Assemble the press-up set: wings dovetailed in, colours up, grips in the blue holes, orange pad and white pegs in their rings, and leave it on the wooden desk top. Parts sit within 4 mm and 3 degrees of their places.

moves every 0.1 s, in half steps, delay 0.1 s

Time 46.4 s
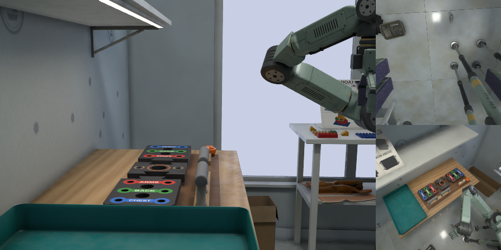C510 R614530511500600500512500599120e573505582

hold
B503502500
B510507502
B520513504
B530520505
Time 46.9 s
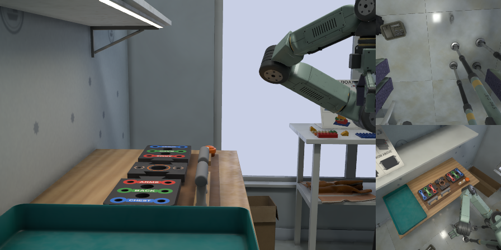C510 R613530510500600500512500599120e571505581

B537526506
B544531507
B549534508
B552535509
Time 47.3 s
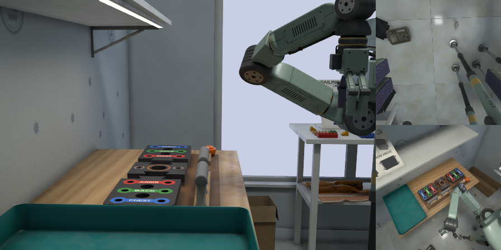C510 R595530497500600500510500600120e554505570

B553536510
B552536509
B549533508
B544530507
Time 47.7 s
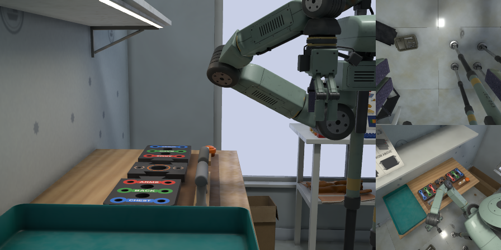C510 R572530480500600500507500600120e529505552

B539527507
B531521506
B522515504
B513509502
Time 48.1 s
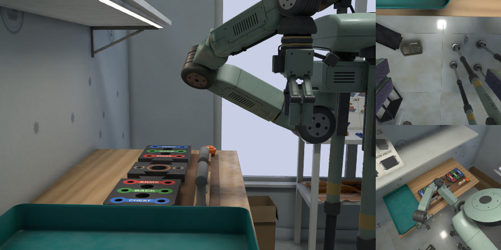C510 R557530469500600500505500600120e511505539

hold
hold
hold
hold
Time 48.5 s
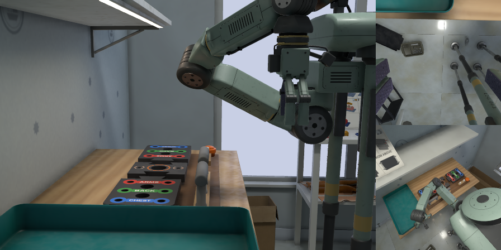C510 R555530468500600500505500600120e508505536

hold
hold
R495504511500502500470
R486508526500506500500
R473514549500524500500
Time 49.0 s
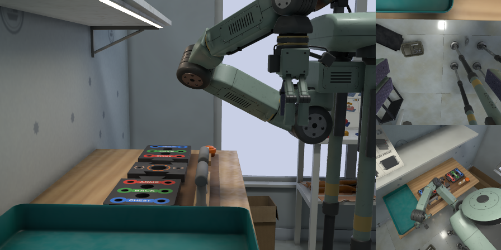C510 R555530468500600500505500600120e508505537

R463518567500542500500
R462520574500562500500
R462520571500576500500
R463520567501582499500
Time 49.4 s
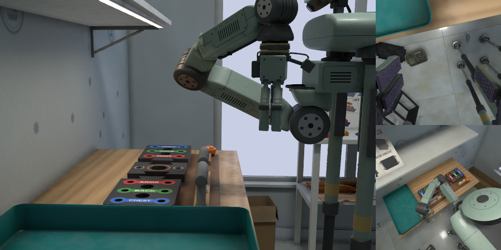C510 R547534482500600499535501594093e506507555

R466518564501582499500
R464518566501584501500
R467518566500582500500
R466518564500580500500
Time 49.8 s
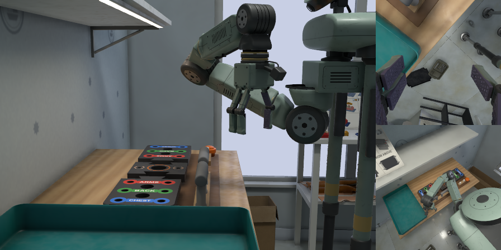C510 R539538496500600500584500554090e513504578

R464518563501580499500
R464518566501584499500
R466518567500582500500
R464520566501582501500
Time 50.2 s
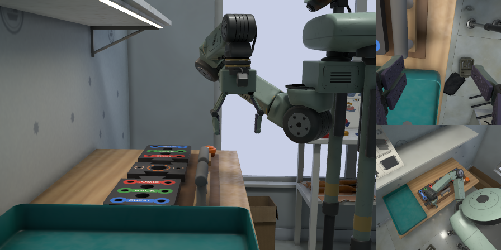C510 R531543510501600500600499495090e525503598

R466520564501582501500e566496558
R466518564500582500500e549518553
R466518564500580500500e546520547
R464518566501582499500
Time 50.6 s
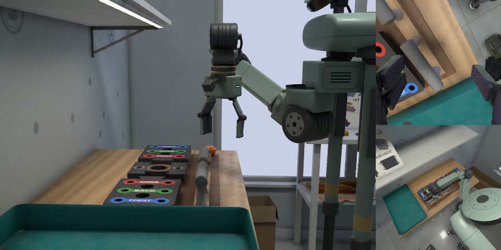C510 R524547525500600499577500436090e538504613

R464518566501582501500e564494534
R466518564501582501500e546514533
R464518566501582501500e543514530
R464518563501580501500e551496522
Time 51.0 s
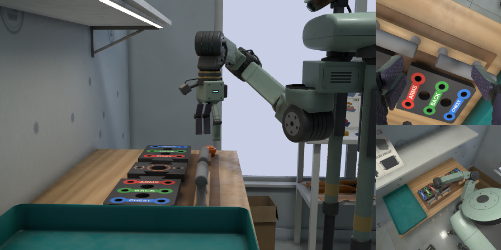C510 R516551539500600500524500403090e550506622

R466518564501582501500e544504520
R464518566500584500500e533516521
R464520566500582500500e536506515
R466520564501582501500e534500511
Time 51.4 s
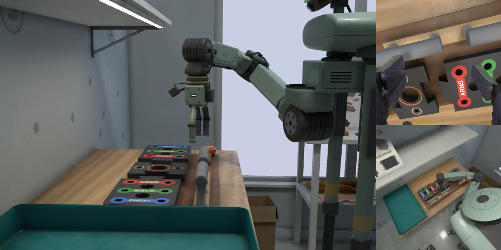C510 R508555554500600500462500407090e560508627

R466518564501582501500e521514512
R464522566500582500500e519512510
R467528563500582500500e520502505
R467534563501582501500e512520511
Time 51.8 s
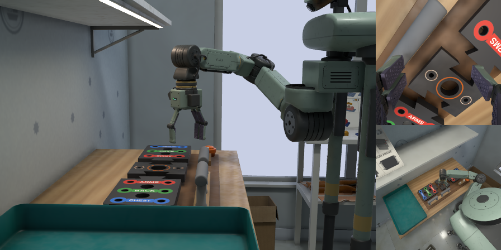C510 R500560568500600499415500447090e565510629

R467544560501574501500e504528513
R474556547501554499500e503522508
R484558531501534501500
R492546514501516501500
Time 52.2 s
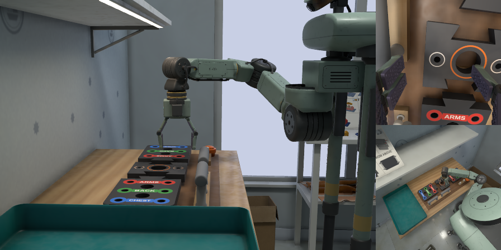C510 R493570581501600500400501499090e567515632

R497528506
R500514500
hold
hold
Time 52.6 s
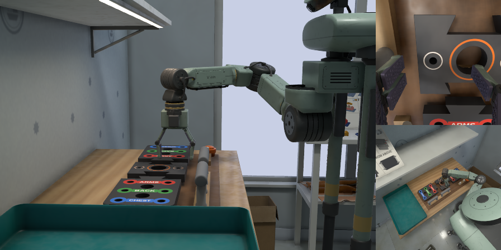C510 R492577583501600500400501507090e567517632

hold
R501510501
R504522501
R503536500
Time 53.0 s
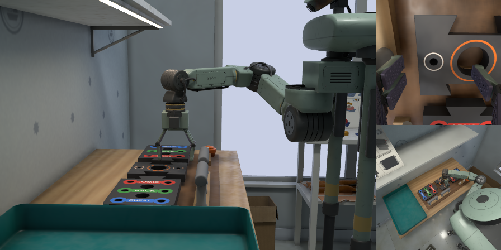C510 R492579583500600500400500506090e567517633

R500542500
R500536500
R500524500
hold
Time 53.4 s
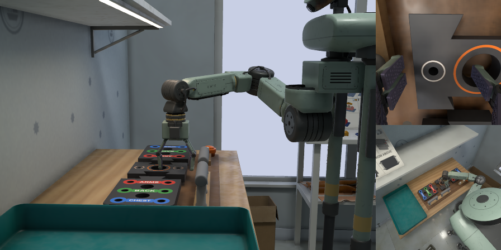C510 R492587583500600500400500506090e567521633

R500502500
hold
hold
R500500500499500501463
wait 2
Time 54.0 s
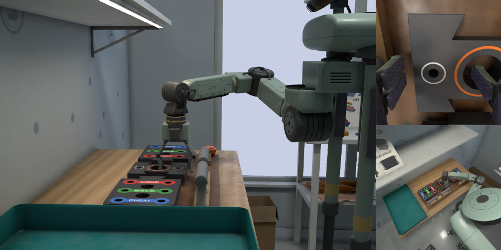C510 R492587583500600500400500506089e567521634

hold
hold
hold
hold
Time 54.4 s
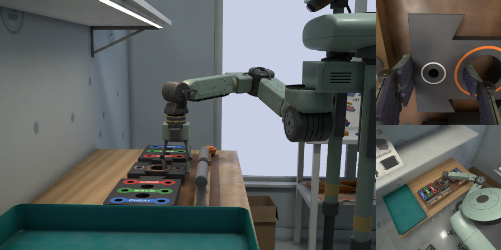C510 R492587583500600500400500506065e567522634

hold
R500494500
R497484500
R479476502501500501500
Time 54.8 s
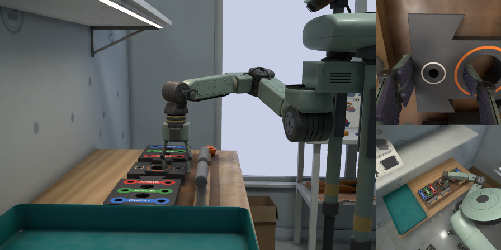C510 R493587583500600499400500506064e567521634

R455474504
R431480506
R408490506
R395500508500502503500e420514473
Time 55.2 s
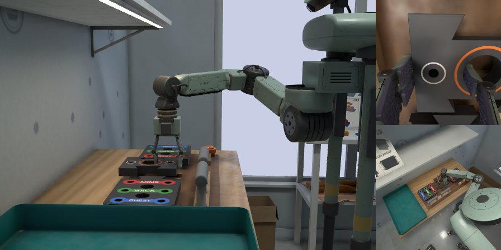C510 R483582584501600500400501506064e560519631

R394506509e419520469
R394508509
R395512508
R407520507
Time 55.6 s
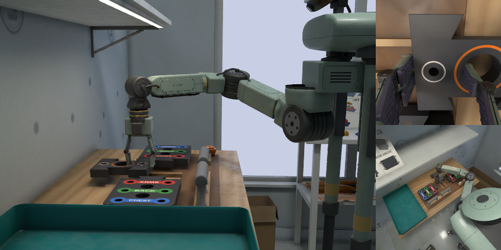C510 R460583585501600499400501507059e542523624

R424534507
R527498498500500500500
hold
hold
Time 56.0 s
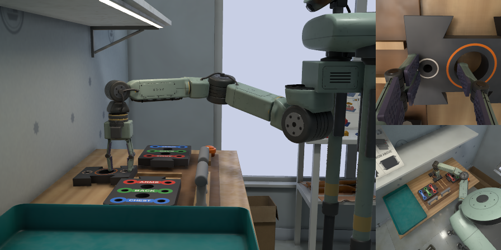C510 R450585585502600499400502507053e533525618

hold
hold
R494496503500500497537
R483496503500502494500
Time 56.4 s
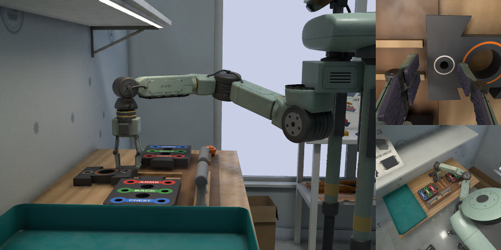C510 R453583585501600499400501507053e536524620

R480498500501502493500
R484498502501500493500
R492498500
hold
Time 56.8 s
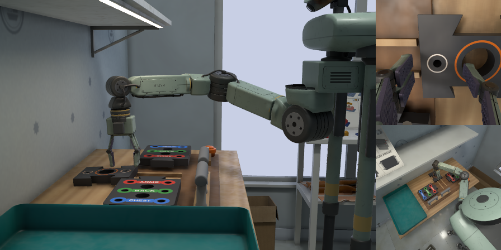C510 R449583586506600500400506508073e531524616

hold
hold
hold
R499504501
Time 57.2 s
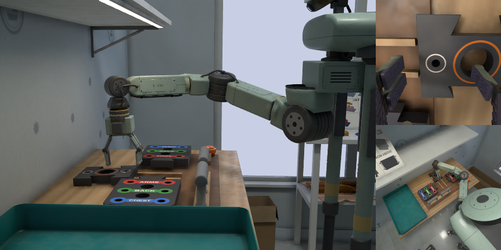C510 R449583586506600500400506508090e531524616

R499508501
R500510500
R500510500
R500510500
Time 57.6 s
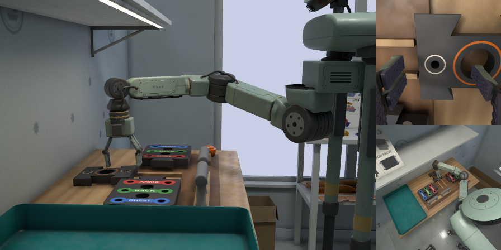C510 R449584586506600500400506508090e531524616

R500510500
R500510500
R500510500
R500510500
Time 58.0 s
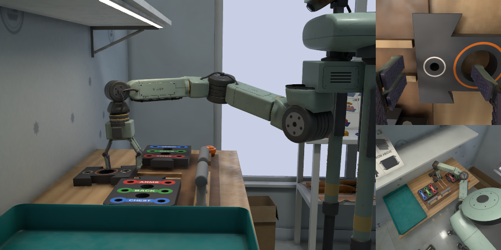C510 R449587586506600500400506508090e531525616

R500510500
R500512500
R500512500
R500510500
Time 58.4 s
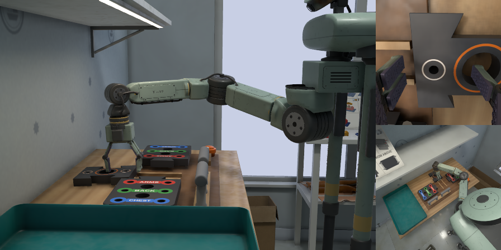C510 R449589586506600500400506508090e530527616

R500508500
R500506500
hold
hold
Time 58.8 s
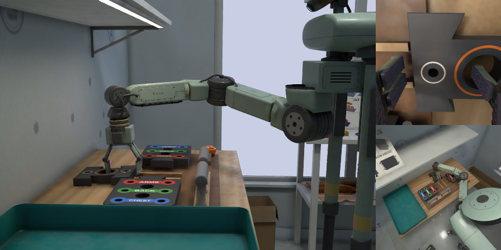C510 R449591586506600500400506508090e530527616

hold
R500500500500500500463
hold
hold
hold
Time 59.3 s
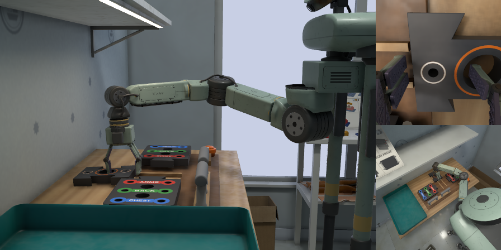C510 R449591586506600500400506508081e530527616

hold
hold
hold
hold
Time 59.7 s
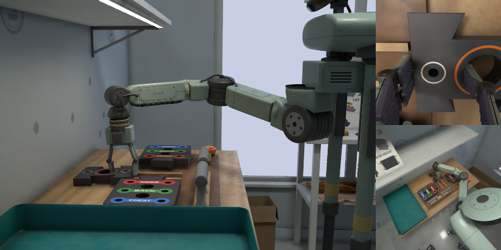C510 R449591586506600500400506508064e530527616

R500494500
R500486500
R496480499500500503500
R489480500
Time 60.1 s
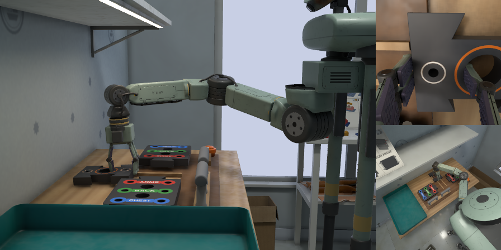C510 R449590586507600500401507508064e530527616

R480488503500500506500
R468504505500498511500
R470514505
R483516503500500506500
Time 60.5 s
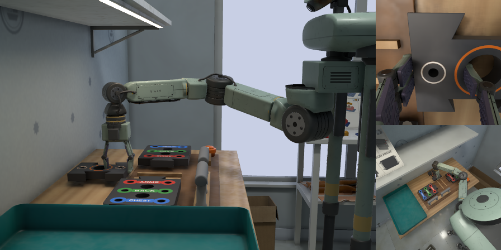C510 R444588587502600500400502507064e529527615

R494510500
R500504500
hold
hold
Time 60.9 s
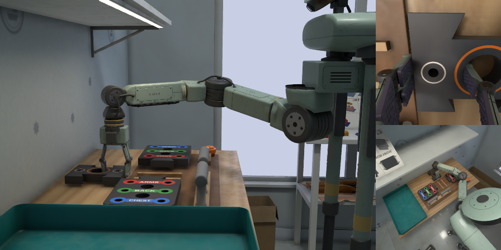C510 R443591587501600500400501507064e528528615

hold
R499500499500500503500
R499502499
R500504500501500501500
R500506500
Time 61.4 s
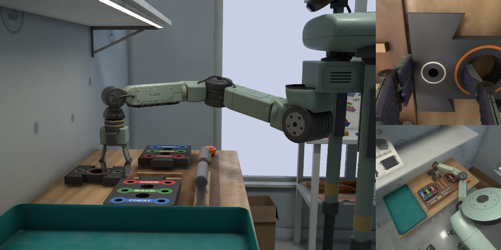C510 R442591587500600500400500507064e528528615

R499506499
R500504500
R500502500
hold
R500498500
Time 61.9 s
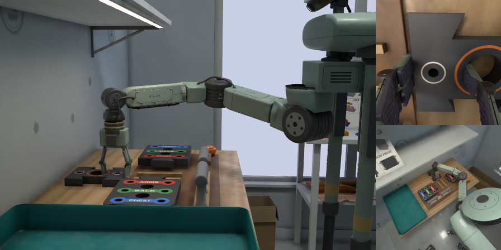C510 R442593586500600500400500507064e528529615

hold
hold
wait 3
R500500500500500500526
hold
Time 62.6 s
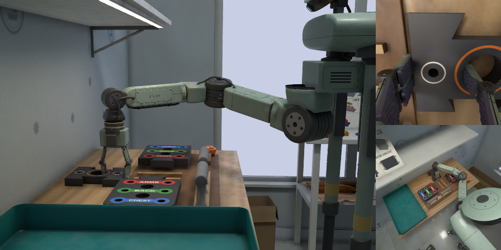C510 R442593587500600500400500507065e528529615

hold
hold
hold
hold
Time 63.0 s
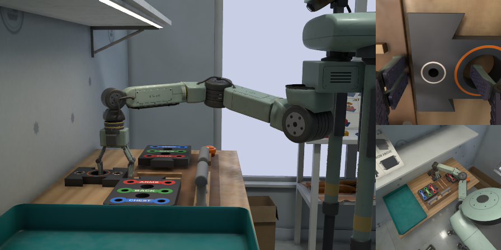C510 R442593587500600500400500507090e528529615

hold
R500490500
R500478500
R506466506
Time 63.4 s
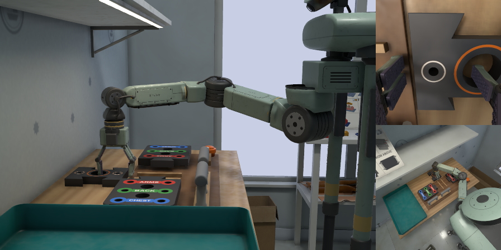C510 R442591586500600500400500507091e528529615

R516460512
R537460530
R559464551
R573470565500498500500
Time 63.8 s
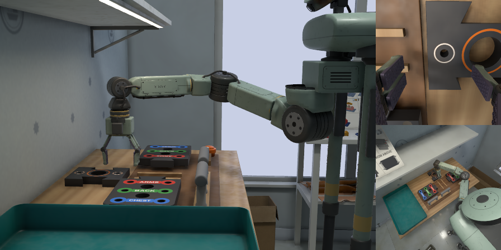C510 R448583591500600500400500507091e533524617

R582478571
R582482571
R582482571
R581482569
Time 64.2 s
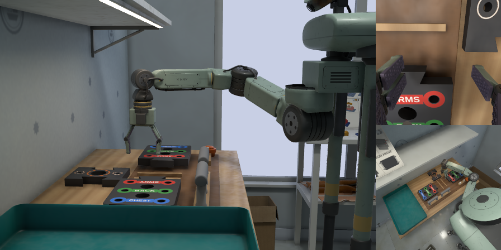C510 R466578607499600501400499506091e551520628

R582484571
R581484569
R581488569
R570496562
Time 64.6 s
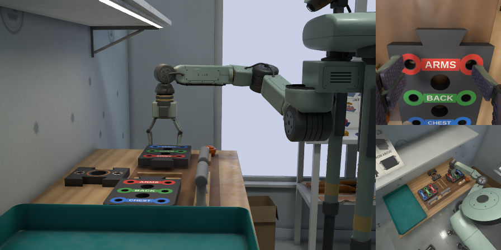C510 R483574622499600500400499506091e571518634

R559506551e558514509
R536514532
R517520517
R504514504
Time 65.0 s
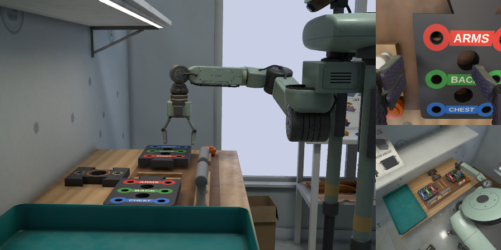C510 R494576632499600500400499506091e584520636

hold
R500502500
hold
hold
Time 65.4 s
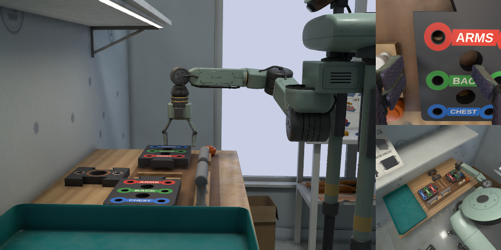C510 R495577632500600500400500506091e585521636

R500506500
R500518500
R500532500
R500544500
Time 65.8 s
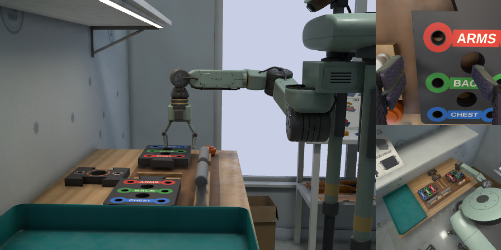C510 R495580632500600500400500506091e585522636

R500542500
R501528501500502500500
R500514500
R500504500
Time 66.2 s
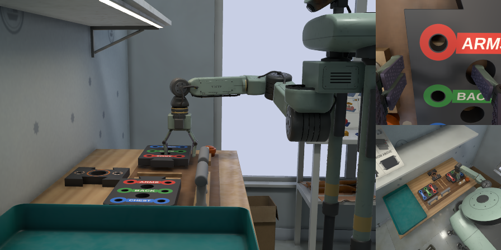C510 R495588633500600500400500507091e585526637

hold
hold
R500500500500500500469
hold
hold
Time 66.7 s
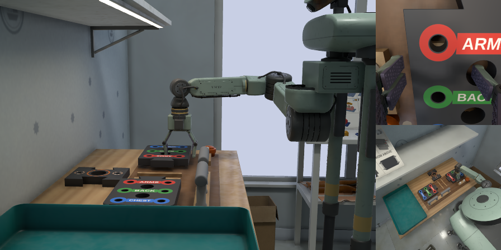C510 R495588633500600500400500507089e585526637

hold
hold
hold
hold
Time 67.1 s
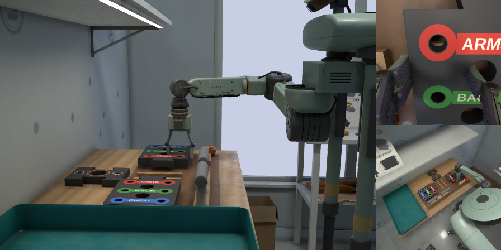C510 R495588633500600500400500507071e585526637

R500494500
R500488500
R500482500
R500480500
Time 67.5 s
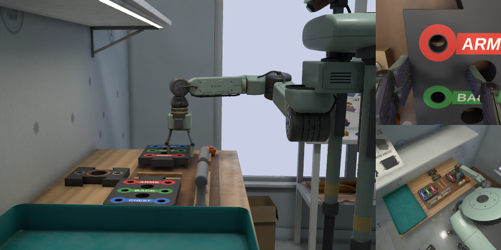C510 R495587633501600500400501507071e585525637

R500482500
hold
hold
R497484500
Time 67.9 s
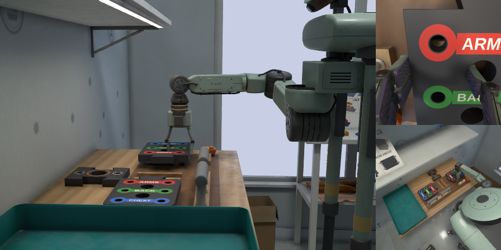C510 R495584632501600500400501507071e585524637

R490474499501500504500
R467470494
R439474488
R415482485
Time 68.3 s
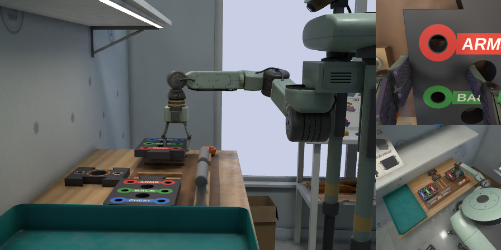C510 R490580632500600500400500507071e582522636

R401490482
R396496481
R394498481
R394502481
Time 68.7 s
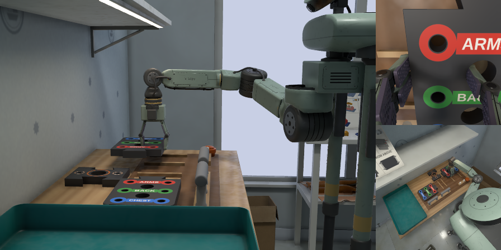C510 R468578627501600499400501507071e561522632

R398506482
R412514485
R433518489504500504500
R460520495
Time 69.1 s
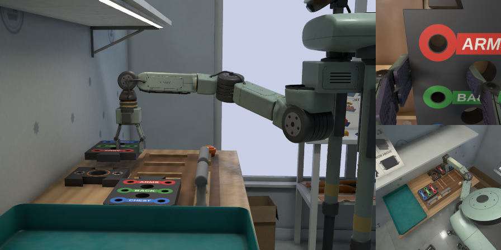C510 R448581623501600499400501507071e539525623

R483518497
R496510501
hold
hold
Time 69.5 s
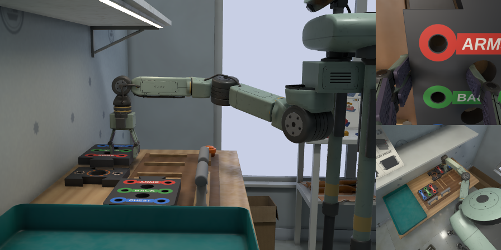C510 R444585623500600500400500507071e534528620

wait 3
R501500501
R501502501
R501506501
R500506500
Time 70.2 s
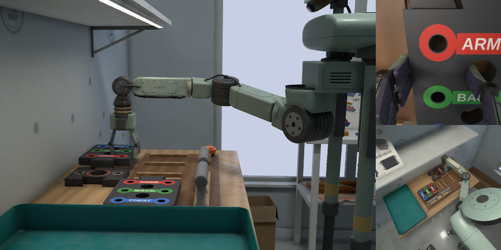C510 R444585623500600501400500507071e535528620

R500506500
R500506500
R500508500
R500508500
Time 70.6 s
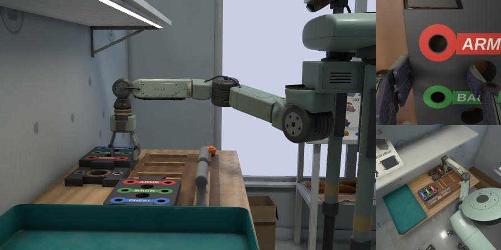C510 R444587623499600500400499507071e535529620

R500508500
R500506500
R500506500
R500506500
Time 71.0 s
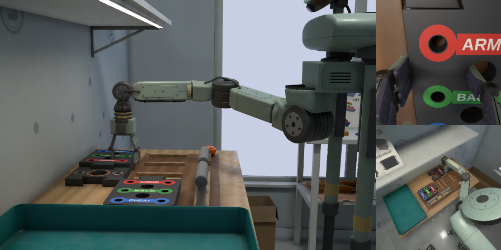C510 R444590623500600501400500507071e535530621

R500506500
R500506500
R500506500
R500506500
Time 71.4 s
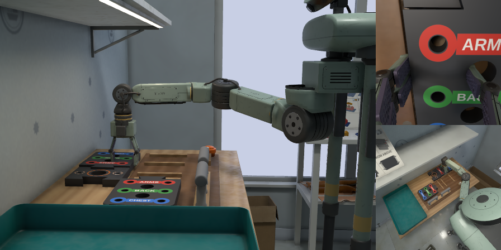C510 R444592623500600500400500507071e535531621

hold
R500502500497500503500
hold
hold
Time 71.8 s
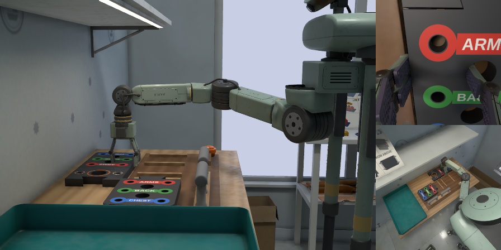C510 R444593623500600501400500507071e535531621

R500502500497500500519
hold
hold
hold
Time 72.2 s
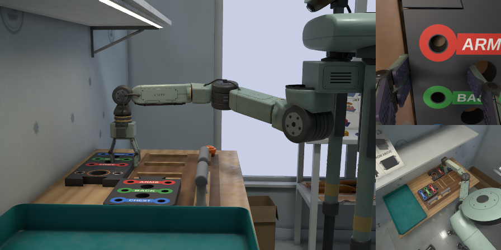C510 R444593623500600500400500507076e535532621

R500500500
hold
R500494500
R500482500
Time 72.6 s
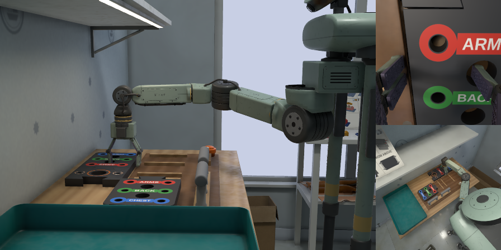C510 R444593623500600500400500507090e535532621

R501470496
R505462489
R514460469
R527466443
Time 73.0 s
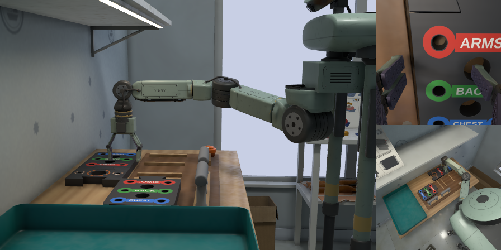C510 R445587622500600500400500507090e535529621

R537474422
R541480412e524484512
R543484406
R544486409
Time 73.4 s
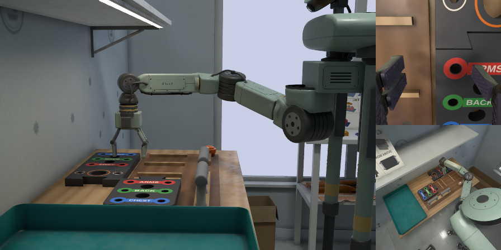C510 R452581606499600500400499507090e541524623

R544488409
R545488404
R542486407
R543486406
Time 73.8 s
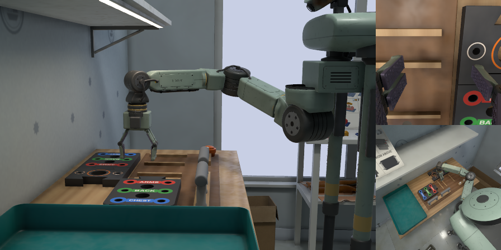C510 R462578586499600501400499507090e544519624

R542488407
R543488406e487486488
R543488406e483486483
R543486406e478482479
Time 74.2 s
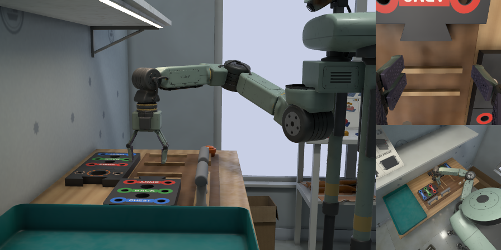C510 R472576565499600500400499507090e543515622

R544488409e476482476
R544492409
R538502417
R530508432
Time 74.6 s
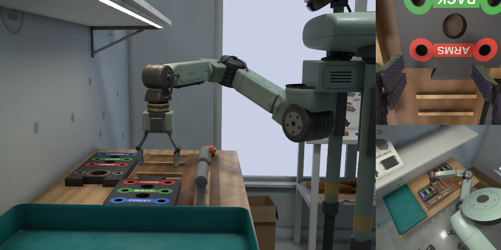C510 R482573545499600500400499507090e538511616

R520514456
R511518477
R503516491
hold
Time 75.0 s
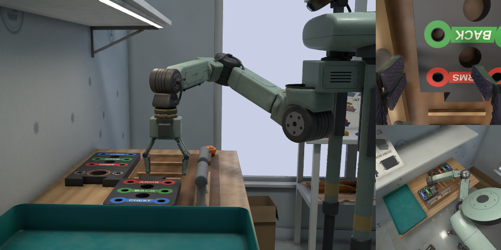C510 R487576534500600500400500507090e533509612

hold
hold
R499510501
R499524501
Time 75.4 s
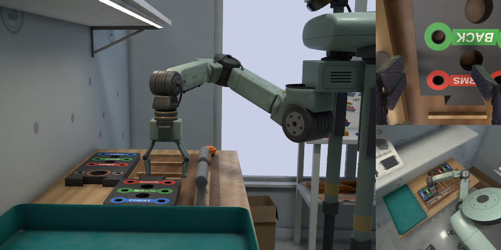C510 R487577534500600500400500507090e533510612

R500538500
R500546500
R500538500
R500524500
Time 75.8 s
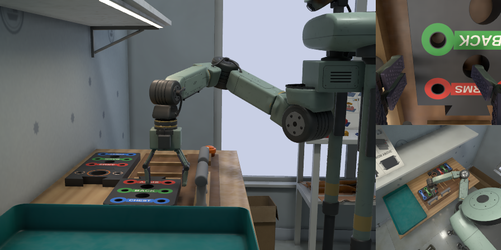C510 R487584534500600500400500507090e532513612

hold
R500502500
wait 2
R500500500500500500469
hold
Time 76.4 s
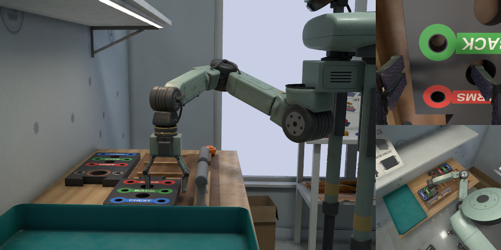C510 R487588534500600500400500507090e531514612

hold
hold
hold
hold
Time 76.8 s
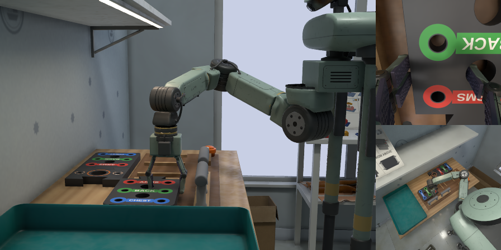C510 R487588534500600500400500507071e531514612

hold
hold
R499494501
R497484500
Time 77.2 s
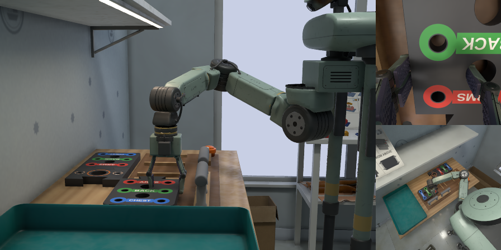C510 R487588534500600500400500507071e531514612

R482472505e500498497
R458466515e496502496
R433468524
R414476528
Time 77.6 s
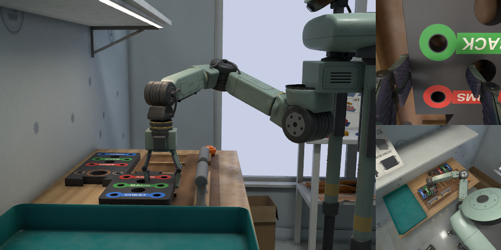C510 R482583536501600500400501507071e530514611

R404486533500500503500
R400492534
R400494534
R399496536
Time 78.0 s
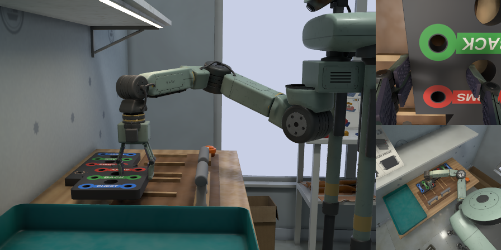C510 R462580543502600500400502506071e525516607

R409502531
R428510525
R449514518
R473518510
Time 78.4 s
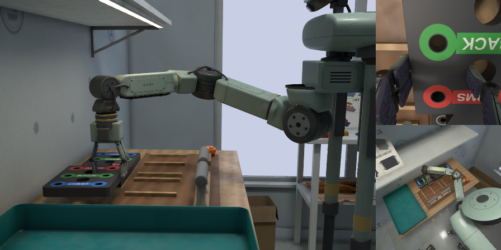C510 R443581549502600500400502507071e517520599

R492514503
hold
R500498500
hold
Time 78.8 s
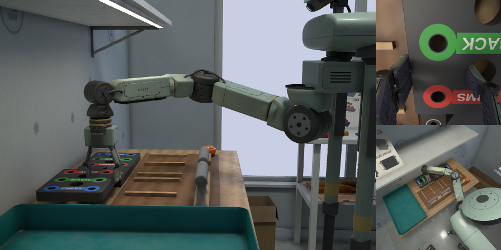C510 R439584550501600500400501507071e515522598

hold
R499498499497500503500
R499500499
R500504500499502504500
R500506500
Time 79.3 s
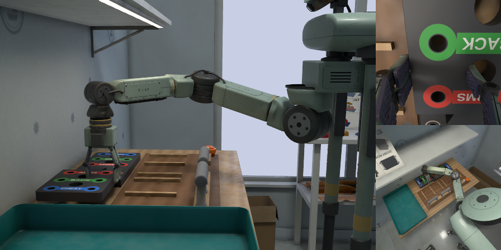C510 R439585550500600500400500507071e515523598

R500506500
R500506500
R500508500
R500508500
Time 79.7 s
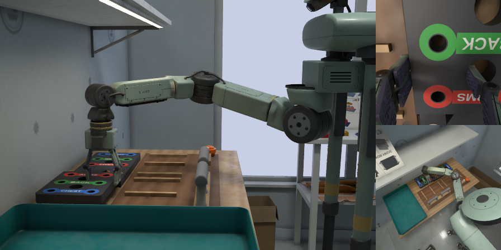C510 R439587550499600500400499508071e516523599

R500508500
R500506500
R501506499
R501506499
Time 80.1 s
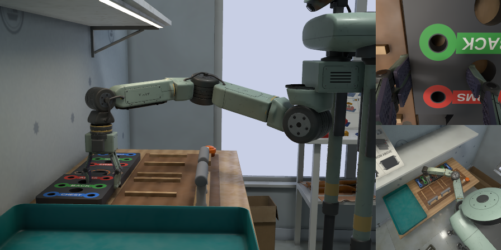C510 R439589550499600500400499508071e515525599

R499506499
R499506499
R499506499
R500506500497498503500
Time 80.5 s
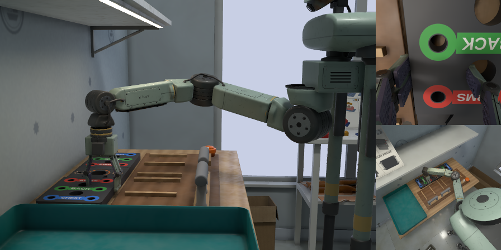C510 R439591550499600500400499508071e515525599

R500504500
hold
hold
R500502500500500500519
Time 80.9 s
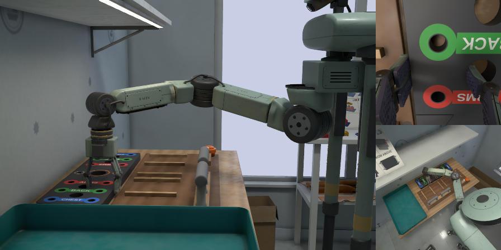C510 R439593550499600499400499507071e515526600

hold
hold
hold
hold
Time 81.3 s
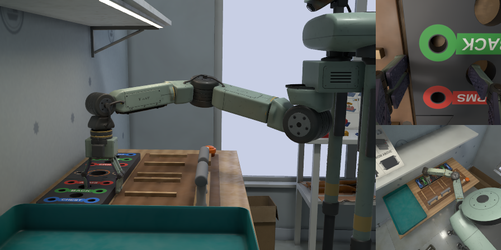C510 R439593550499600499400499507087e515526599

hold
R500494500
R500480500
R506466500
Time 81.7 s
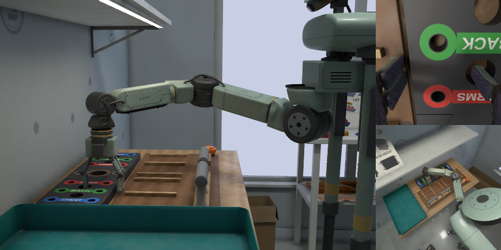C510 R439592550499600499400499507090e515526600

R517456503501500499500
R540452508504500499500
R567450514508500500500e540462533
R587450520513500498500e552456539
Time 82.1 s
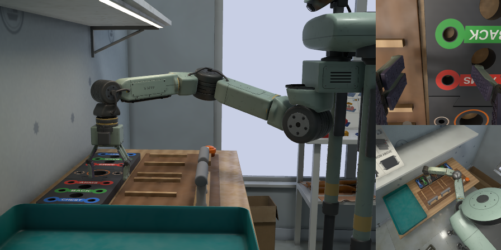C510 R445582551499600502400499507090e518521601

R597456521514500497500e553458537
R601460519514500497500e550478540
R599462521514500497500e550482537
R601462522515500495500e556468529
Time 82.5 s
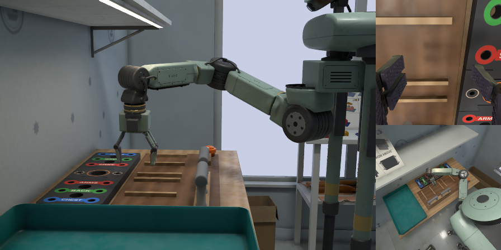C510 R466573556499599512400498507090e530513611

R602460521517500497500e558458523
R604460522517500497500
R604460522515500495500
R599464521513500496500
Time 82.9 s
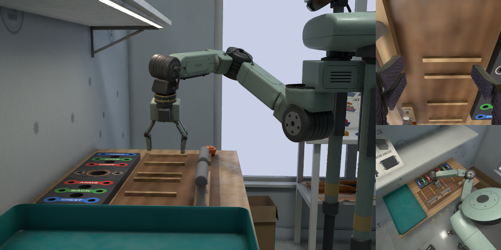C510 R488564561500597524400498507090e543504617

R598468519513500496500
R591476518513500496500e557480513
R575488514508500497500e543500516
R551502510e522516518
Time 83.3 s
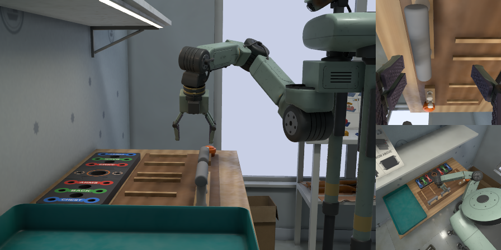C510 R509558565501595533400499506090e557498620

R527512507e507516513
R510514501e499510504
R503508500501502499500e497502500
Re496500499
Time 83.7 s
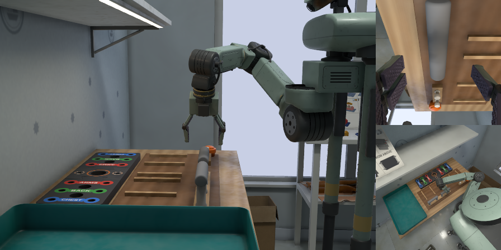C510 R514560566501594533400499506090e561500623

hold
hold
R500514500500498500470
R500530500
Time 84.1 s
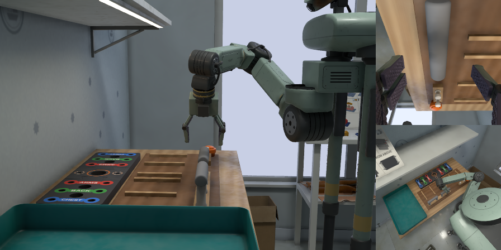C510 R514560566502594534400499507090e560500623

R500548500500500497500
R500558500
R500548500
R500530500
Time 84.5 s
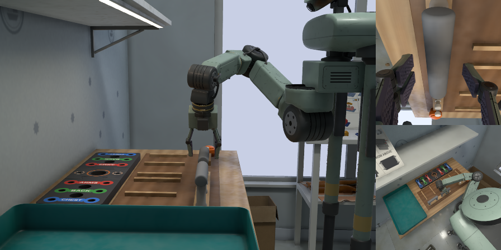C510 R514571567503594534400501506063e558503623

R500514500
R500504500
hold
hold
R500500500500500500460
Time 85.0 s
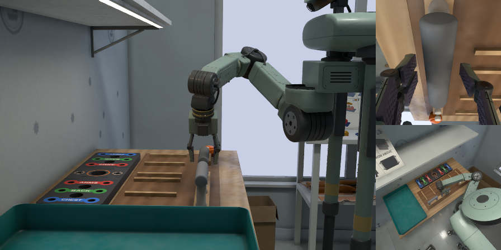C510 R514574566503594534400501506060e557504624

hold
hold
hold
hold
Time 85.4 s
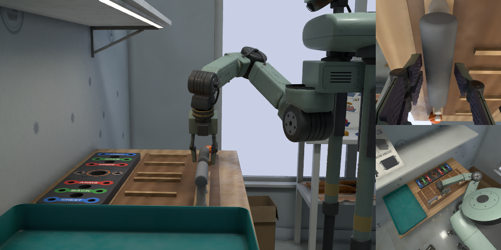C510 R514574566503594534400501506041e557504624

hold
hold
hold
R500498500
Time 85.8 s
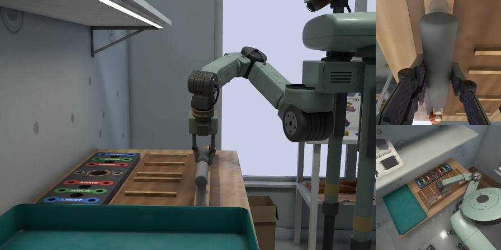C510 R514574566503594534400501506031e557504624

R500488500
R499476501
R497464503
R492460509500498500500e510496501
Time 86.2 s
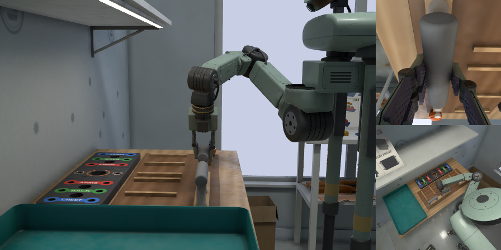C510 R514570567503594534400501506031e558503623

R475464529501492501500
R457474547500486500500
R442484563500474500500
R433492572501464501500
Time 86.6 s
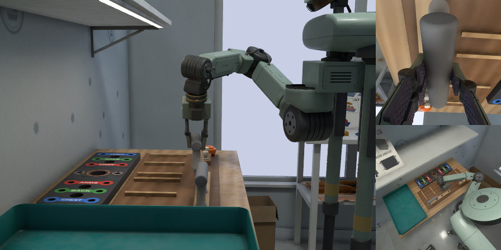C510 R507563574500594534400501498031e561504625

R431496575501458501500
R429498576501456501500
R428500575501456501500
R428500578501456501500
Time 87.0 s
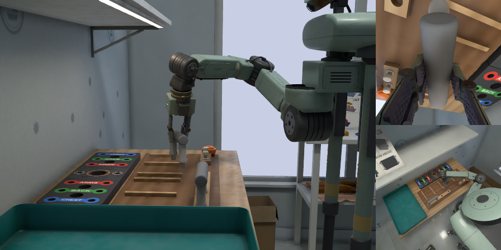C510 R491562590490594532406501467031e565512630

R428500578500456503500
R431498575500456503500
R426498576501454501500
R426500576501454501500
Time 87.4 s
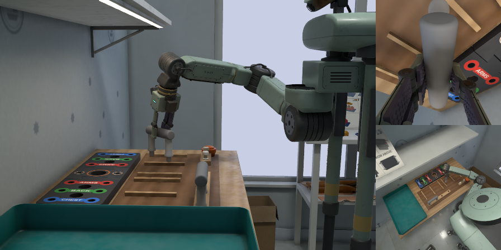C510 R478562605481594527419500442031e567519633

R429500573501456501500
R429498573501456504500
R429500573501456504500
R429500576501456501500
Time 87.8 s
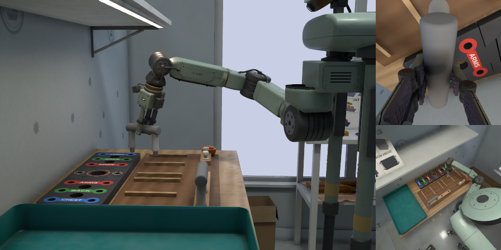C510 R460562624472594518447500415031e563525634

R428500575501456501500
R426500576501456501500
R428502575503458503500
R431506569501464504500
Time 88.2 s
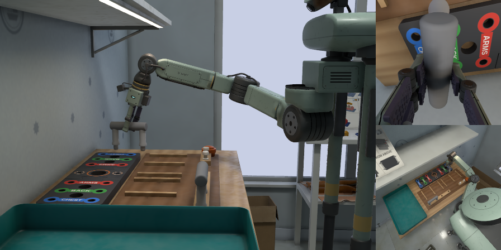C510 R445563640468594507477500403031e553529631

R442512558500476503500
R453518546501486501500
R472520526504494501500
R487518510
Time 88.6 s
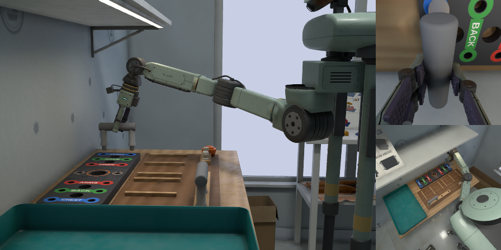C510 R434565651467594502493499400031e538530623

hold
R500502500
hold
hold
R499500499
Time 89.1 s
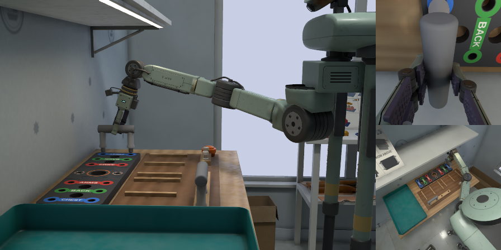C510 R433568653466594503493501400031e537531622

R497504497
R499508496
R500510497
R500508500
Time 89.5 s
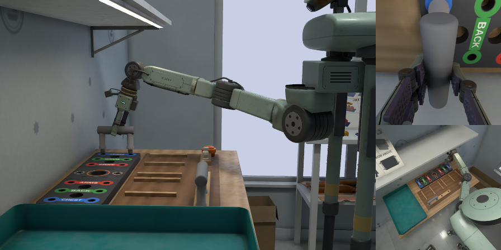C510 R432569652466594503493501400031e536532622

R500508500
R500508500
R500508500
R500508500
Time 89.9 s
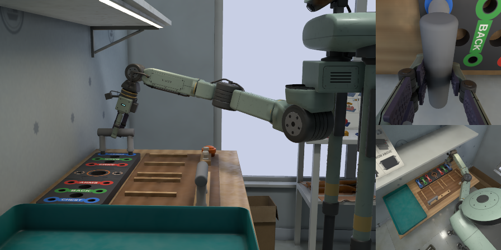C510 R432571652466594503493501400031e537533623

R500508500
R500508500
R500508500
R500508500
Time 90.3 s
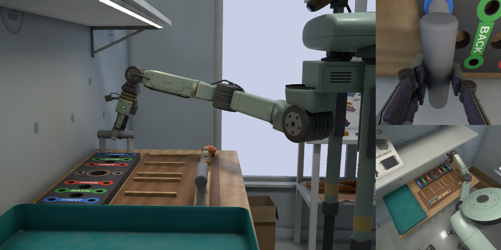C510 R432573652466594503493501400031e537534623

R500508500
R500508500
hold
R501502501
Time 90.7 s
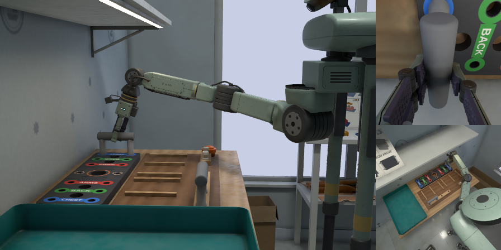C510 R432575652466594503493501400031e537535623

hold
R500502500
R500502500500500500529
hold
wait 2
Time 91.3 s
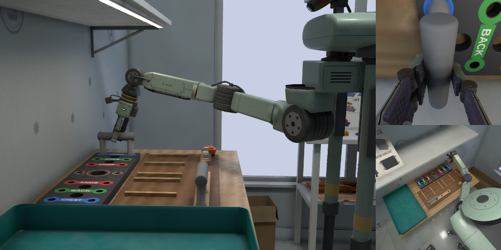C510 R432575652466594503493500400035e538535624

hold
hold
hold
hold
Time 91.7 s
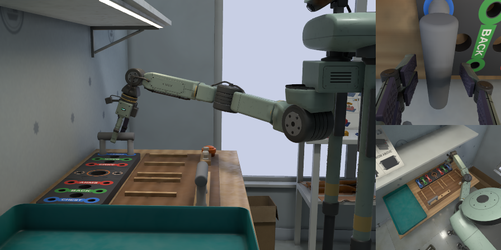C510 R432575652466594503493500400060e538535624

R500498500
R500488500
R500474500
R500460500
R503450494500498500500
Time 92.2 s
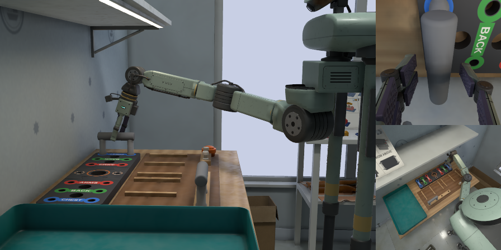C510 R432573652466594503493500400060e537534623

R514448474500494497500
R527450451499490496500
R538464431500484492500
R548478416500476489500
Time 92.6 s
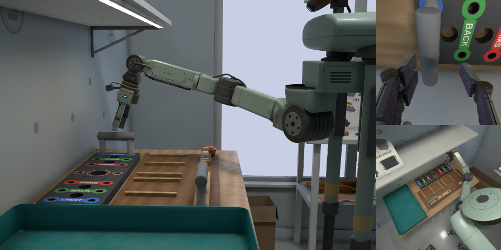C510 R435561647467594501497500400060e540528624

R553488407500468486500
R555494408501466484500e521500512
R553498407503466483500
R555500406503466483500
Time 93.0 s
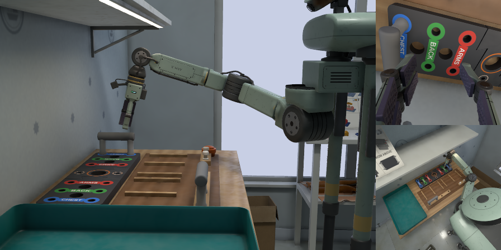C510 R447558628476597497519501402060e547527628

R555498406503464483500
R555496406503464483500e506476497
R555498406504466484500e508464494
R555498406505466486500e504470493
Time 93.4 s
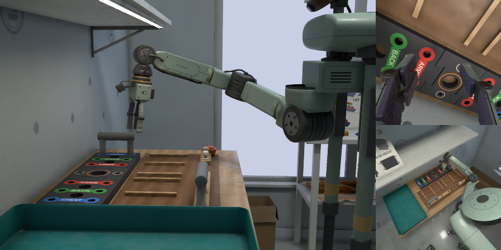C510 R459557607489599496544501410060e550524628

R555498406507464484500
R553496407508464486500
R553496404508464486500
R553496407508466489500
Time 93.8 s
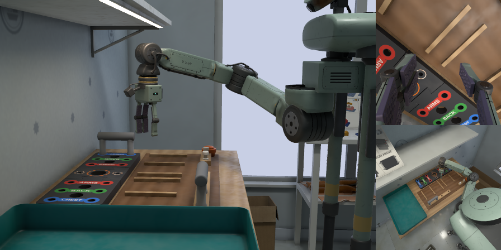C510 R471557587499600501566501425060e549518626

R553498407508466489500
R552498408511466488500
R553496407513466490500
R552496408511466491500
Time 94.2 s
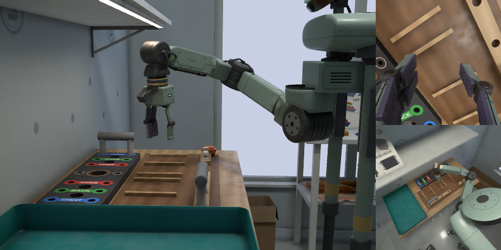C510 R483556567506599510583501444060e544514621

R551496410511466491500
R552498408513466493500
R552498408514468494500
R553496407514468494500
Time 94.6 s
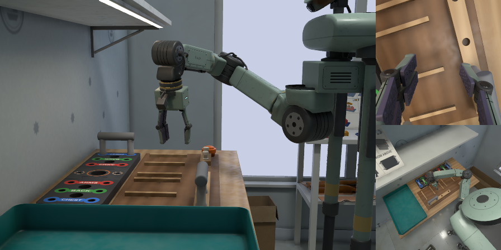C510 R494555547507597522594500467060e535508612

R552500408513470496500e445480427
R548504413508474497500e442496428
R540512427506484497500e454500439
R531518444501492499500
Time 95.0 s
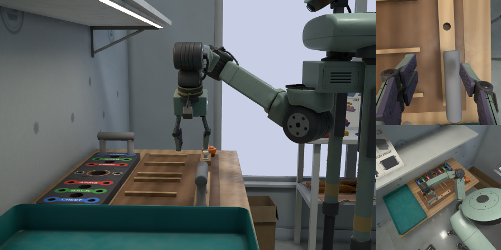C510 R506555527503594533599500490060e523503596

R519522466500496500500
R508520486
hold
hold
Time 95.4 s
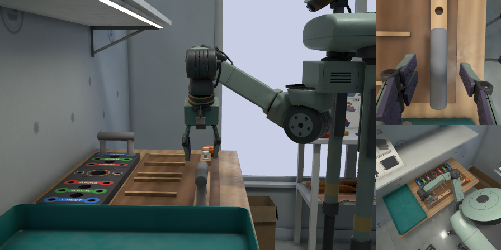C510 R511560519502594534600500494060e518503588

R500500500
hold
R499502501
R499508501
R500516500
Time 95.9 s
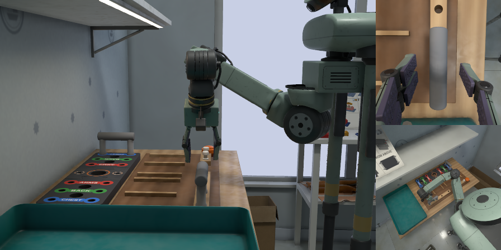C510 R511560519502594534600500494060e518504588

R500532500
R500546500
R500548500
R500542500
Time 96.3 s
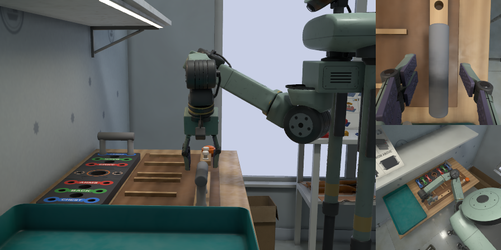C510 R511567519502594534600500494060e516506588

R500528500
R500518500
hold
hold
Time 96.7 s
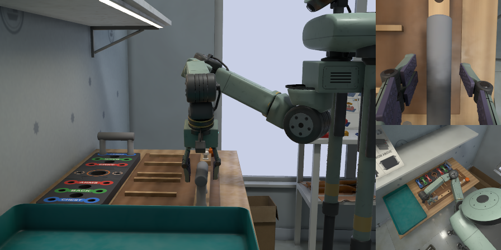C510 R511574519502594534600500494060e515509588

hold
R500500500500500500460
hold
hold
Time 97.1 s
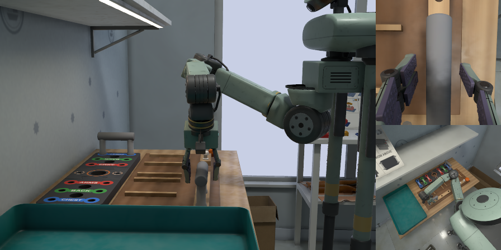C510 R511574519502594534600500494058e515509588

hold
hold
hold
hold
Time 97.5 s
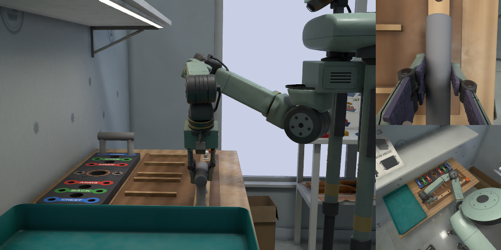C510 R511574519502594534600500494031e515509588

hold
R500494500
R500482500
R497470500
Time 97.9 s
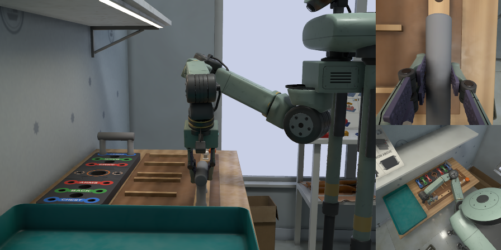C510 R511573519502594534600500494031e515509588

R494462500
R479462502500494500500
R453468502500484500500
R428478503500472500500
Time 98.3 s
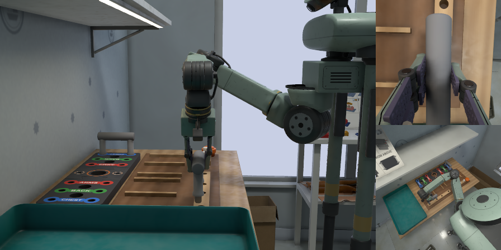C510 R507565519501594534600500497031e516507589

R414488503501458501500
R410494505501450501500
R404498505501446501500
R407500505500446503500
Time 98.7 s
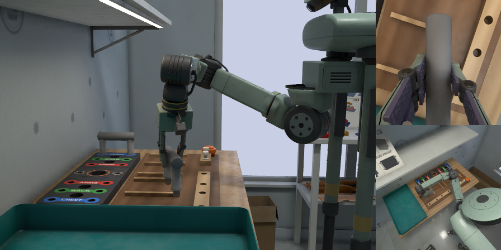C510 R488563520491594533596499529031e514510588

R407500505499446501500
R405498503499446501500
R405500503500446503500
R404500502500444503500
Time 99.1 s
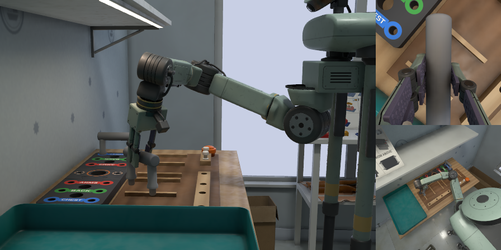C510 R468563521479594526577499564031e513515589

R405500503500446503500
R405498503500446503500
R404498502500446503500
R410502502499448501500
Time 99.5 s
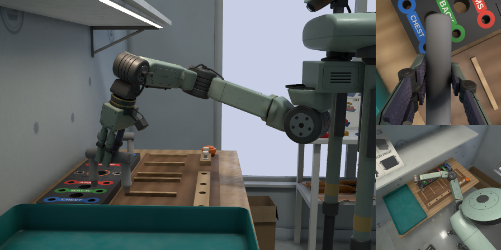C510 R447562521470594516545499589031e511518589

R405506503499446501500
R417510503500456503500
R429516501500470503500
R449520501500484503500
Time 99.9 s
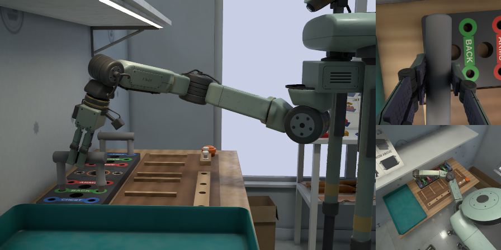C510 R430564522467594505515500599031e508523586

R476522499
R491516497
R499506499500498500500
hold
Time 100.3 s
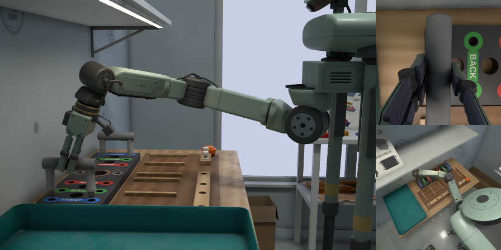C510 R423568522466594503508500600031e507526584

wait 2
R501500499
R501504499501500501500
R500508500
R500508500
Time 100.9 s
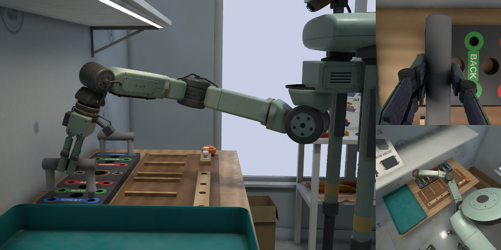C510 R423569522466594503507499600031e507526584

R500508500
R500508500
R500510500
R500510500
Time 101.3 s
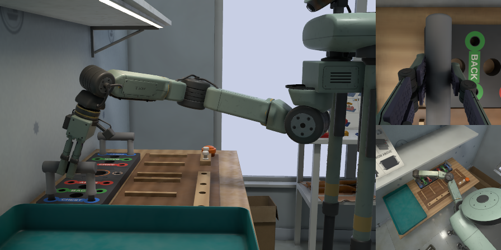C510 R423571522466594503507499600031e506527584

R500508500
R501508501
R501508501
R500508500
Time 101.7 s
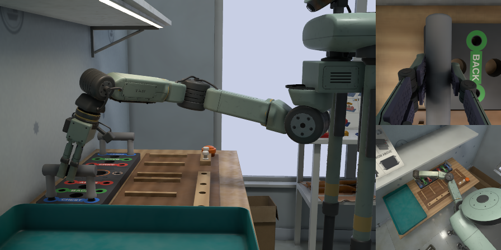C510 R423573522466594503507499600031e506528584

R500508500
R500510500
R500506500
R500502500
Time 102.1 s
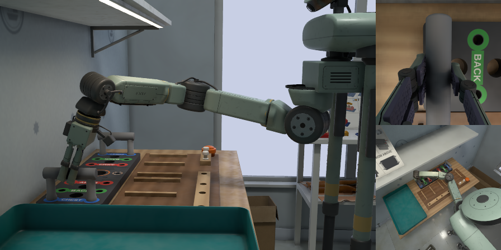C510 R423575522466594503507499600031e506529585

hold
hold
R500502500499500501540
R500502500499500501540
R500500500500500500540
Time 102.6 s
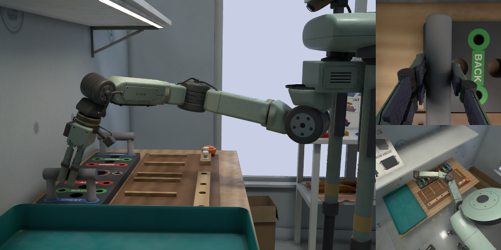C510 R423575522465594503507500600034e506529585

R500500500500500500540
R500500500500500500537
hold
hold
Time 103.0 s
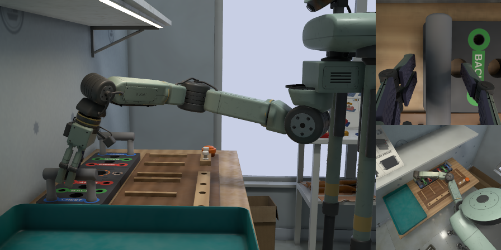C510 R423575522465594503507500600067e507529585

hold
hold
hold
R500492500
R500480500
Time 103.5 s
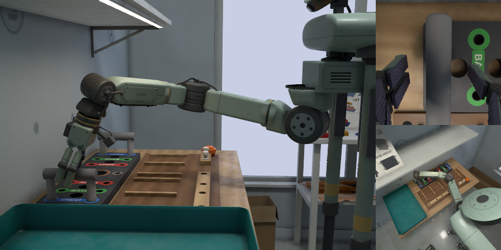C510 R423575522465594503507500600082e507529585

R500466500
R501452501
R512448514500502500500e507480507
R526452536501506499500e519484529
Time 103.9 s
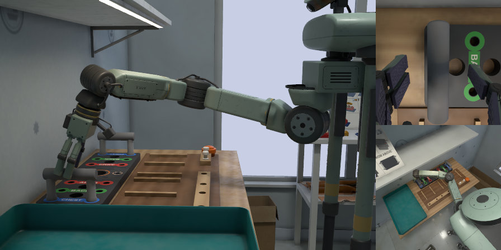C510 R423568522465594503507500600082e507526584

R542468560500512497500
R555484578499520496500
R562498588498526493500
R564506589500528492500
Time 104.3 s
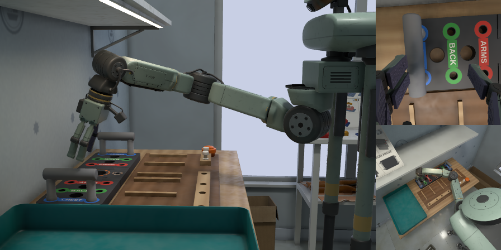C510 R432561534467594505516500599082e513523595

R564510589498530493500
R564510589497532492500
R565510588497532492500
R567510589497532492500
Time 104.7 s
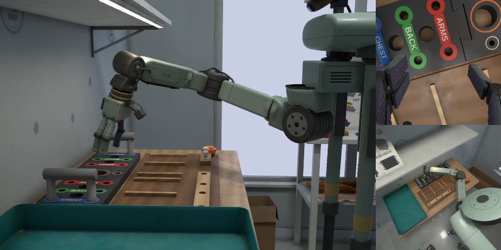C510 R446562554473596511538500593082e525522610

R567510592497534492500
R565510591496534493500
R564512589496532493500e574496547
R565512591494532492500e581482539
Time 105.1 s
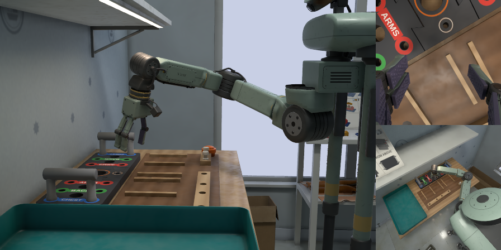C510 R460564574481597514559500581082e539523622

R565510588496532493500
R565508588496532493500
R564508589494532494500
R564510589494532494500
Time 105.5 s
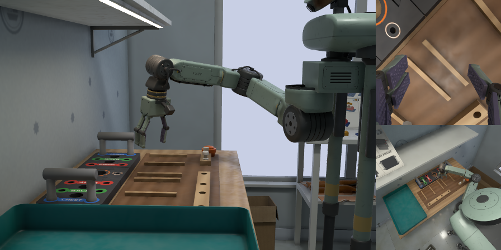C510 R474566593489598514577500564082e557522631

R564510589494532494500
R564510589494532494500
R564508586494530497500e578494508
R562508585494530497500e582478501
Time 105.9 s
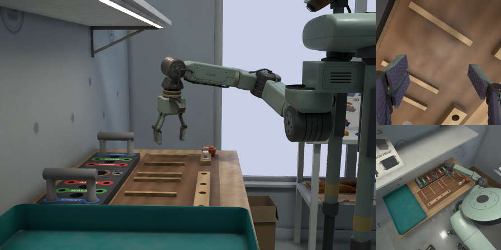C510 R488569613495599511590500543082e575524636

R564508586494532497500e575490500
R565510588494532497500e566506500
R565510591493532499500e562512499
R564508589493532499500
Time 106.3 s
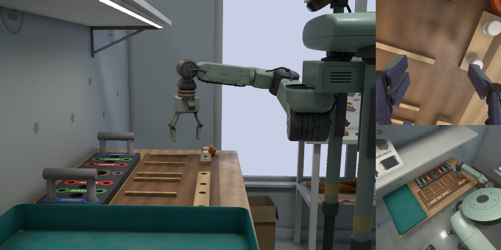C510 R502571633498600507598500521082e592523637

R564510589493530499500
R562514588496526499500
R557520577497518500500
R546524564499510499500
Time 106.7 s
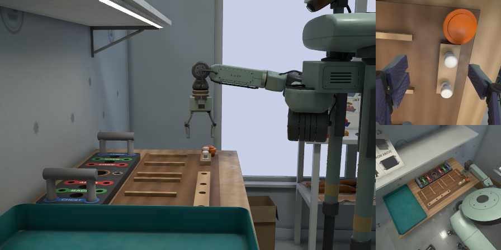C510 R516573652500600501600500499082e604526636

R531526543500504500500
R516526524
R506518508
R500508500501500499500
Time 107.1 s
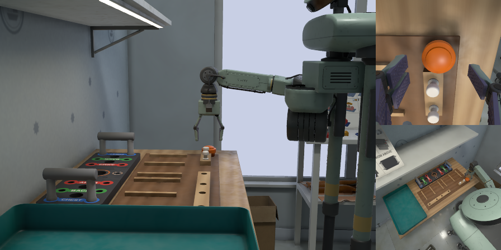C510 R523579663500600500600500493082e609530636

hold
hold
hold
R499502501
R499506501
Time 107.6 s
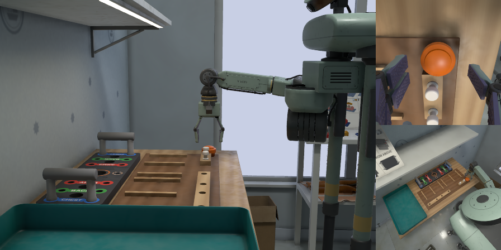C510 R523580663500600500600500493082e609530636

R500510500
R500510500
R500510500
R500510500
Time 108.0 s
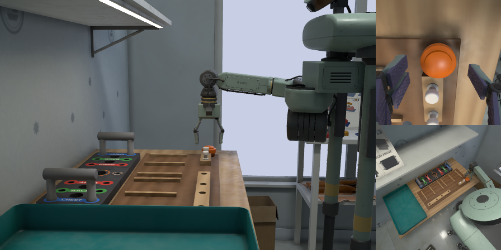C510 R523581663500600500600500493082e609531636

R500510500
R500510500
R500510500
R500510500
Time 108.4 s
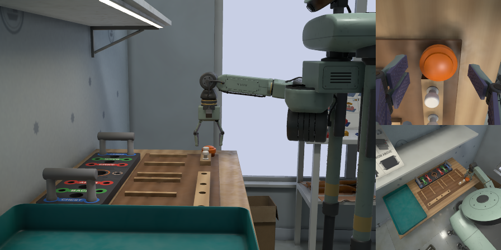C510 R523584663500600500600500493082e609532636

R500510500
R500510500
R500510500
R500508500
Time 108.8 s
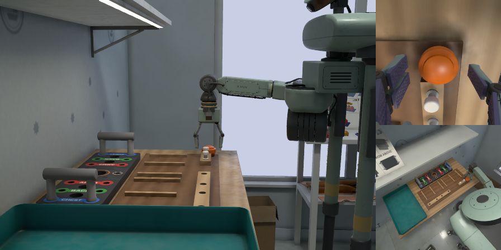C510 R523586663500600500600500493082e609533636

R500510500
R500510500
R500508500
hold
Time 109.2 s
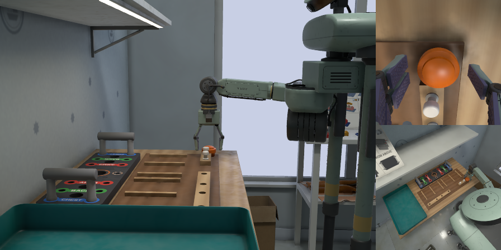C510 R523588663500600500600500493082e609534636

hold
R500500500500500500463
hold
hold
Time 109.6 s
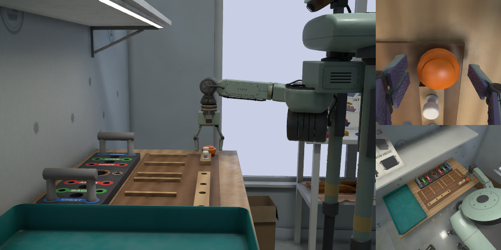C510 R523588663500600500600500493080e609534636

hold
hold
hold
hold
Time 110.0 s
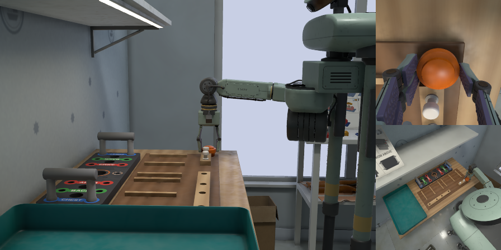C510 R523588663500600500600500493056e609534636

hold
hold
R500490500
R500476500
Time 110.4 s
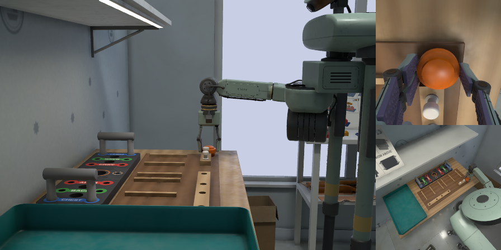C510 R523588663500600500600500493056e609534636

R493454496
R486432489
R468426475
R450434460
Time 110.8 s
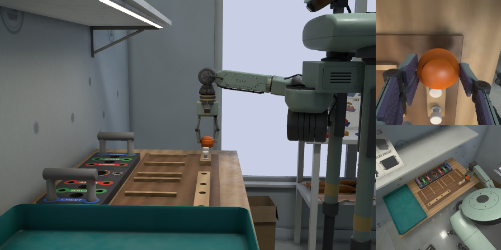C510 R521577661500600500600500493056e607529636

R430456446
R421480441
R420498439
R418504435
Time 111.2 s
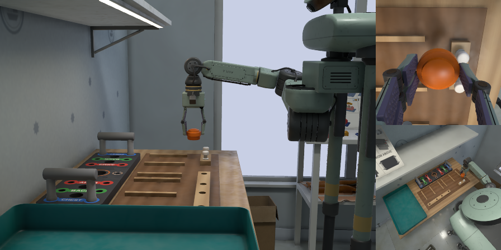C510 R506569649501600500600499493056e595523636

R417508434
R417508437
R418508438
R418508435
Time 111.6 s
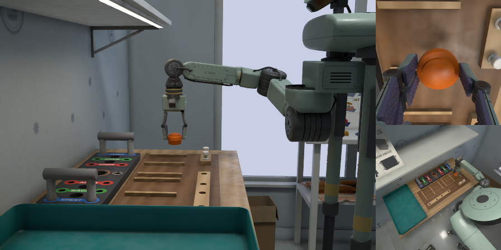C510 R488570635501600500600499493056e579522636

R417508434
R418508438
R417508437
R418506435
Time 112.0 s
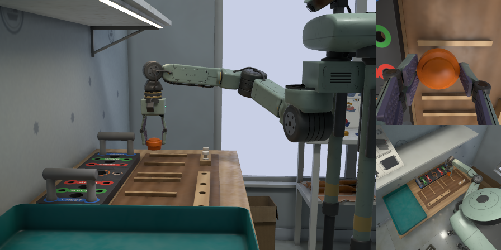C510 R470572620501600500600499493056e560522632

R417506434
R417508437
R417508437
R418508435
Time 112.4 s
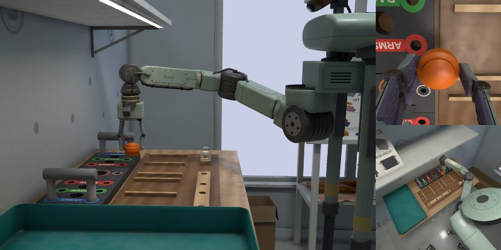C510 R451574606501600500600499493056e541523623

R418510435
R421514441
R431520448
R447526460
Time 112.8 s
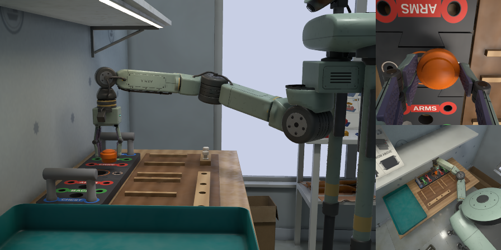C510 R434576592501600500600499493056e524525609

R467526477
R487522490
R497512497
hold
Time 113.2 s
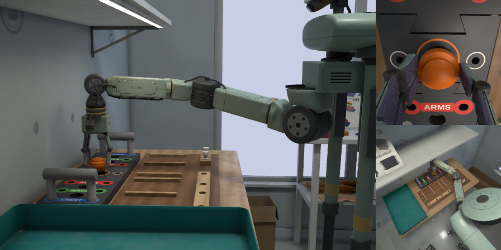C510 R428582587500600501600500493056e517529602

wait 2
R500502500
R500508500
R500510500
R500510500
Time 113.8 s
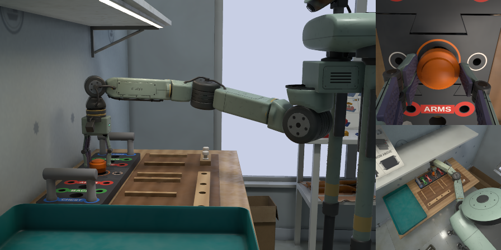C510 R428583587500600500600500493056e517529602

R500508500
R500510500
R500510500
R500510500
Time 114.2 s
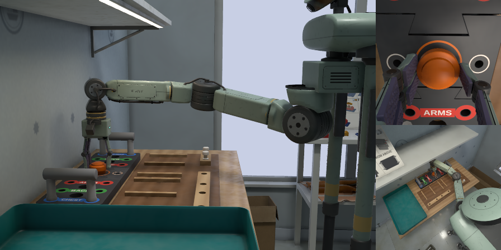C510 R428585587500600500600500493056e517530603

R500508500
R500510500
R500510500
R500508500
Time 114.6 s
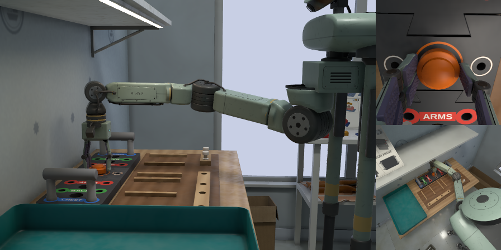C510 R428587587500600500600500493056e517531603

R500506500
hold
hold
R500502500500500500518
hold
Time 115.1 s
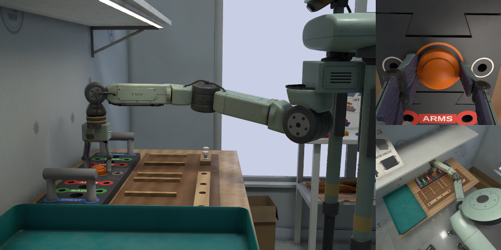C510 R428588587500600500600500493056e517532603

hold
hold
hold
hold
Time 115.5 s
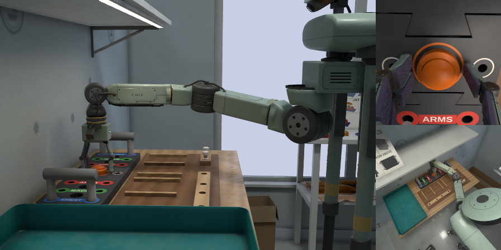C510 R428588587500600500600500493074e517532603

R500494500
R500484500
R503472503
R511464505
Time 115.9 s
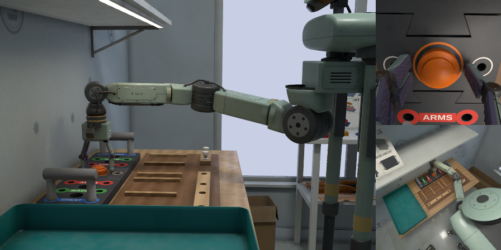C510 R428587587500600500600500493074e517531603

R527460512501494499500
R553466526504484499500
R576474537507474501500
R591482544510466501500
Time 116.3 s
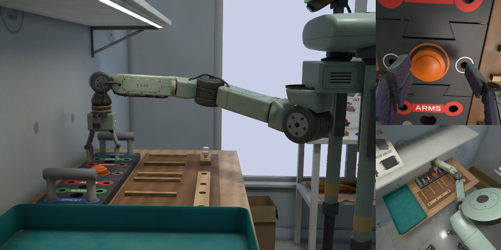C510 R434579590500600502600500499074e522527608

R597486546511462500500
R594490543510460501500
R596492545510460501500
R597490546510460501500
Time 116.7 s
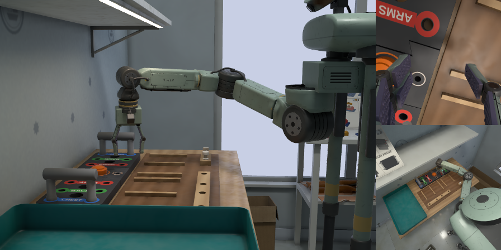C510 R454576600496599510596501526074e542522623

R596490545510460501500
R597492546510458504500
R598492548509458505500
R596490545509460505500
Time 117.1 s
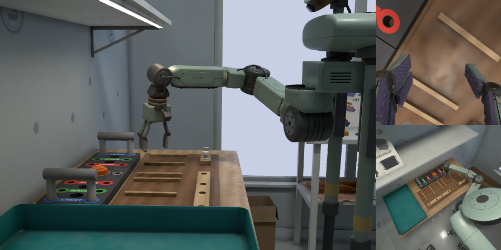C510 R473574609490598515586500551074e566520633

R594490543509460505500
R596492545509460505500
R594494546507460507500
R596496545504460507500
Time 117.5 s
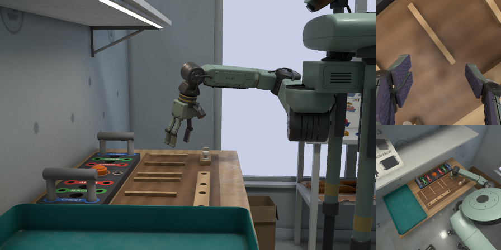C510 R496571620478596518563500577074e595523636

R587500539504466507500
R571508533503478506500
R551516524501490501500
R529520514500496500500
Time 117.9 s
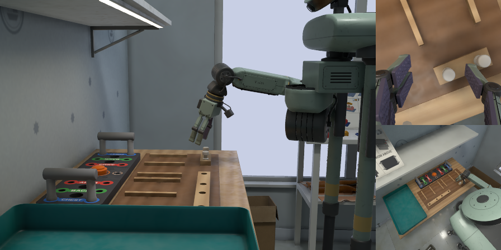C510 R515572629469594514542500591074e622534632

R511518505
R501510501
hold
hold
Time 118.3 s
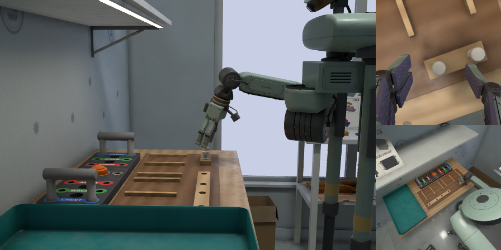C510 R519575631468594514540500592074e627537630

R500510500500500497472
R500524500
R499538501
R500544500e501532501
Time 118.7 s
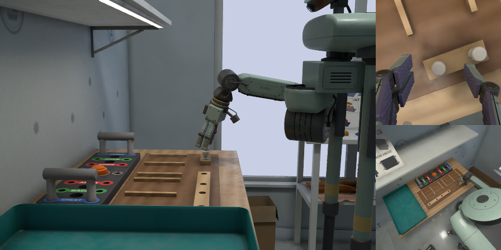C510 R519577631469594514540500591070e626538631

R500538500e503526500
R500524500e503514503
R501510501
hold
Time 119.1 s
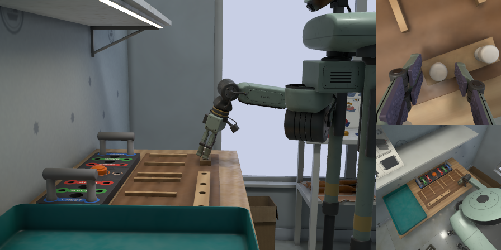C510 R519585631469594514540500591046e627543631

hold
R500500500
R500500500500500500465
hold
hold
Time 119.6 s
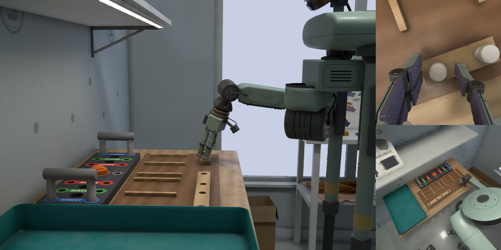C510 R519586631469594514540500591044e627543631

hold
hold
hold
hold
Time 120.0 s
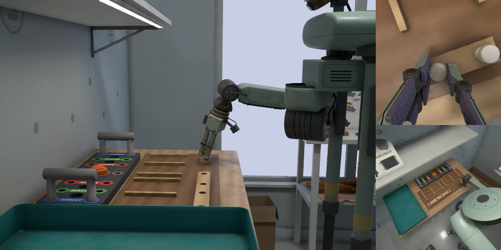C510 R519586631469594514540500591022e627543631

hold
R500498500
R500488500
R499474499
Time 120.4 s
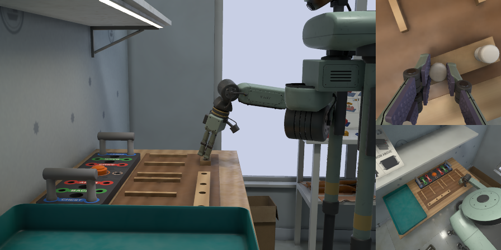C510 R519585631469594514540500591022e627543631

R493464496
R481460493
R453466483500498500500
R426476473500494500500
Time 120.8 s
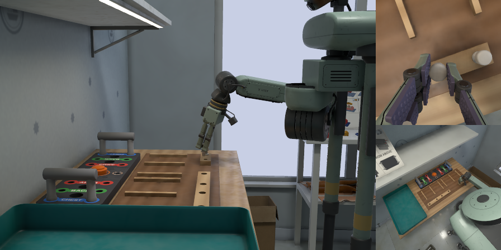C510 R516577630469594514540500592022e624539632

R409486465500492500500
R402490461500492500500
R397492460501490501500
R400496462501490501500
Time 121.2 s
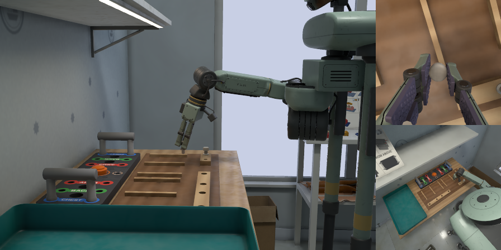C510 R496574622470595512535500594022e603533637

R399496461500490503500
R399496461500488503500
R397494460500488503500
R400496462501490501500
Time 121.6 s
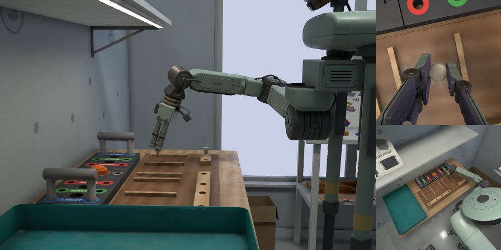C510 R473573613468594509527500596022e580530638

R397496460501490501500
R399496461501490501500
R400496462499490501500
R397494462499490501500
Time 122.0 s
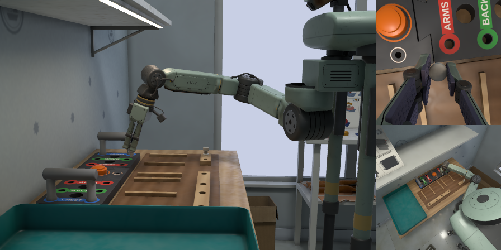C510 R451572604468594507519499598022e557528632

R396496461501490501500
R396498461503490503500
R400504462500490503500
R402510464500490503500
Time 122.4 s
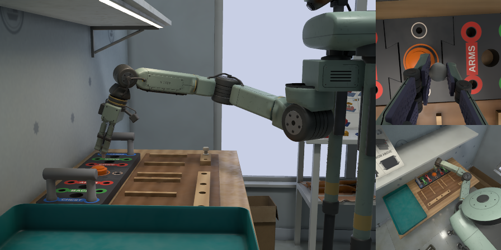C510 R428571595467594504512500599022e536528621

R422526472
R443536481501496501500
R472536492
R489528497
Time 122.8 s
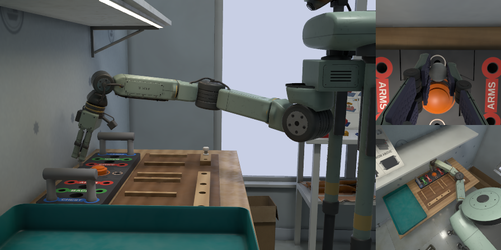C510 R413577588467595503507500600022e521531608

R499514501
hold
hold
hold
R500504500
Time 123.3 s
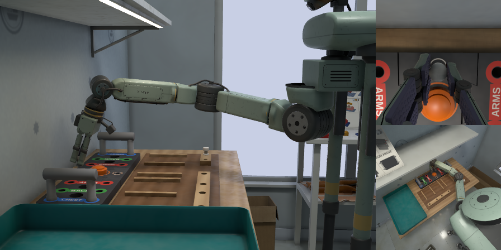C510 R413580588467594503507500600022e520533608

R500506500499500501500
R499510501e504514504
R499510501
R500510500
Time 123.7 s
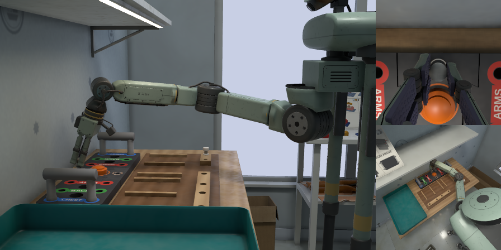C510 R413582589466594502507500600022e521534608

R500508500
R500510500
R500512500
R500516500
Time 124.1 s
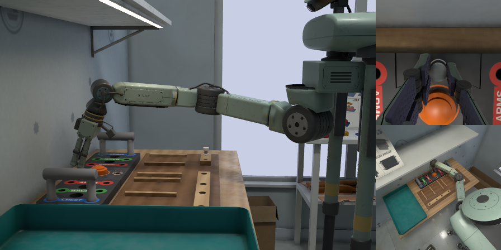C510 R412583588466594502507500600022e521535608

R500516500
R500518500
R500520500
R500522500
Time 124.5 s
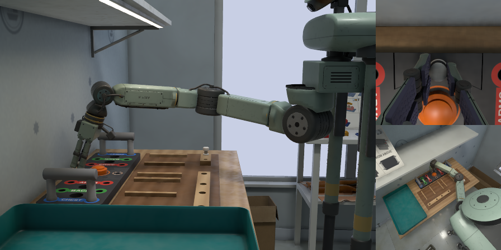C510 R413585588466594502507500600022e521536609

R500522500
R500520500
R500502500
hold
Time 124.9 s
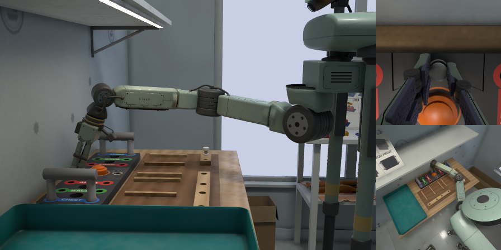C510 R413586588465594502507500600022e521537609

hold
hold
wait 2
R500502500500498500524
hold
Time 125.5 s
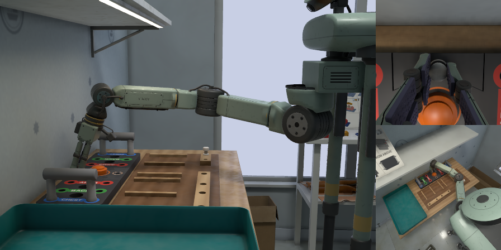C510 R412586588466594502507500600022e521537609

hold
hold
hold
hold
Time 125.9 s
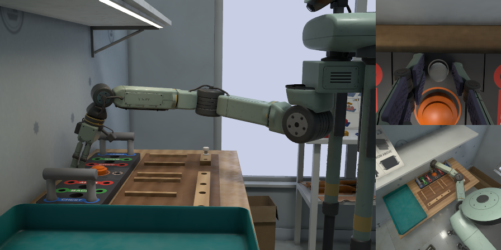C510 R413586588466594502506500600043e521537609

R500496500
R500484500
R501472501
R506462503
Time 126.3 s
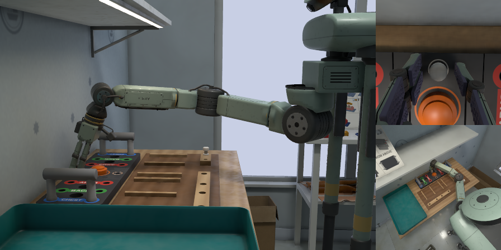C510 R412585588466594502506500600046e521536609

R516460510500502500500
R541464523
R566476536500504500500
R581484545500508500500
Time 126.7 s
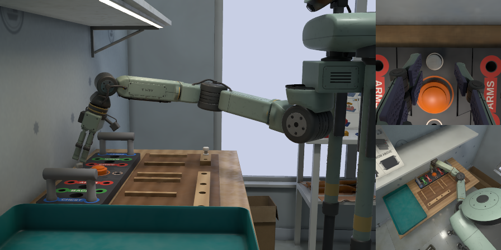C510 R417577591466594502507500600046e525532612

R591488549499508499500
R593492551499508499500
R593496551499510499500
R594498552500510497500
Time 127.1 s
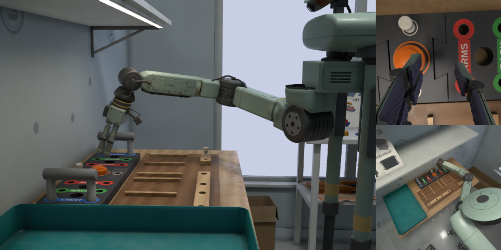C510 R436574601465594504513500599046e542530626

R596496553500510497500
R594496552499510499500
R593498551499510499500e591508527
R596498551499510499500
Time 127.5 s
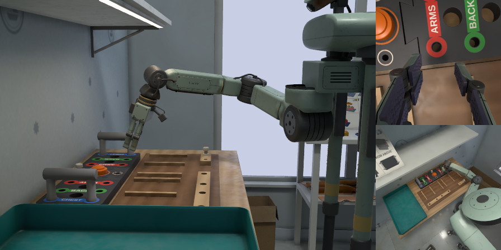C510 R456573613466594507520500598046e563529634

R593496551499510499500
R594494552501510499500
R594496552501508499500
R596496553499508499500
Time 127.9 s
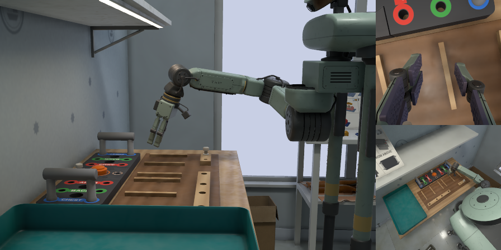C510 R477572624466594510528500596046e584530638

R593496551499510499500
R594498552500510497500
R591498549499510499500
R590500551500510500500
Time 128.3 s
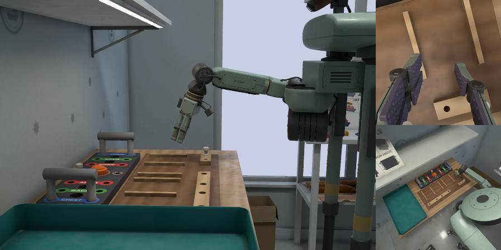C510 R498571636468594512534500594046e606532637

R589504549501508499500
R573512540
R554518530499502499500
R529520516
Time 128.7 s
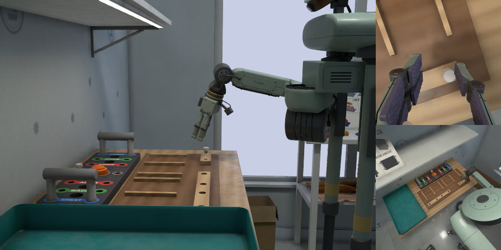C510 R516572646468594514539500592046e623536632

R511518505
hold
R500504500
hold
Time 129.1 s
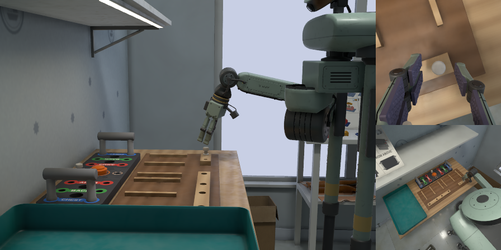C510 R520575648468594513540500592046e627539630

hold
R500510500
R500520500500502500500
R500534500
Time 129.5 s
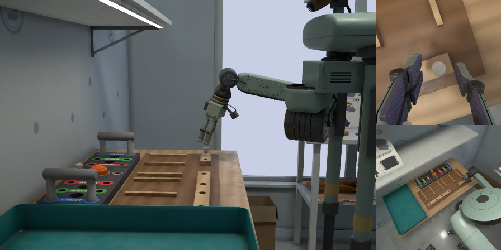C510 R520576648469594513540500592046e627539630

R500544500501502501500
R500538500
R500522500
R500510500
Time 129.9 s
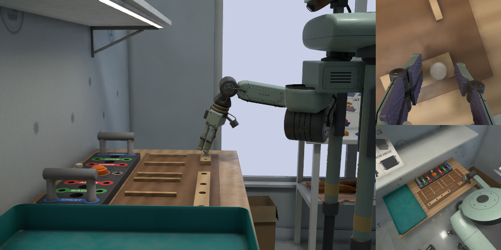C510 R520584648468594514541500591046e628543630

hold
hold
hold
R500500500500500500466
hold
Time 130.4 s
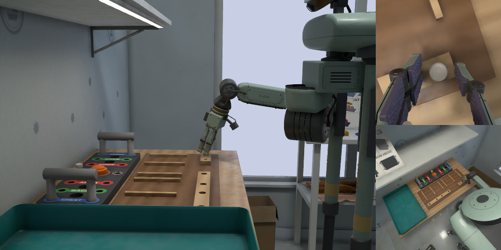C510 R520586649468594514541500591046e628544630

hold
hold
hold
hold
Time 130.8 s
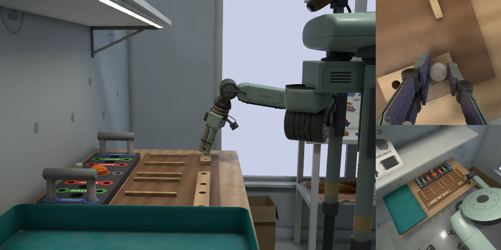C510 R520586649468594514541500591023e628544630

hold
hold
R500494500
R500482500
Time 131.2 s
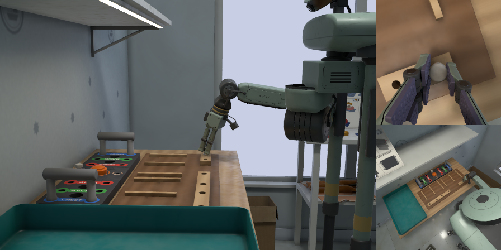C510 R520586649468594514541500591022e628544630

R497470497
R491462495
R477464483500498500500
R458472465500496500500
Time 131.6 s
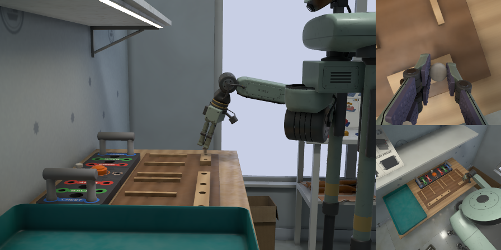C510 R519579648468594514541500591022e627540630

R438482449500494500500
R424488441500490500500
R420494436500488500500
R421498435500488500500
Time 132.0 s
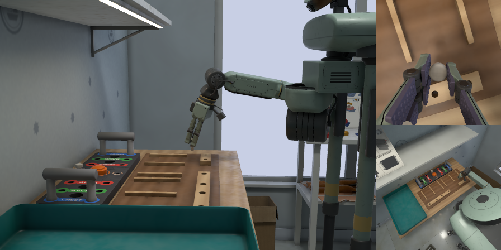C510 R505575636468594512535500594022e615535635

R418498432500488500500e411492517
R417500434500488500500
R418500435499488501500
R420498436500488503500
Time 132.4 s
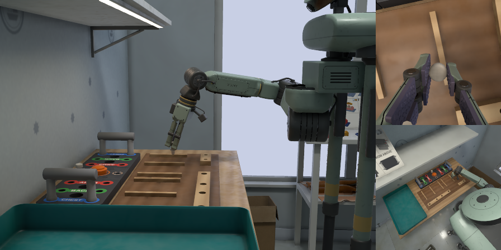C510 R489575623468594510528499596022e595533638

R420498434500486503500
R418498432500488500500
R421500435500488500500
R421498435499488501500
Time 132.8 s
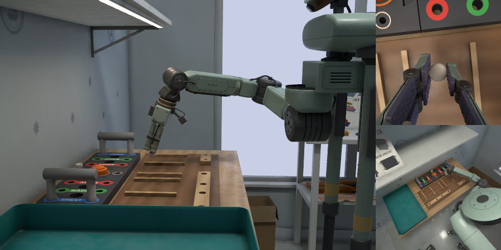C510 R469574606467594506518499598022e574530637

R418500435500488503500
R420504436501488501500
R428510442500490500500
R443516453499494501500
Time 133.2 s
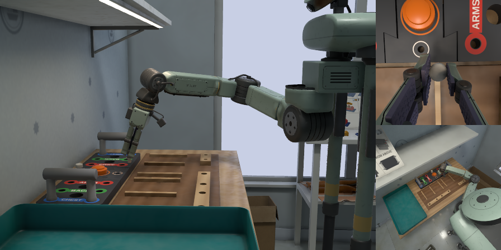C510 R452575592467594503508499600022e554529631

R461522468
R481522485
R496516496
R500506500
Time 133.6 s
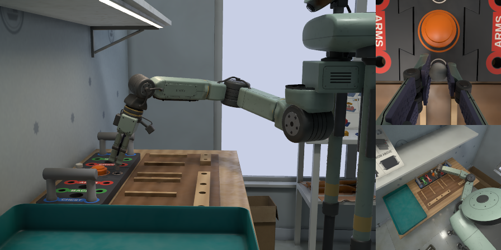C510 R444579586466594502507500600022e545531627

hold
hold
R501502501
R500504503501500501500
R499508501
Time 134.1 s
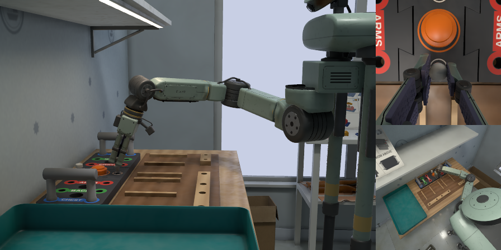C510 R445580586466594502507500600022e545531627

R500510500
R500510500
R500510500
R500512500
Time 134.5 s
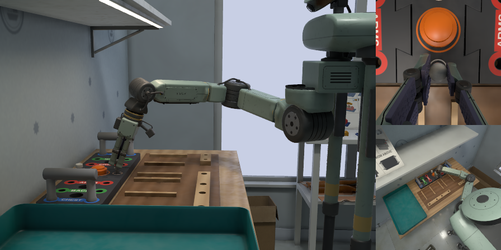C510 R444582586465594503507500600022e545532627

R500512500
R500514500
R500518500
R500520500
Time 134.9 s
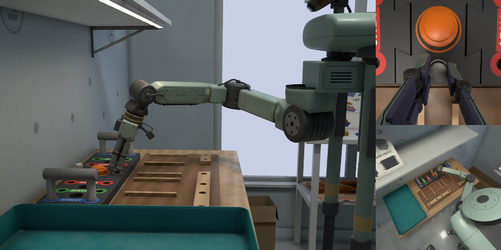C510 R444583586465594503507500600022e545533628

R500520500
R499522501
R499524501
R500524500
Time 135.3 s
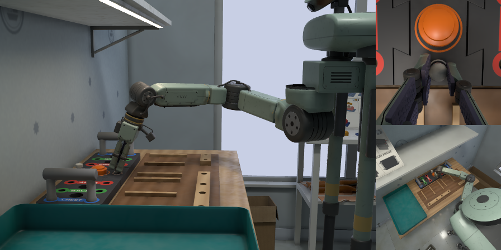C510 R444585586465593503507500600022e545534628

R500524500
R500502500
hold
hold
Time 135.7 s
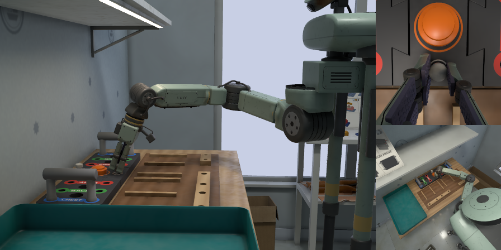C510 R444586586465594503507500600022e545534628

hold
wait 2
R500502500500500500540
R500502500500500500540
R500502500500500500540
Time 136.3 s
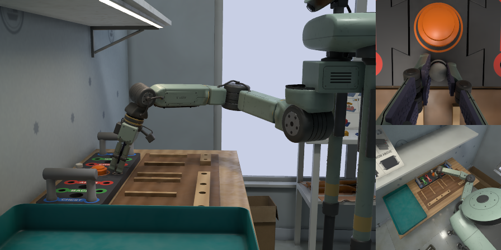C510 R444586586465594503507500600022e545534628

R500500500500500500540
R500500500500500500537
hold
hold
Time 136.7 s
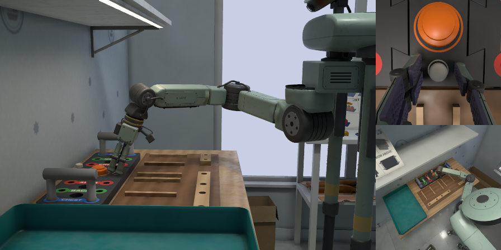C510 R444586586465594503507500600050e545534628

hold
hold
hold
R500496500
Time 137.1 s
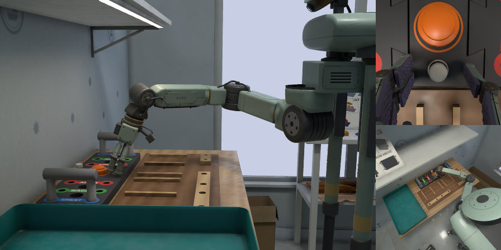C510 R444586586465594503507500600070e545534628

R500486500
R501476501
R504464501
R511456500
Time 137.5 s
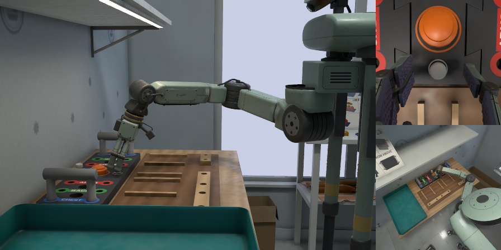C510 R445582586465594503507500600070e545533628

R534450497
R558450495
R575452494
R583454494500500497500
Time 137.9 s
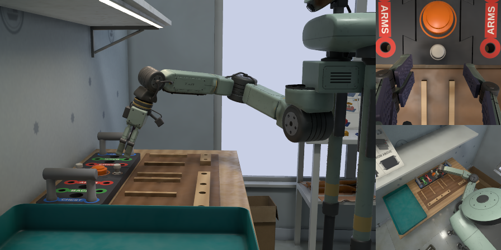C510 R454571586465593503507499600070e551527629

R589456494
R590458493
R590462493
R583464494
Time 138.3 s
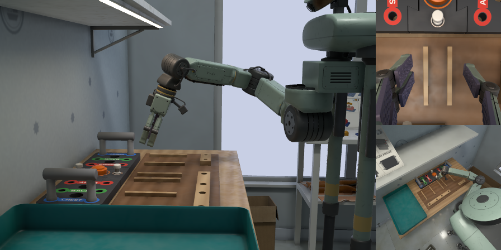C510 R473562584465594503507499600070e565522633

R572468494
R558476495
R537486496
R521492498
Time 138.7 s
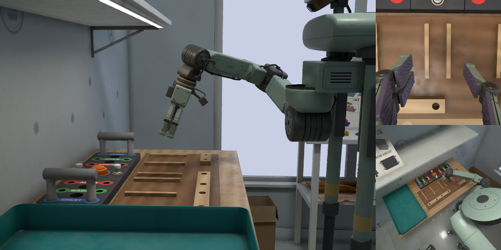C510 R488555583465594503507499600070e578519635

R508496500
R503498500
hold
hold
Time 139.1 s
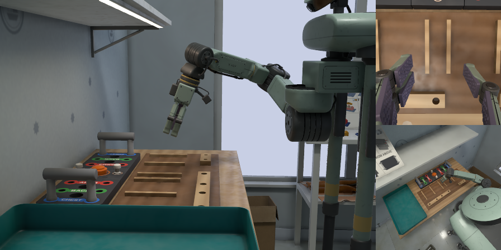C510 R490555583466594503507499600070e580519635

hold
hold
hold
hold
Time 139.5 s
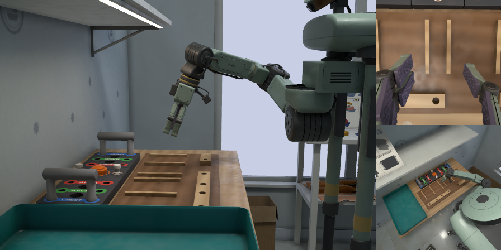C510 R490555583466594503507499600070e580519635

hold
hold
hold
hold
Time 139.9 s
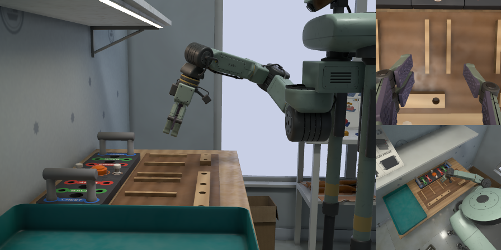C510 R490555583466594503507499600070e580519635

done
